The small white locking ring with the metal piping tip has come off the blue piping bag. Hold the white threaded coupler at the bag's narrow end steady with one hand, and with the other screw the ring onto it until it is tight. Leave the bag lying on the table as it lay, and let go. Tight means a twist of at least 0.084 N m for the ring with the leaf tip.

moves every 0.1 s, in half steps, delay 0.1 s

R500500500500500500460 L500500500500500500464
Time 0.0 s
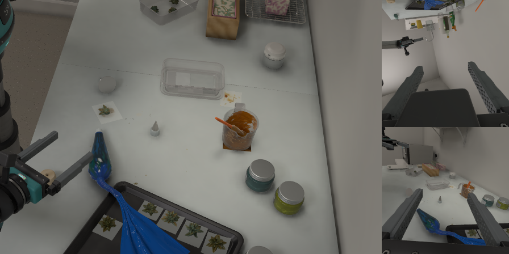C545 R467726452555506583584499445080e376727435 L472715573533507406594492532080e397750621

R508506511498490502460 L509506485505498505500
R520518528493476503460 L524516463516494515500
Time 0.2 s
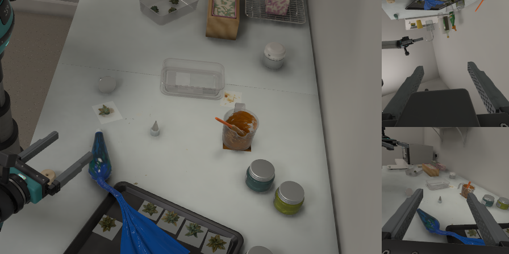C545 R467726452554506584584499446074e376727435 L472715573533507406594493533074e397750621

R533530548483466503467 L543530438524490524500
R536540565473460504500 L553542422531486531500
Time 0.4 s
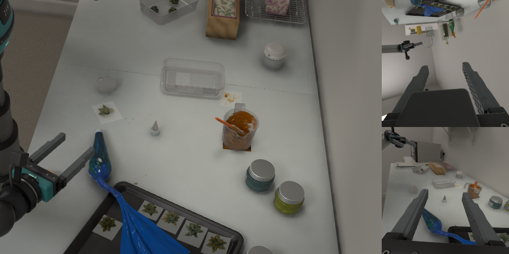C545 R470729456545510589589498455056e381726433 L475718568535517408594497535056e399748623

R530544574465460502500 L554550416535482534500e593464538
R524546577459464501500 L555556414537478534500e617468515
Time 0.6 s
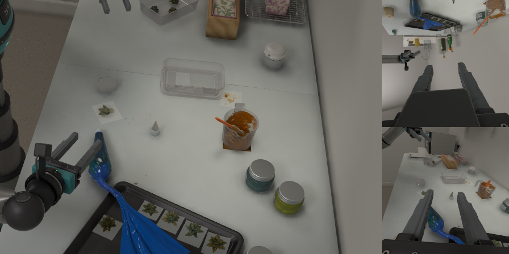C545 R474733464530520593595495470038e389722429 L481723558536532412592504539044e405745628

R518548578454472498500 L554560418535476532500e629480481
R511548579450480496500 L551564421536474530500e631492444
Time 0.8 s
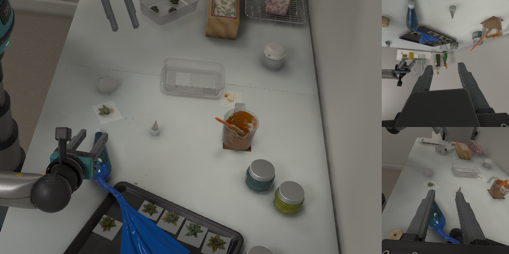C545 R476738472518535592598491484037e397718426 L486729549537548421588509547044e418742630

R507550580448484494500 L551572425538472530500e623500415
R503552580444488493500 L549576427538472530500e606500398
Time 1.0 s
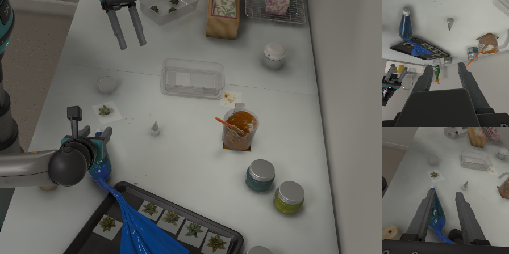C545 R477743481512551585599487494037e401715424 L492737541538562432582512556044e432741625

R497552579443492491500e541508507 L544582430536472528500e587500391
R493552580441496488500 L539586433536470526500e572494392
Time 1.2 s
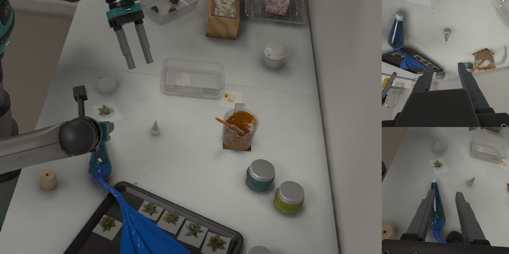C545 R477749490510568573599484501037e406713424 L497745533537575445574512566044e443741614

R492552574443498487500 L534584443535470524500e565476411
R494546562447500487500 L528578450533474520500e562458433
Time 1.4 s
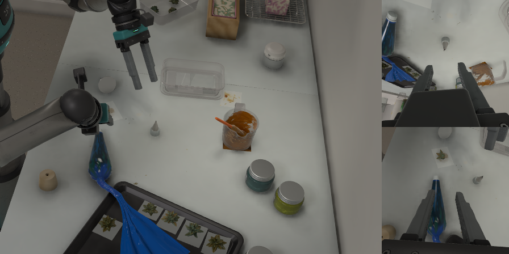C545 R476755498512581557598481507037e411716426 L501754527534585459566509575044e451741603

R494538548457500489500 L522566463528478515500e551456450
R494530534467500491500 L516552474520482511500e532472455
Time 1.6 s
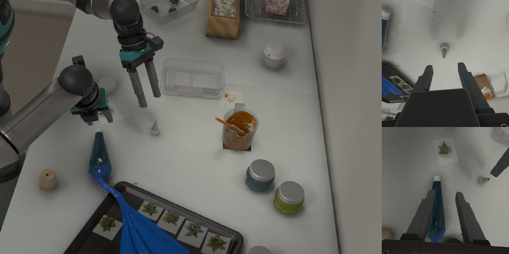C545 R475760504516590541597478511037e419722430 L504762522531591473558504581044e458736596

R495520519479500494500 L509532485511488506500
R499510508 L503512494
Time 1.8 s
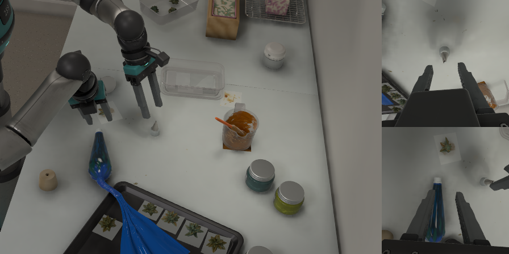C545 R474763508519593531596476514037e424726435 L506767520529594481553501585044e462733591

R500502502 L500502498
hold
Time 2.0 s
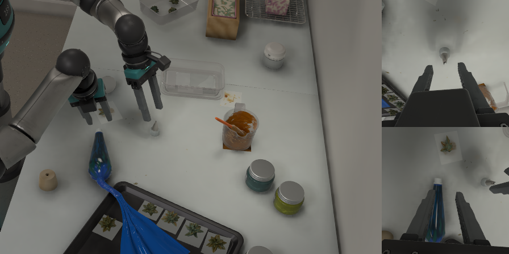C545 R474763508519594529596476514037e426727437 L506768520530594482552500585044e462733589

hold
hold
L507524495
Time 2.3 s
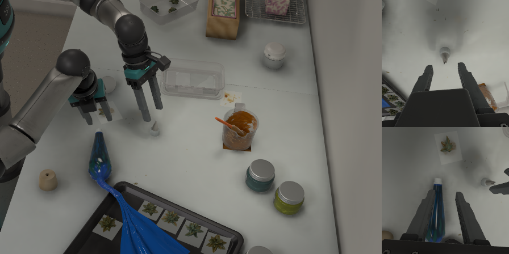C545 R474763508519594529596476514037e426727437 L506768519530594482552500585044e462733589

L516548490
L513556492
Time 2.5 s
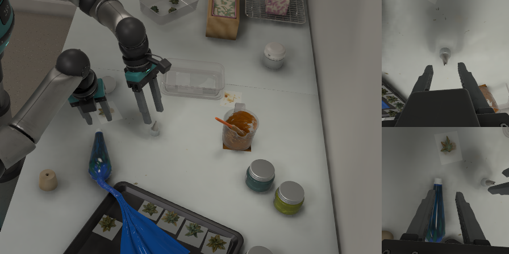C545 R474763508519594529596476514037e426727437 L507772519529594482552500585044e462733589

L509548495500500500500
L502536498
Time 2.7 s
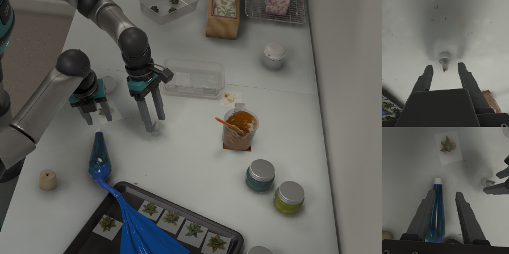C545 R474763508519594529596476514037e426727437 L508777518529594482552500585044e461734588

L502522500
L502510500
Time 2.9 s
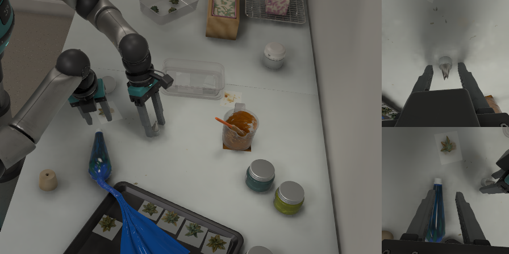C545 R474763508519594529596476514037e426727437 L508781518529594482552500585044e460736587

hold
hold
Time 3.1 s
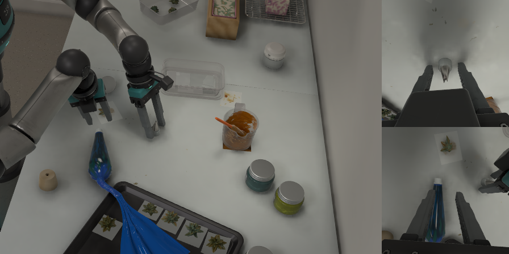C545 R474763508519594529596476514037e426727437 L509782518529594482552500585044e459736587

L500500500500500500475
hold
hold
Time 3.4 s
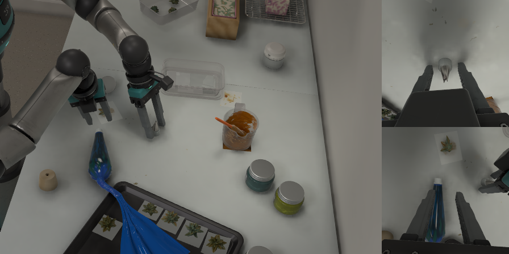C545 R474763508519594529596476514037e426727437 L509781518529594482552500585041e459736587

hold
hold
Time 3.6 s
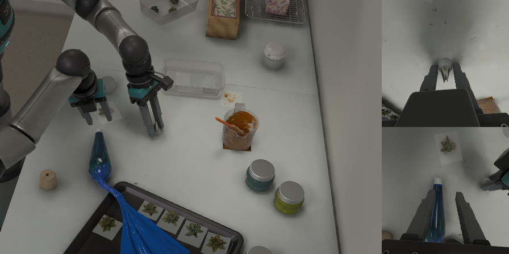C545 R474763508519594529596476514037e426727437 L509782518529594482552500585026e459736587

hold
hold
L500500500500500500492
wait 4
R500504502496502499500 L498480500487482506500
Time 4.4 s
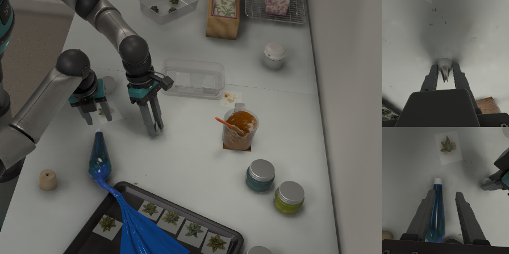C545 R474763508519594529596476514037e426727437 L509782518529594482552500585025e459736587

R497508504494502499500 L496462499473464514500
R495512505490502500500 L493452503465454518500
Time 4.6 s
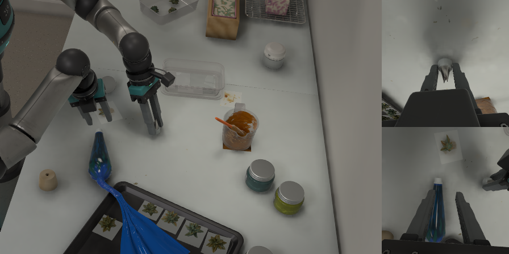C545 R474764508520594527596476514037e426728437 L508779518528593478544507589025e459736588

R495516505488502500500 L487450504462452522500
R497516506488502500500 L481448505462450524500
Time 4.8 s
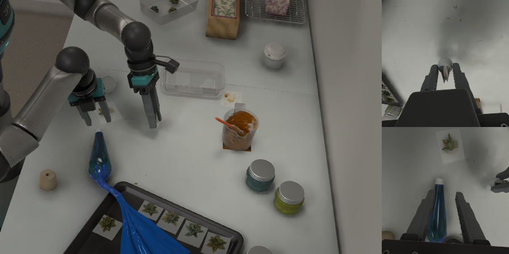C545 R473765509520595524596477515037e428729438 L508773518526592470527522594025e458738590

R497516504488502500500 L475452506463450526500
R497516504488504500500 L468460507465450531500
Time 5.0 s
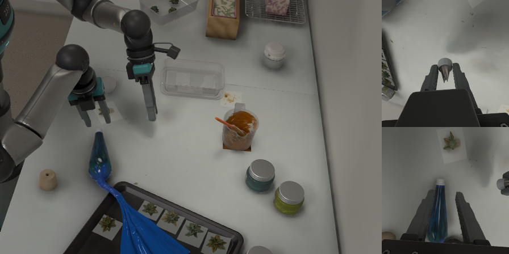C545 R473767509520596519596477515037e429730441 L505768518524589462507538592025e455740592

R497516504488504500500 L462464510464452533500
R497516504488502500500 L456472511466454535500e453536504
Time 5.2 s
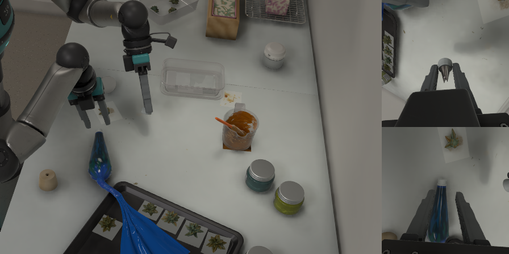C545 R473769510520597515596478515037e431732443 L502763519522586454485549586025e452742593

R498516502488502498500e516502513 L449480512465454539500
R500516502488502498500e518498511 L447488512467456541500
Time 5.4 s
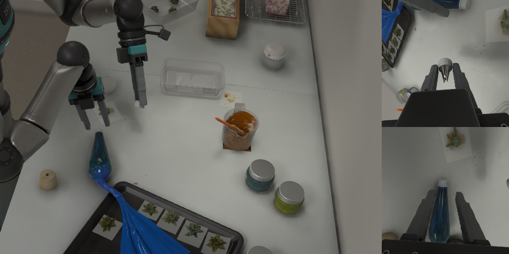C545 R472771510520597510596478515037e432733445 L496761520519582447464556574025e447746594

R500516502488502500500e518498511 L447496514469458541500
R500514502490502500500e516498511 L454500511473464540500
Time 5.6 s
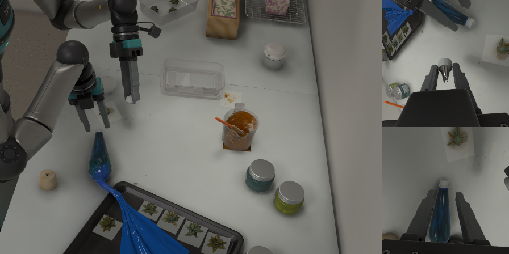C545 R473772510521598506596478515037e434733446 L491759522516578440444558560025e441751594

R498514500492502501500e515498509 L458504509476468537500
R500512500494502501500e513496504 L468504507481476527500
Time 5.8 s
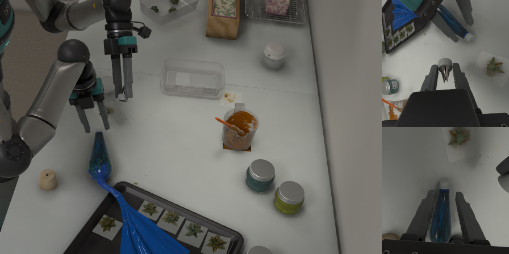C545 R472774510521598502597479515037e436732447 L486759523513574434429554545025e434754594

R500508500494502499500e512492504 L477504504487484520500
L489504502494492511500
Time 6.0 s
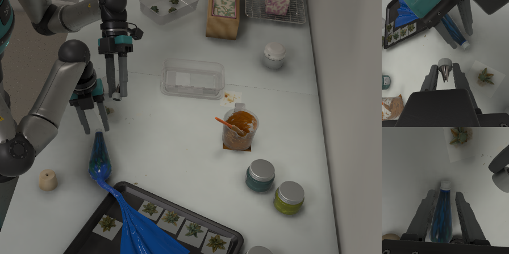C545 R472775510521598499597479515037e438732448 L482760524512570430421549536025e429756594

L496502501
hold
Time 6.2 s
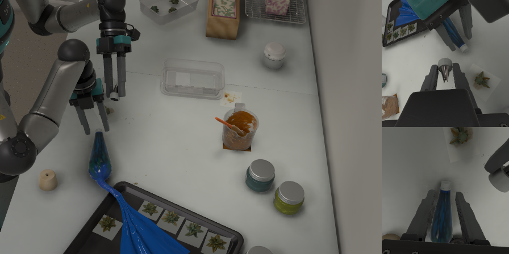C545 R472775510522598498597479515037e438731448 L482760524512570429418547533025e426757594

hold
R504514499e503494496 L500500500500500500500
R507528497498500500500e507490495
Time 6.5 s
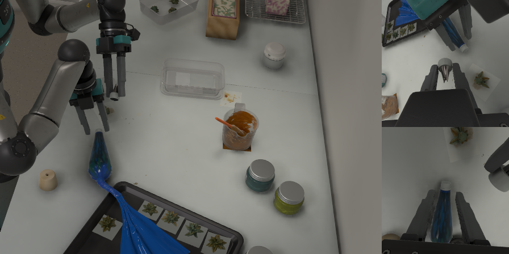C545 R472775510522598498597479515037e438731448 L481760524511570429418547533025e426757594

R507528497e504494499
R504520499498502500500
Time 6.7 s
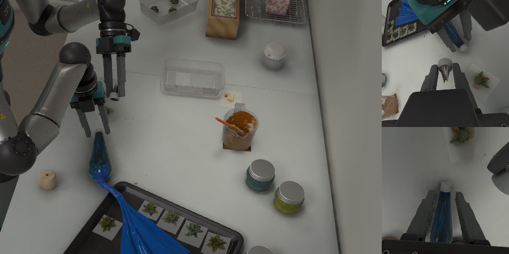C545 R473778510522598497597479515037e439730447 L481760524511570429418547533025e426757594

R502510500
hold
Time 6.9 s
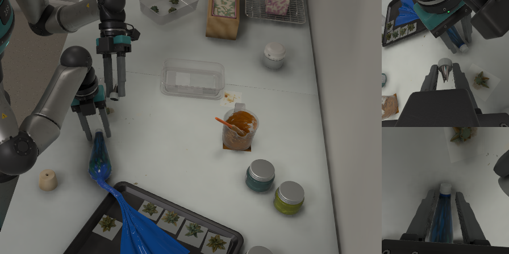C545 R474781510522598496597479515037e439730448 L481760524511570429418547533025e426757594

R500500500
hold
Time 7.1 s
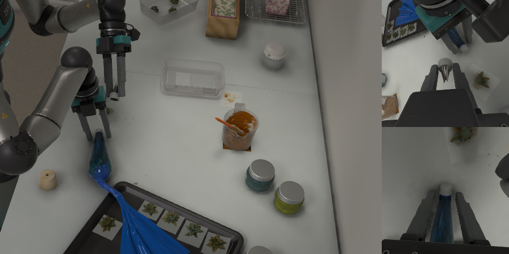C545 R474781510522598496597479514037e439731448 L482760524511570429418547533025e426757594

R500500500500500500477
hold
hold
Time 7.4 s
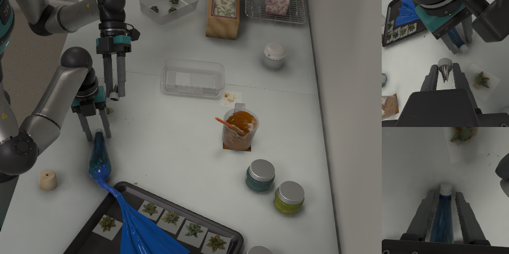C545 R474781510522598496597479514035e439731448 L481760524511570429418547533025e426757594

hold
hold
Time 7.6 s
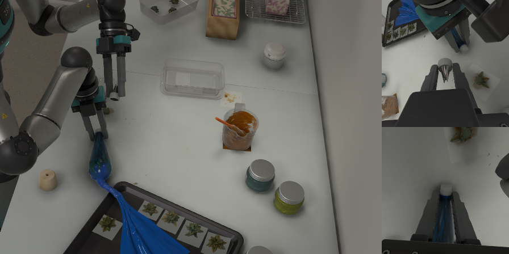C545 R474781510522598496597479514020e439731448 L481760524511570429418547533025e426757594

R500500500
R500500500500500500492
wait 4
R506490501510504500500 L503498496
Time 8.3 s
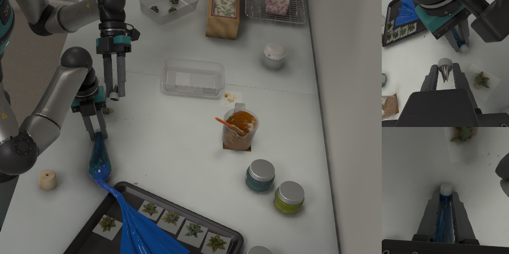C545 R474781510522598496597479514019e439731448 L481760524511570429418547533025e426757594

R510478502520508499500 L503496492
R514468500531512499500 L504494487
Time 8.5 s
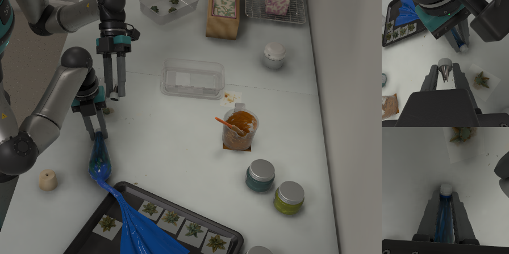C545 R474780510522598499597479513019e438730447 L482760524511570429418547533025e427757593

R518462501537514498500 L503494484
R521458497540516501500 L503496484
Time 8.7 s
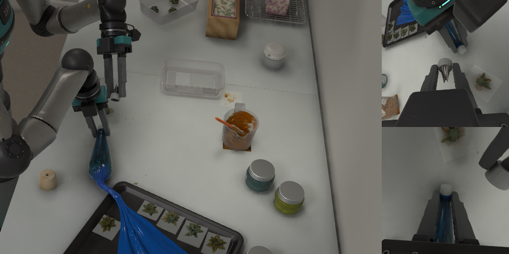C545 R475777510522597508597478506019e436728443 L482759522511570429418547533025e428757592

R519458493540516503500 L503498484498500502500
R518464491536514504500 L503500482
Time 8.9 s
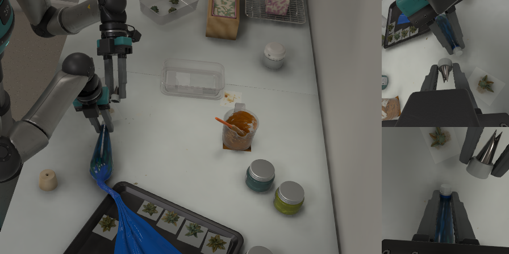C545 R478773510522595521597478497019e432725438 L482759521511570429418547533025e429757591

R516470490530512503500 L501502482
R512476490524508504500 L500504486
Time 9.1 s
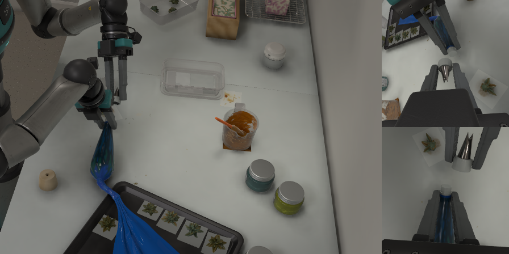C545 R479769509522592533597480489019e428722434 L483759519511569429418547533025e429757590

R510482491518506503500 L500504488
R505490495510504502500 L500504490
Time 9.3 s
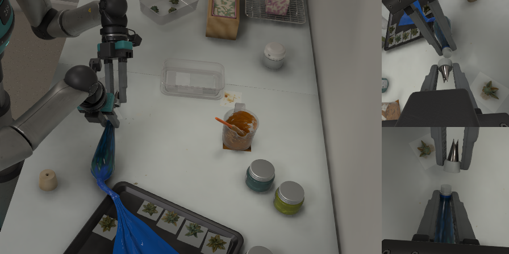C545 R481766508522589540597483484020e425720431 L483759517511569429418547533025e429757589

L499502494
L500502498
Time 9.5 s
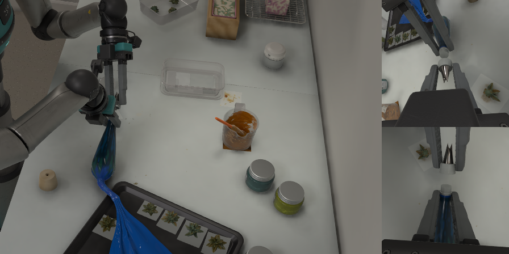C545 R482765507522587544597485481020e423719430 L483760516511569429418547533025e429757588

hold
hold
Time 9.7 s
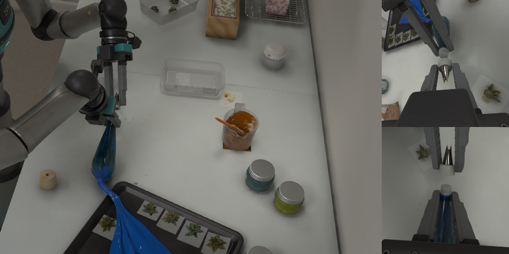C545 R482765507522587544597485481020e423718430 L483760516511569429418547533025e429757588

hold
L498502489
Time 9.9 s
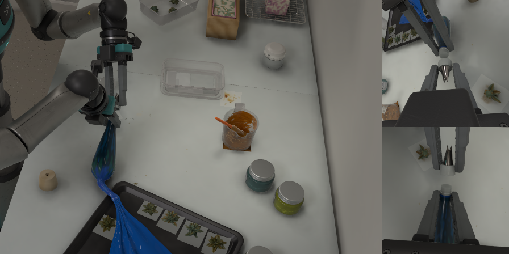C545 R482765507522587544597485481020e423719430 L483760516511569429418547533025e429757588

L497502479
L499502480498500502500
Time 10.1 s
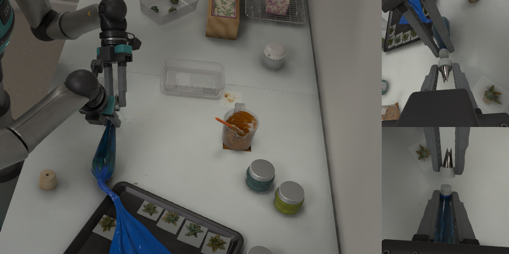C545 R482765507522587544597485481020e423719430 L482760514511569429418547533025e429757588

L500502486
hold
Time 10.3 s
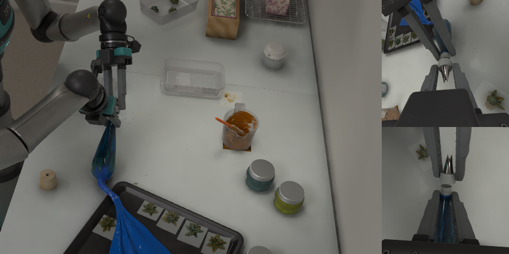C545 R482765507522587544597485481020e423719430 L483760512510569428418546532025e429757586

L498502498
hold
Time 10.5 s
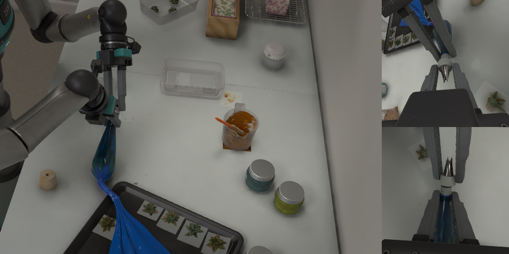C545 R482765507522587544597485481020e423719430 L483760512510569428418546532025e429757586

hold
hold
L498500500
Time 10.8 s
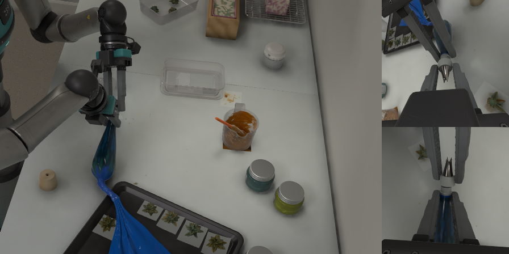C545 R482765507522587544597485481020e423719430 L482761512510569428418546532025e429757586

L498502498
L499504494
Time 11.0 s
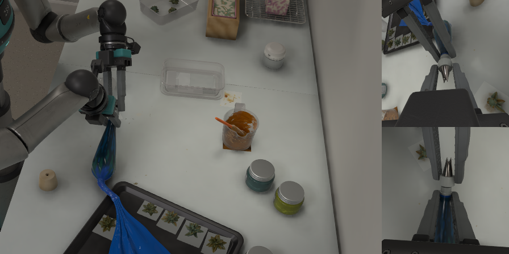C545 R482765507522587544597485481020e423719430 L482761512510569428418546532025e429757586

L499504492
L499504492
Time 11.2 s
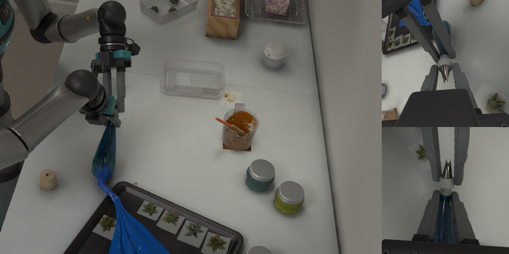C545 R482765507522587544597485481020e423719430 L482761511510569428418546532025e429757586

L499504492
L499504492
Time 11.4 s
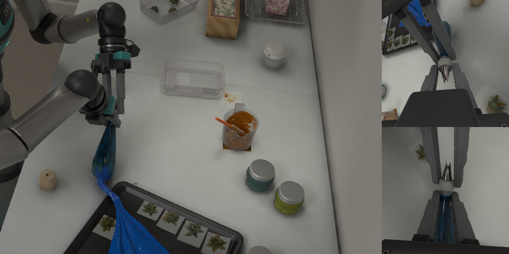C545 R482765507522587544597485481020e423719430 L482762510510569428418546532025e429757585

L499504492500500498500
R500500502502500500500 L499502494498506486500
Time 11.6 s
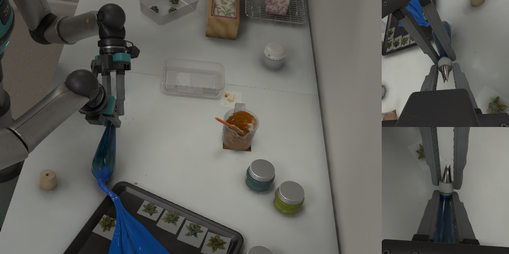C545 R482765507522587543597485481020e423719430 L482762509510569428418546532025e429757585

R500500502500500500500 L500500500500500500500
R500498502 L498500500
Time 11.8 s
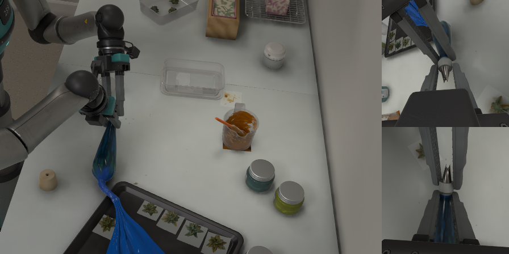C545 R481765507522587543597485481020e423718430 L482762509512568428421550534025e428757585

L500500498
hold
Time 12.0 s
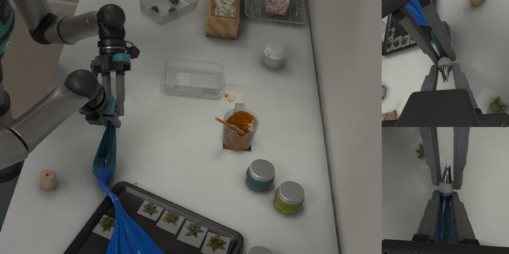C545 R482765507522587543597484481020e423718430 L482762509511569428418547533025e429757585

hold
hold
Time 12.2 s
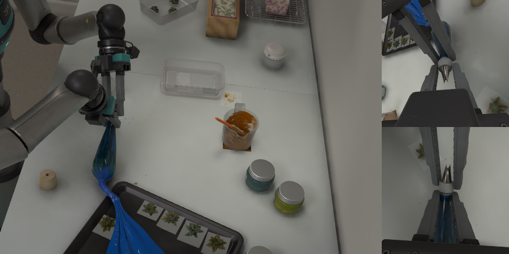C545 R481765507522587543597484481020e423718430 L482762509511569428418547533025e429757585

L501500496498506488500
L501500496498512475500
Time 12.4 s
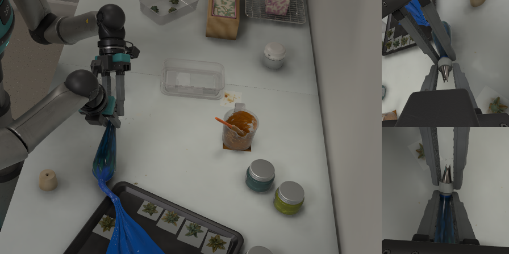C545 R482765507522587543597484481020e423718430 L482762509511569428418547533025e429757585

L498500498497510479500
hold
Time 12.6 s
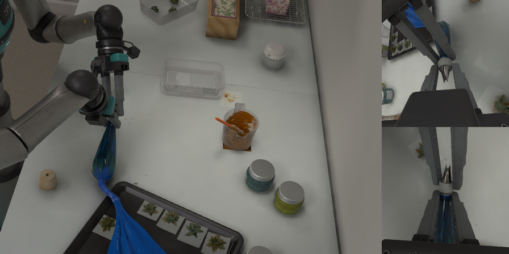C545 R482765507522587543597484481020e423718430 L482762509514567427425555536025e428757586

hold
hold
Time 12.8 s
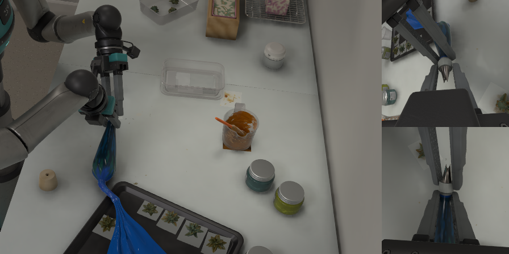C545 R481765507522588543597484482020e423718430 L482762509514566427426557537025e427758587

L500500498500500500518
hold
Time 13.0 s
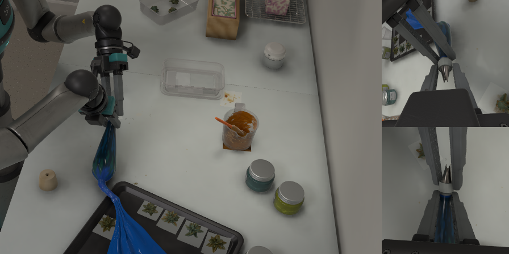C545 R481765507522588543597484482020e423718430 L482762509514566427426557537025e427758587

hold
hold
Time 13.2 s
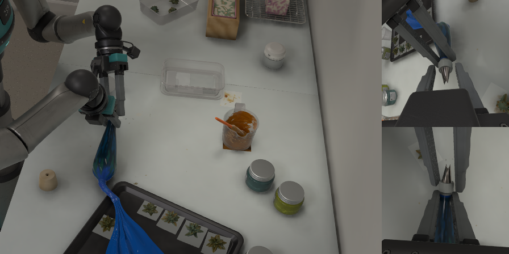C545 R482765507522587543597484481020e423718430 L482762509514566427426557537039e427757587

hold
L500500500
L500500500493504505500
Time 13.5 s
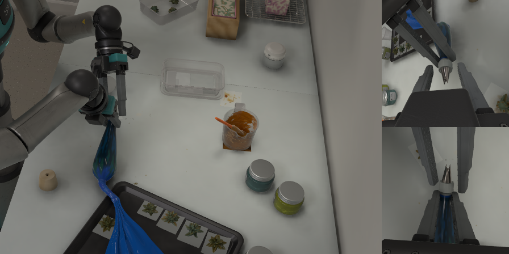C545 R482765507522587543597484481020e423718430 L482762509514566427426557537043e427758587

L498500498482514513500
L498500498471514528500
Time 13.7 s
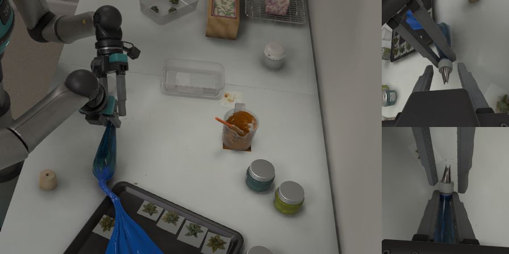C545 R482765507522587543597484481020e423718430 L482762508513565425426556536043e427758587

L496498497467508543500
L496496497474498548500
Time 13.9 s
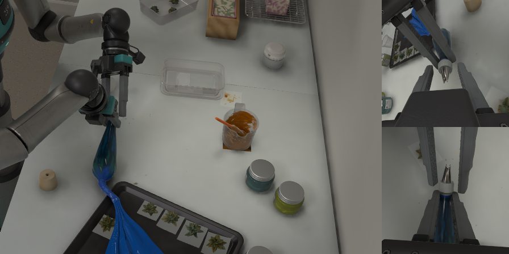C545 R482765507522587543597484481020e423718430 L482762508502558419423553535043e428757587

L498498500487492540500
L500500500495490528500
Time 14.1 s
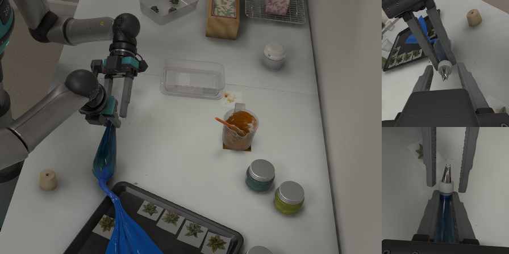C545 R482765507522587543597484481020e423718430 L481762508493548413414541530043e428757586

L500500500
hold
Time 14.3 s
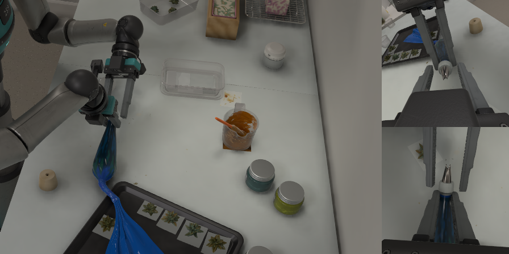C545 R482765507522587543597484481020e423718430 L481762508491546412409532526043e428757585

hold
L500500500502500500476
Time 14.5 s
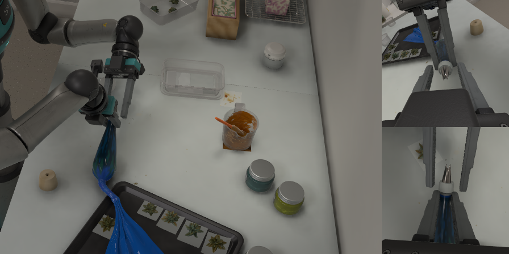C545 R482765507522587543597484481020e423718430 L481762508491546411408531526043e428757585

L500500502
hold
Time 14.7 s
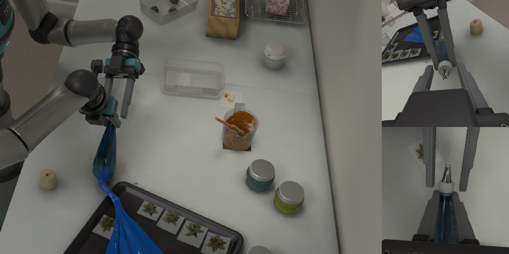C545 R482765507522587543597484481020e423718430 L481762508491546412408531526038e428757585

hold
hold
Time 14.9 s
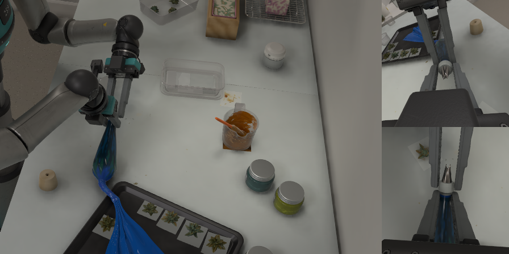C545 R482765507522587543597484481020e423718430 L481762508491546412408531526026e428757585

hold
hold
L500500500500500500490
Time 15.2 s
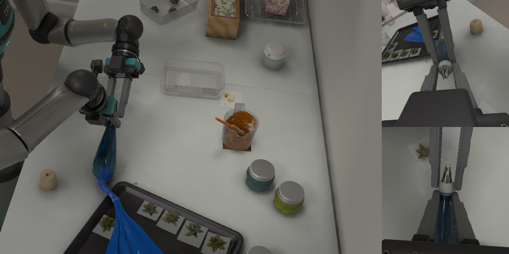C545 R482765507522587543597484481020e423718430 L481762508491546412408531526026e428757585

L500500500497510479500
L500500500493530444500e504498511
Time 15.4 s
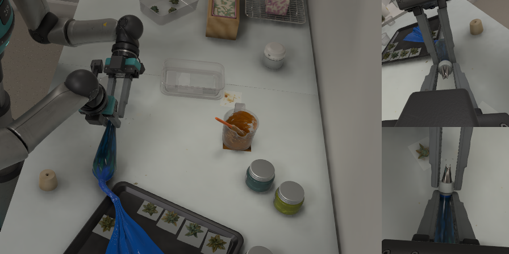C545 R482765507522587543597484481020e423718430 L481762508491546412409532526026e428757585

L500500500491542417500
L500500500491546409500
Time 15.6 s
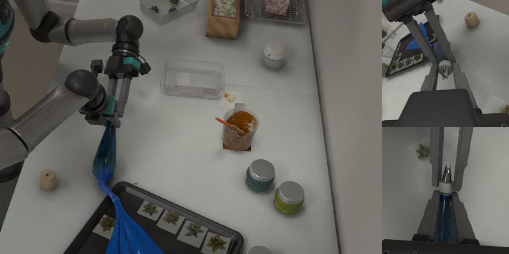C545 R482765507522587543597484481020e423719430 L481762508491546412424554536025e429757586

L500500500491548407500
L500500500491548407500e509494518
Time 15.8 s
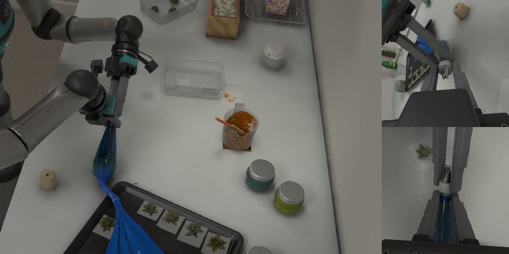C545 R482765507522587543597484481020e423719430 L481762508491546412454577545025e429757589

L500500500491548407500
L500500500491548407500
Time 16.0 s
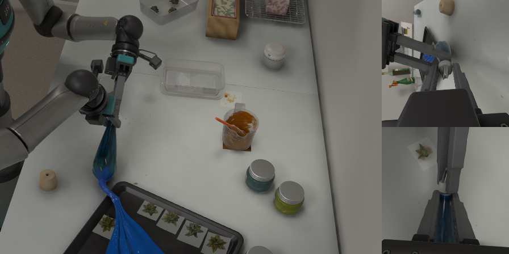C545 R482765507522587543597484481020e423718430 L481762508491546412490588547025e430756591

L500500500491548407500
L500500498491548409500e508494513
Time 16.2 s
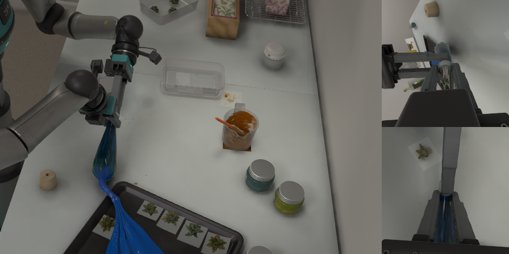C545 R482765507522587543597484481020e423718430 L481762508491546412529586542025e431755594

L500500500491548407500
L500500500491548407500
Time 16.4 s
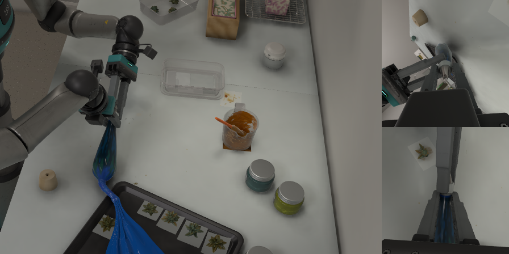C545 R482765507522587543597484481020e423718430 L481762508491546412562572531025e432754595

L500500500491548407500
L500500500491548407500e506494511
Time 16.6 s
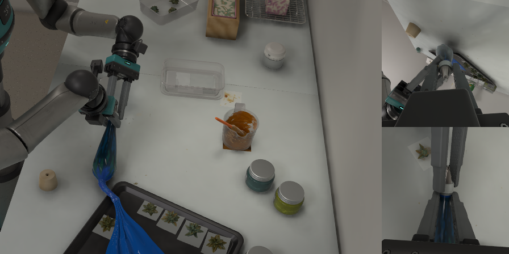C545 R482765507523587543597484481020e423718430 L481762508491546412587547515025e433754597

L500500498491546409500
L500500498491546407500
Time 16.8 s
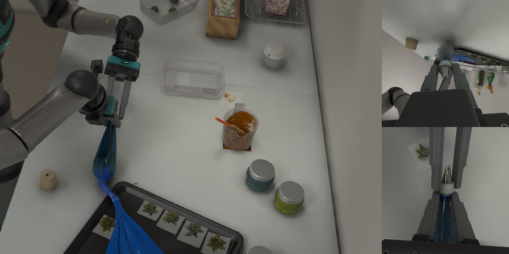C545 R482765507522587543597484481020e423718430 L481762508491546412599516497025e434753599

L502500500491548407500
L502500500491548407500e507494509
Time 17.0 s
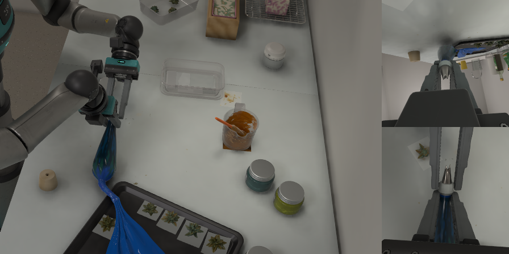C545 R482765507523587543597484482020e423718430 L481762508491546412596481480025e435752600

L502500500491546407500
L500500500491546407500
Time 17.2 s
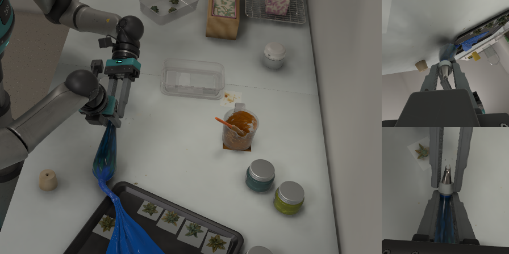C545 R482765507523587543597484481020e423718430 L481762508490546412579450465025e436751601

L502498498491546407500
L502498498491548407500e505496507
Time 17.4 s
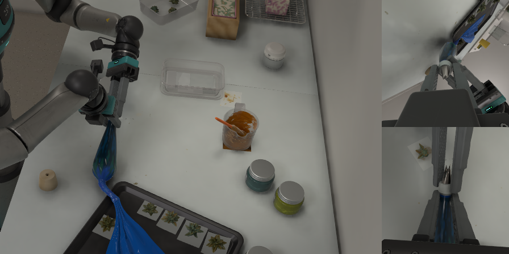C545 R482765507523587543597484482020e423718430 L481762508490546412551426456025e436751602

L502500498491548407500
L500500498489546407500
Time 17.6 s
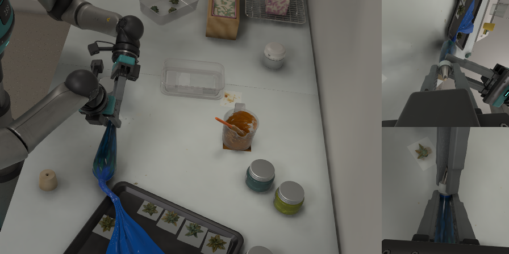C545 R482765507523587543597484481020e423718430 L481762508490546412515413453025e437750603

L500498500492536428500
L500498500496518463500
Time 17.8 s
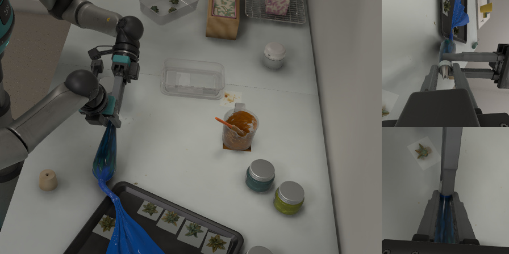C545 R482765507523587543597484481020e423718430 L481762508490546412479412457025e437749604

hold
hold
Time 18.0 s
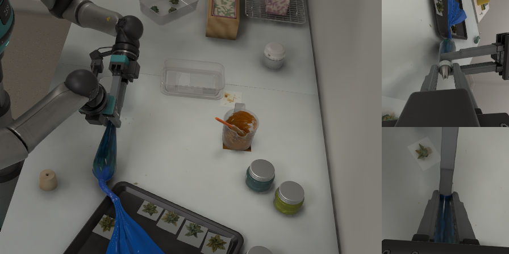C545 R482765507523587543597484481020e423718430 L481762508490546412469414459025e438749605

L502500498500498500511
hold
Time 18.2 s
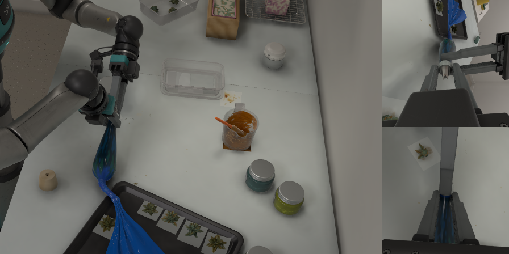C545 R482765507523587543597484481020e423718430 L481762508491546412469414459026e438749605

L500500500
hold
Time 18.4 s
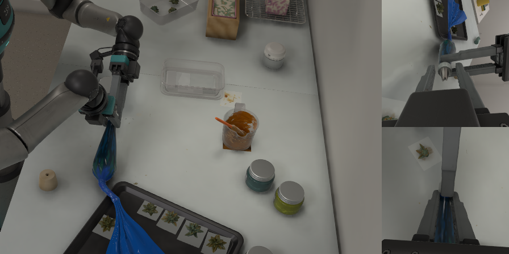C545 R481765507522587543597485481020e423718430 L481762507491546412469415458036e438749605

L498500502499500504500
L498500500503484533500
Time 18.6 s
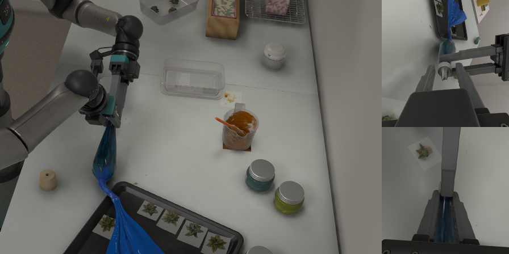C545 R481765507522587543597485481020e423718430 L481762508491546412469414458036e438749605

L500502500507464570500e493508491
L500502500509452593500
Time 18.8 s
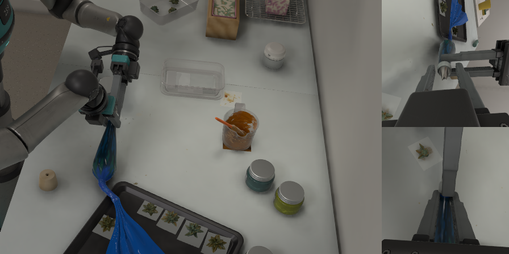C545 R482765507522587543597484481020e423718430 L481762508491546412487411455036e438749605

L500500500510450597500
L500500500510450597500
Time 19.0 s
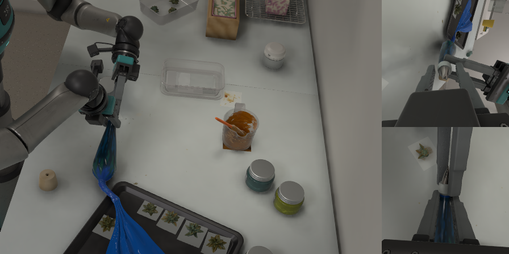C545 R482765507522587543597484481020e423719430 L481762508491546412527416453036e437750603

L500500500510450597500e490508486
L500500500510450597500
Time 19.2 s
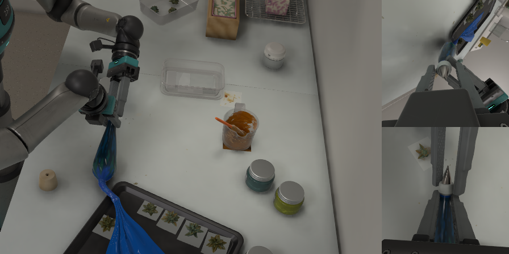C545 R482765507522587543597484481020e423719430 L481762508491546412562434459036e437750603

L500500500510448597500
L500502500510448597500
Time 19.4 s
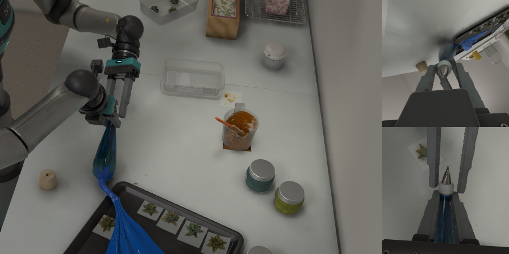C545 R482765507522587543597484481020e423718430 L481762507491546412588463471036e436751601

L500500500508450597500e490510486
L500500500508450597500
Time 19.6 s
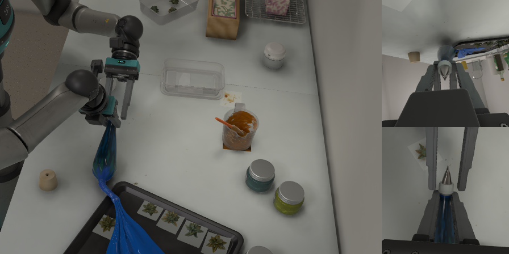C545 R482765507522587543597484481020e423718430 L481762508491546412599498488036e435752600

L498500500510450597500
L500500502510450597500e490508484
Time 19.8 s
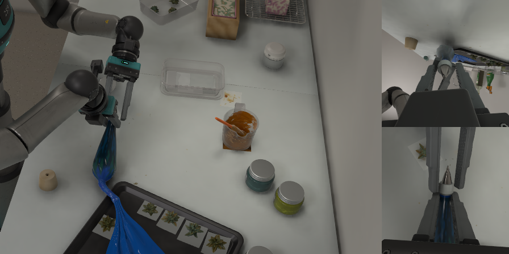C545 R482765507522587543597484481020e423719430 L481762508491546412594533507036e434753598

L500500500510450597500
L500502500510450597500
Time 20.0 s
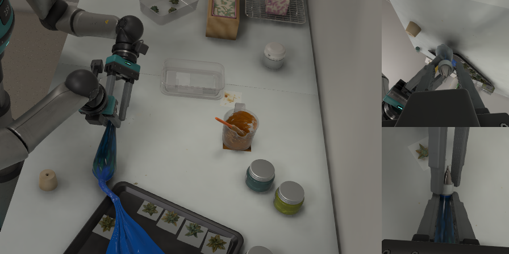C545 R482765507522587543597484481020e423719430 L481762508491546412574563525036e433754597

L500500500510448597500
L500500500510448597500e487508478
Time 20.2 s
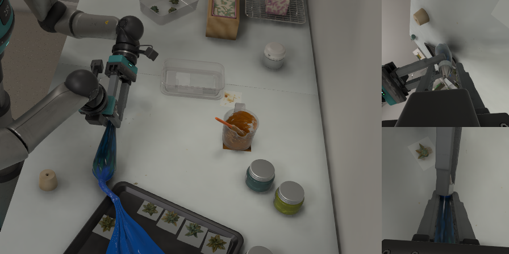C545 R482765507522587543597484481020e423719430 L481762508490546412541583539036e433754595

L498500500511450595500
L500502500510450597500
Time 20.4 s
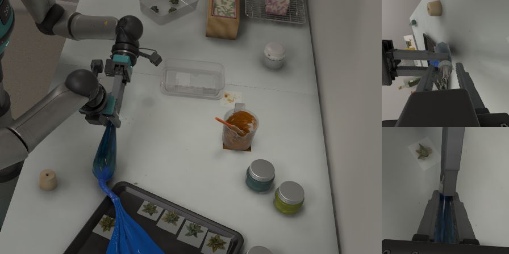C545 R482765507522587543597484481020e423718430 L481762508491546412502589546036e431755593

L500500500508450597500
L500500500510448597500e488508472
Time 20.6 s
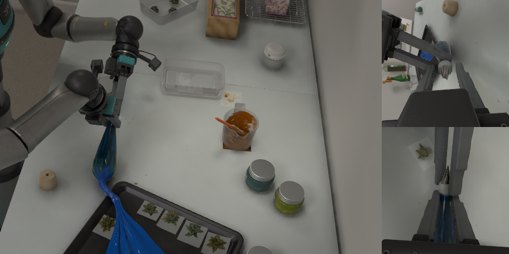C545 R482765507522587543597484481020e423718430 L481762508491546412463581546036e430756591

L500500500510448599500
L498500500510450597500
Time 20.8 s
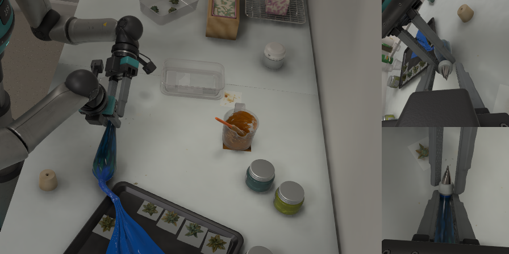C545 R482765507522587543597484481020e423719430 L481762508491546412429559538036e429757588

L500502500509452593500
L500500500508466564500
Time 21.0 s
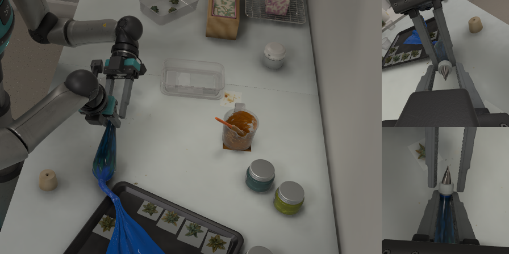C545 R482765507522587543597484481020e423719430 L481762508491546412407528524036e428757585

L498500500504486527500
hold
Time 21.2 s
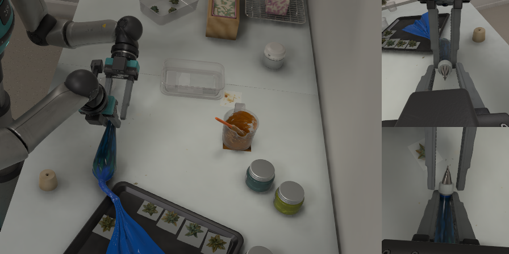C545 R482765507522587543597484481020e423719430 L481762508491546412401509515036e427758584

hold
L500500500500502500483
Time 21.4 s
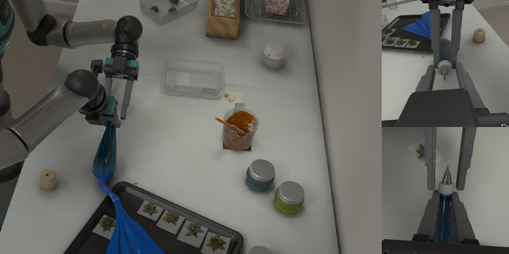C545 R482765507522587543597484481020e423719430 L481762508491546412401508514036e427758583

hold
L502500498
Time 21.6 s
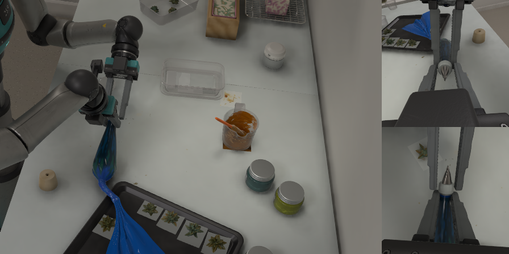C545 R482765507522587543597484481020e423719430 L481762508491546412401508515026e428758583

hold
hold
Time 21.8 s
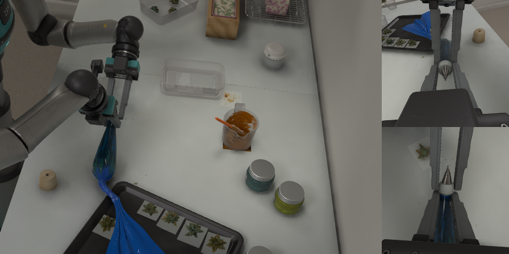C545 R482765507522587543597484481020e423719430 L481762508490546412401508515025e428757583

L500500500500500500491
L500500500498504489500
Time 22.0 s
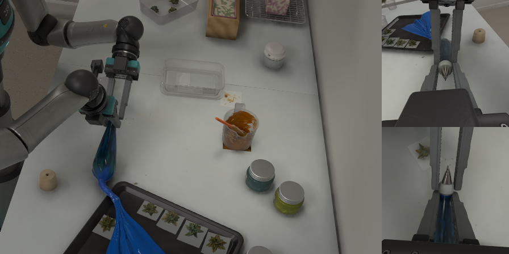C545 R482765507522587543597484481020e423719430 L481762508490546412401508515025e428757583

L500500500495522457500e499500506
L500500500493540422500
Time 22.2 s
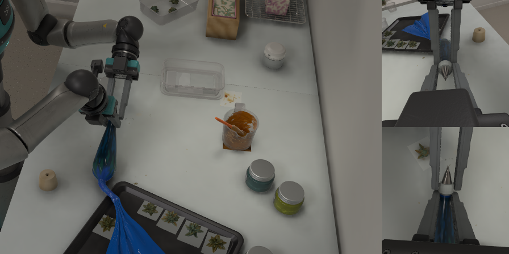C545 R482765507522587543597484481020e423719430 L481762508491546412403515518025e428757584

L500498498489548405500
L500498500490550401500
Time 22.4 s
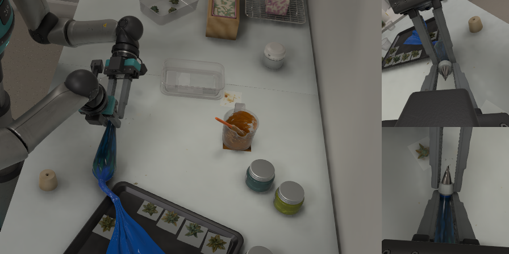C545 R482765507522587543597484481020e423718430 L481762507491546412417545532025e428757585

L500498498490552401500
L500500498490552403500e509494518
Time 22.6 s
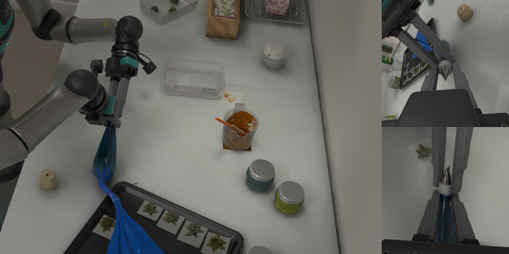C545 R482765507522587543597484481020e423718430 L481762508491546412446572543025e429757589

L500500500490550403500
L500500500490550403500
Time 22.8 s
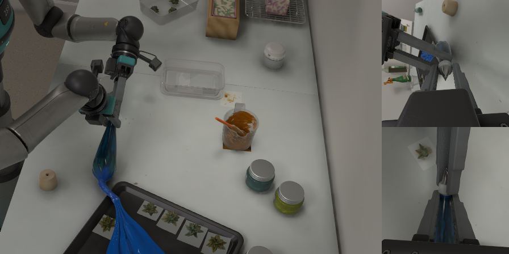C545 R482765507522587543597484481020e423718430 L481762507490546412483587547025e431756591

L500500500490550403500
L500500498490550401500e508494515
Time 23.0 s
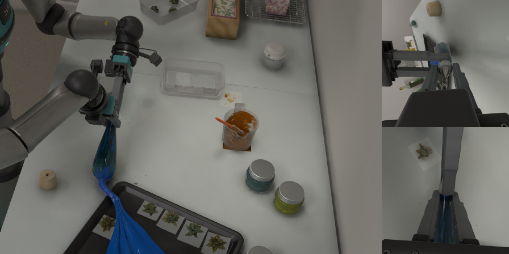C545 R482765507523587543597484481020e423718430 L481762507491546412523587543025e432755593

L500500498490550401500
L500498498490552401500
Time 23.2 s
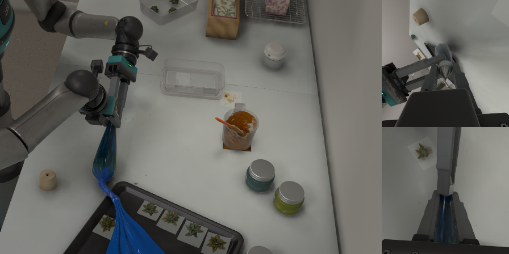C545 R482765507522587543597484481020e423718430 L481762507491546412560573532025e432754595

L502498500490550403500
L502500500490550403500e504496511
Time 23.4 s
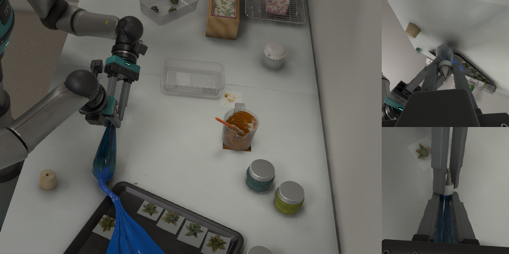C545 R482765507523587543597484481020e423718430 L481762507490546412587547515025e434753597

L500500498490550403500
L500500498490550403500
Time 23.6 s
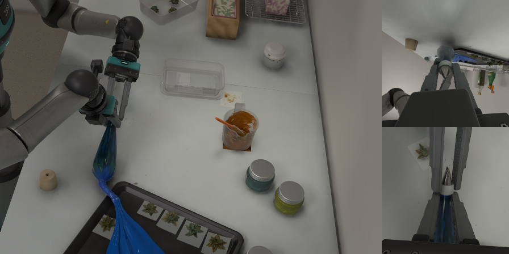C545 R482765507523587543597484481020e423718430 L481762507490546412599513496025e434753599

L502498500490550403500
L502498500490550403500
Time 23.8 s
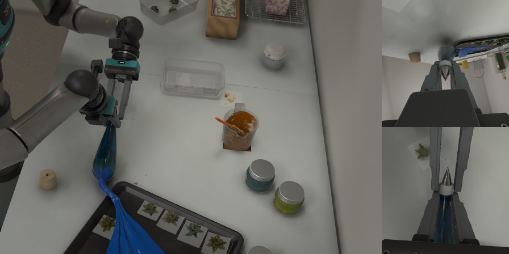C545 R482765507523587543597484481020e423718430 L481762507490546412595478478025e435752600

L502500498490550403500e503496507
L500500498489548405500
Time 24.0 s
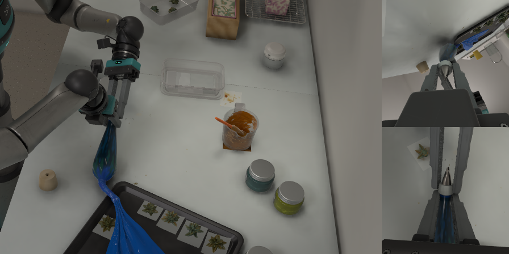C545 R482765507523587543597484481020e423718430 L481762507490546412576446463025e436751602

L500500498490542415500
L502498500492536428500
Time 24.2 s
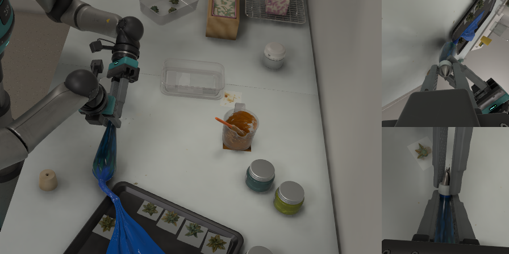C545 R482765507523587543597484481019e423718430 L481762507490546412546424455025e437751602

L502498498494530440500
L502498498496524451500
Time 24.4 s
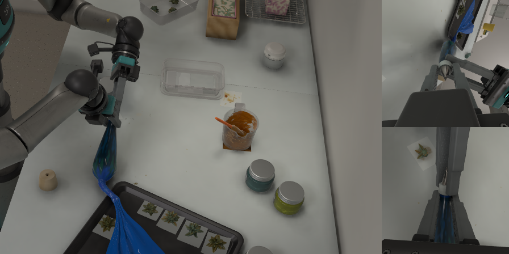C545 R482765507523587543597484481019e423718430 L481762507490546412520414453025e437750603

L500500498496520461500
L500500498495516469500
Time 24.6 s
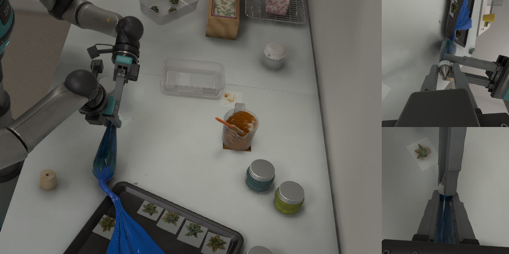C545 R482765507524587543597484481019e423718430 L481762507491546412502412453025e438749604

L500500498497510479500
L500498500498506488500
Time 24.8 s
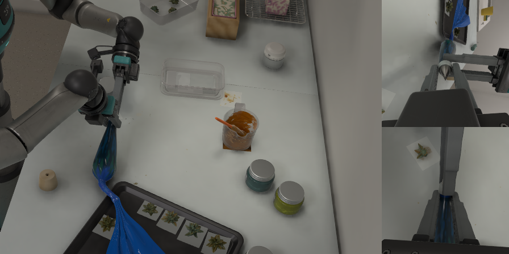C545 R482765507524587543597483481019e423718430 L481762507490546412491411455025e438749604

L500498500499504492500
L502498498499502494500
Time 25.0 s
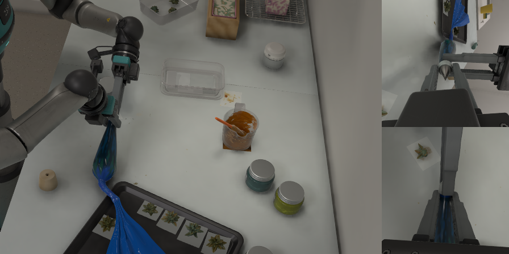C545 R482765507523587543597484481019e423718430 L481762507490546412488411455025e438749604

L502500498499502494500
L500500498499502494500
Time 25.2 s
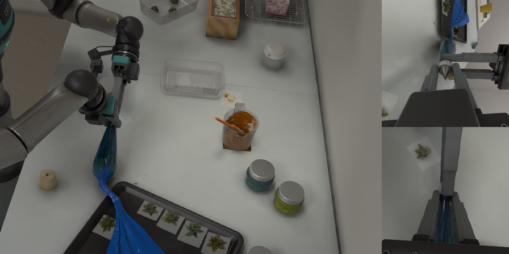C545 R482765507524587543597483481019e423718430 L481762507490546412486412455025e438749605

hold
hold
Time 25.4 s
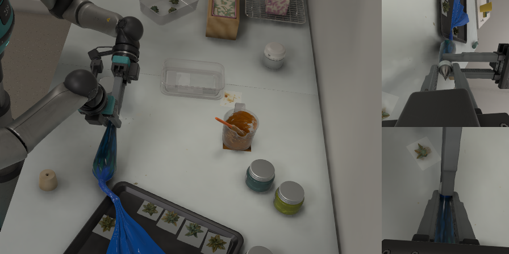C545 R482765507524587543597483481019e423718430 L481762507491546412484412456025e438749605

L500498500500502498519
hold
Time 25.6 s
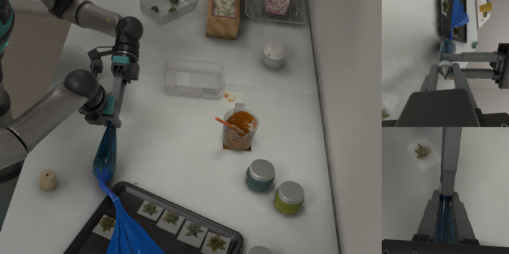C545 R482765507524587543597483481019e423718430 L481762507491546412484412456025e438749605

hold
L500502500
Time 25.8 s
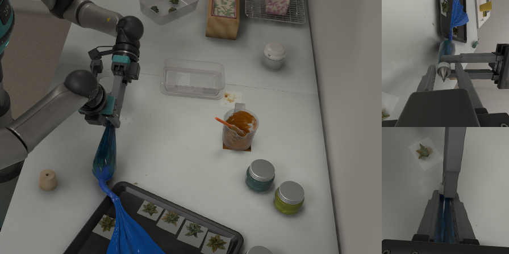C545 R481765507522587543597485481019e423718430 L481762507490546412483412456038e438749605

hold
hold
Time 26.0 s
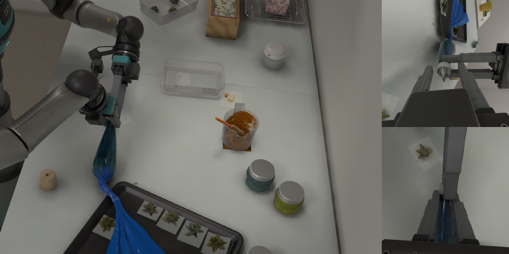C545 R481765507522587543597485481019e423719430 L481762507490546412483412456044e438749604

L499498506
L502488527
L504474551e491492533
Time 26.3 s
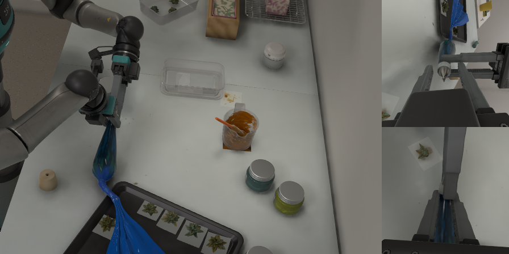C545 R482765507522587543597484481019e423718430 L481762507490546412483412456044e438749605

L500460575
R498502502498500500500 L494456588
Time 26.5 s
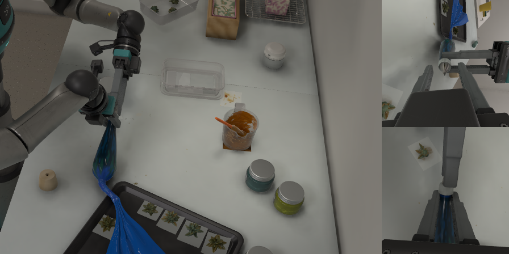C545 R482765507522587543597484481019e423718430 L482759513491546412483412456044e437748608

R493510505488496498500 L488458587
R488522510478490496500 L482464574
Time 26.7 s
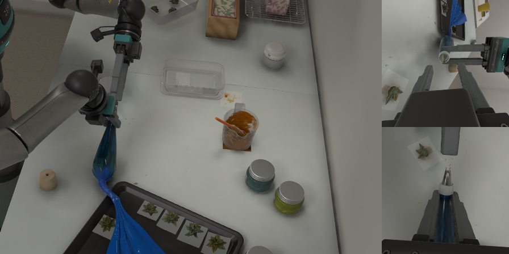C545 R481765507522588543597484481019e423719430 L481754522491546412483412455044e436745615

R484532512466486496500 L479474555
R480538511460486497500 L480484537
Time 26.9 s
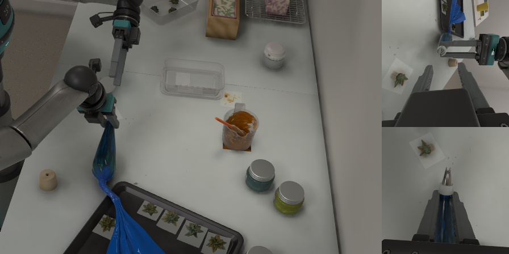C545 R480767508522590537597481486019e426720432 L479750530491546412483412455044e433743621

R480540509458484497500 L489492518
R479540505458484497500
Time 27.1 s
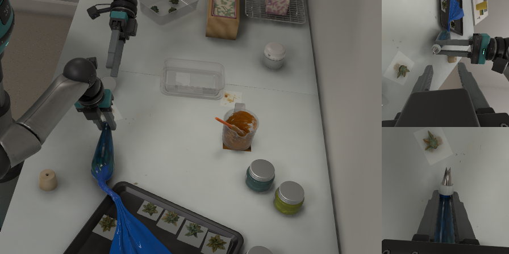C545 R478771509522594524598479494019e430724437 L477749535491546412483412456044e430741625

R482534499464486500500
R486526498471488501500 L500500498500500498500
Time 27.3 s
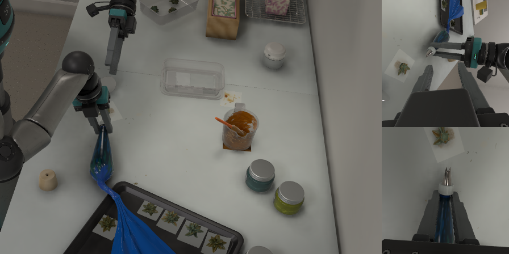C545 R476776510522597511597477504019e435727442 L477748535491546412483412456044e430741626

R490520498480490501500
R494514499488494502500 L498500500
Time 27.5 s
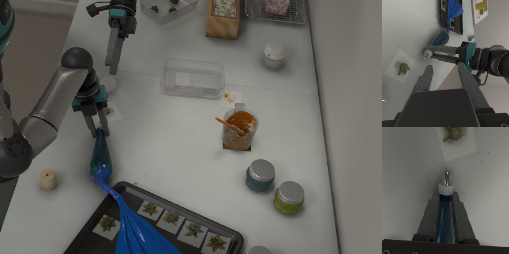C545 R474779510522598501597478511019e438729446 L477748535491546412483412456044e430741626

hold
hold
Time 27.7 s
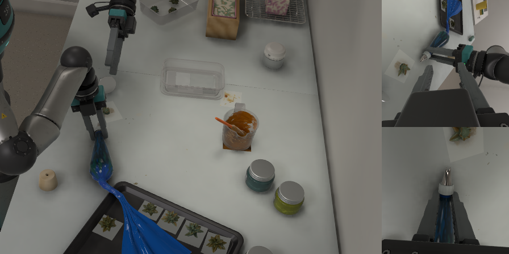C545 R474781509522598496597479515019e439730448 L477748535491546412483412456044e430741626

R498500498500500500500
hold
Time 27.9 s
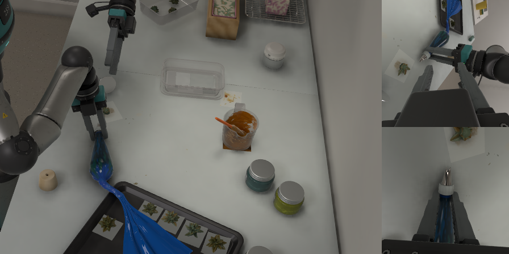C545 R474781510521598496597480515019e439730448 L477748535491546412483412456044e430741626

hold
hold
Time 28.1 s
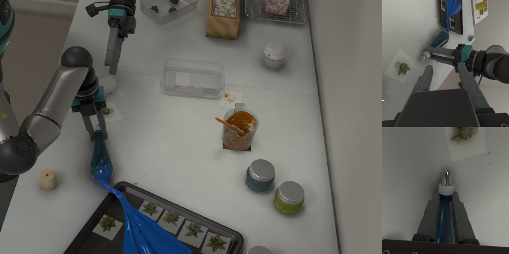C545 R474781509521598496597480515019e439730448 L477748535491546412483412456044e430741626

hold
hold
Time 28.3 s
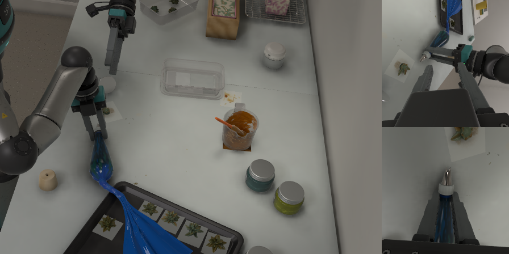C545 R474781509521598496597480515019e439730448 L477748535491546412483412456044e430741626

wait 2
R500500500500500500514
hold
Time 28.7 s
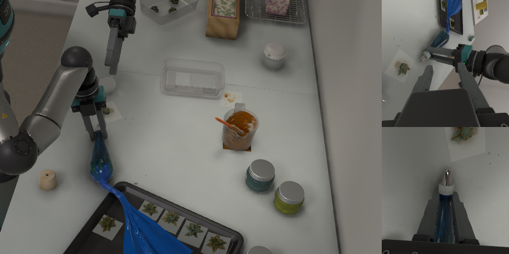C545 R474781509521598496597480515019e439730448 L477748535491546412483412456044e430741626

hold
hold
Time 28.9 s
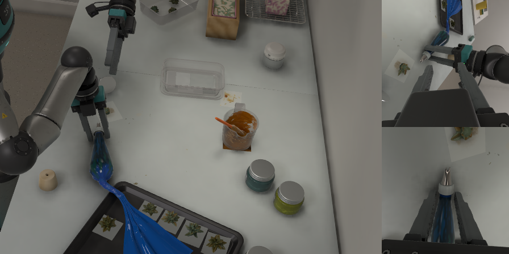C545 R474781509521598496597480515033e439730448 L477748535491546412483412456044e430741626

R500496500
R498482502502500498500
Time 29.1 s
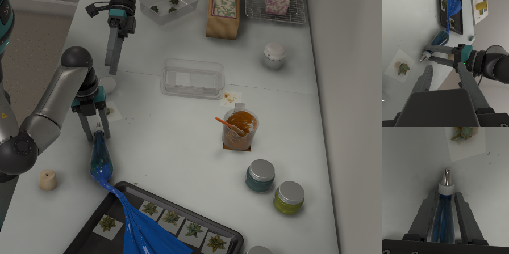C545 R473781509521598496597480515033e439730448 L477748535491546412483412456044e430741626

R496460501509498497500
R497432495515498494500
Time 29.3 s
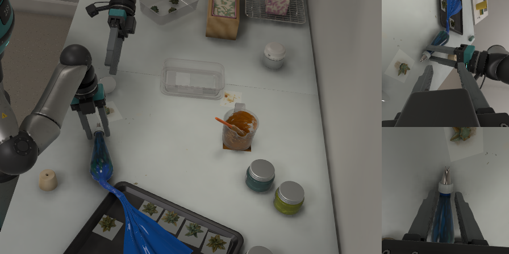C545 R473778510522598497597479515033e439730447 L477748535491546412483412456044e430741626

R502412488517498495500
R509414481517496495500
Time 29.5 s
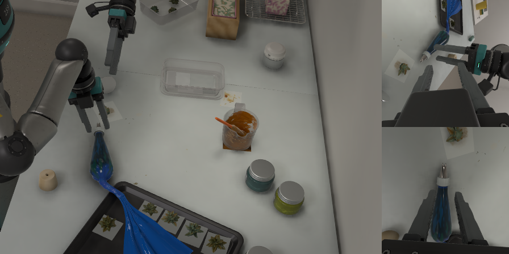C545 R473770509524597504596476514033e438727444 L477748535491546412483412456044e430741626

R518428479515496494500
R520446479513498496500
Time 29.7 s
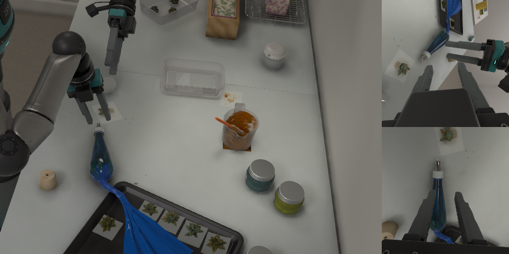C545 R474761506526596510595473514033e437722440 L477748535491546412483412456044e430741626

R515464484508500499500
R510480491504500499500
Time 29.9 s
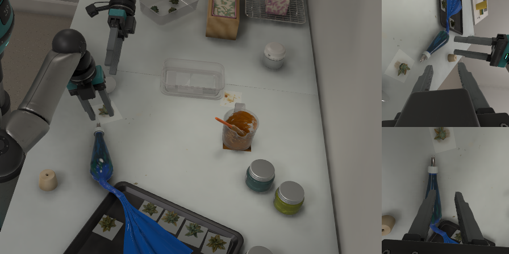C545 R476755504527595514595471513033e435718436 L477748535491546412483412456044e430741626

hold
hold
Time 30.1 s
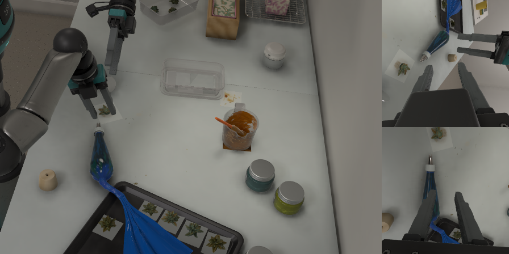C545 R477754504527595515595471513033e435716435 L477748535491546412483412456044e430741626

hold
hold
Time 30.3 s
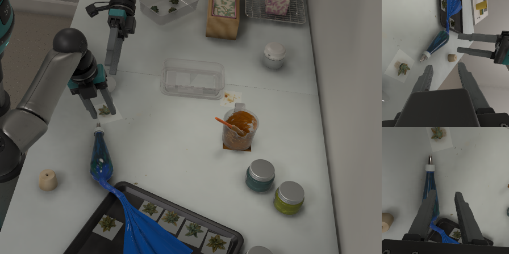C545 R477754504527595515595471513033e435716435 L477748535491546412483412456044e430741626

hold
hold
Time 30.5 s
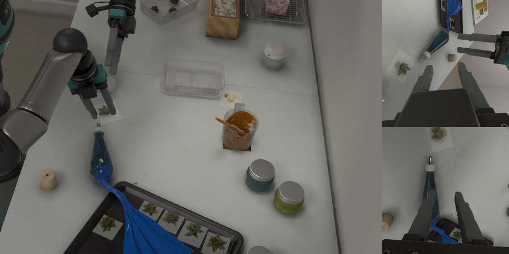C545 R477754504527595515595471513033e435716435 L477748535491546412483412456044e430741626

hold
hold
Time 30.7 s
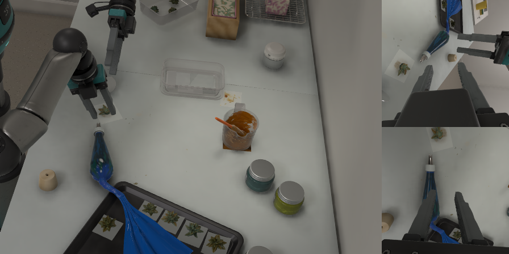C545 R477754504527595515595471513033e435716435 L477748535491546412483412456044e430741626

hold
hold
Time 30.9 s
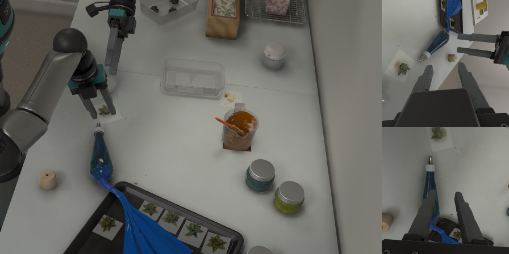C545 R477754504527595515595471513033e435716435 L477748535491546412483412456044e430741626

done
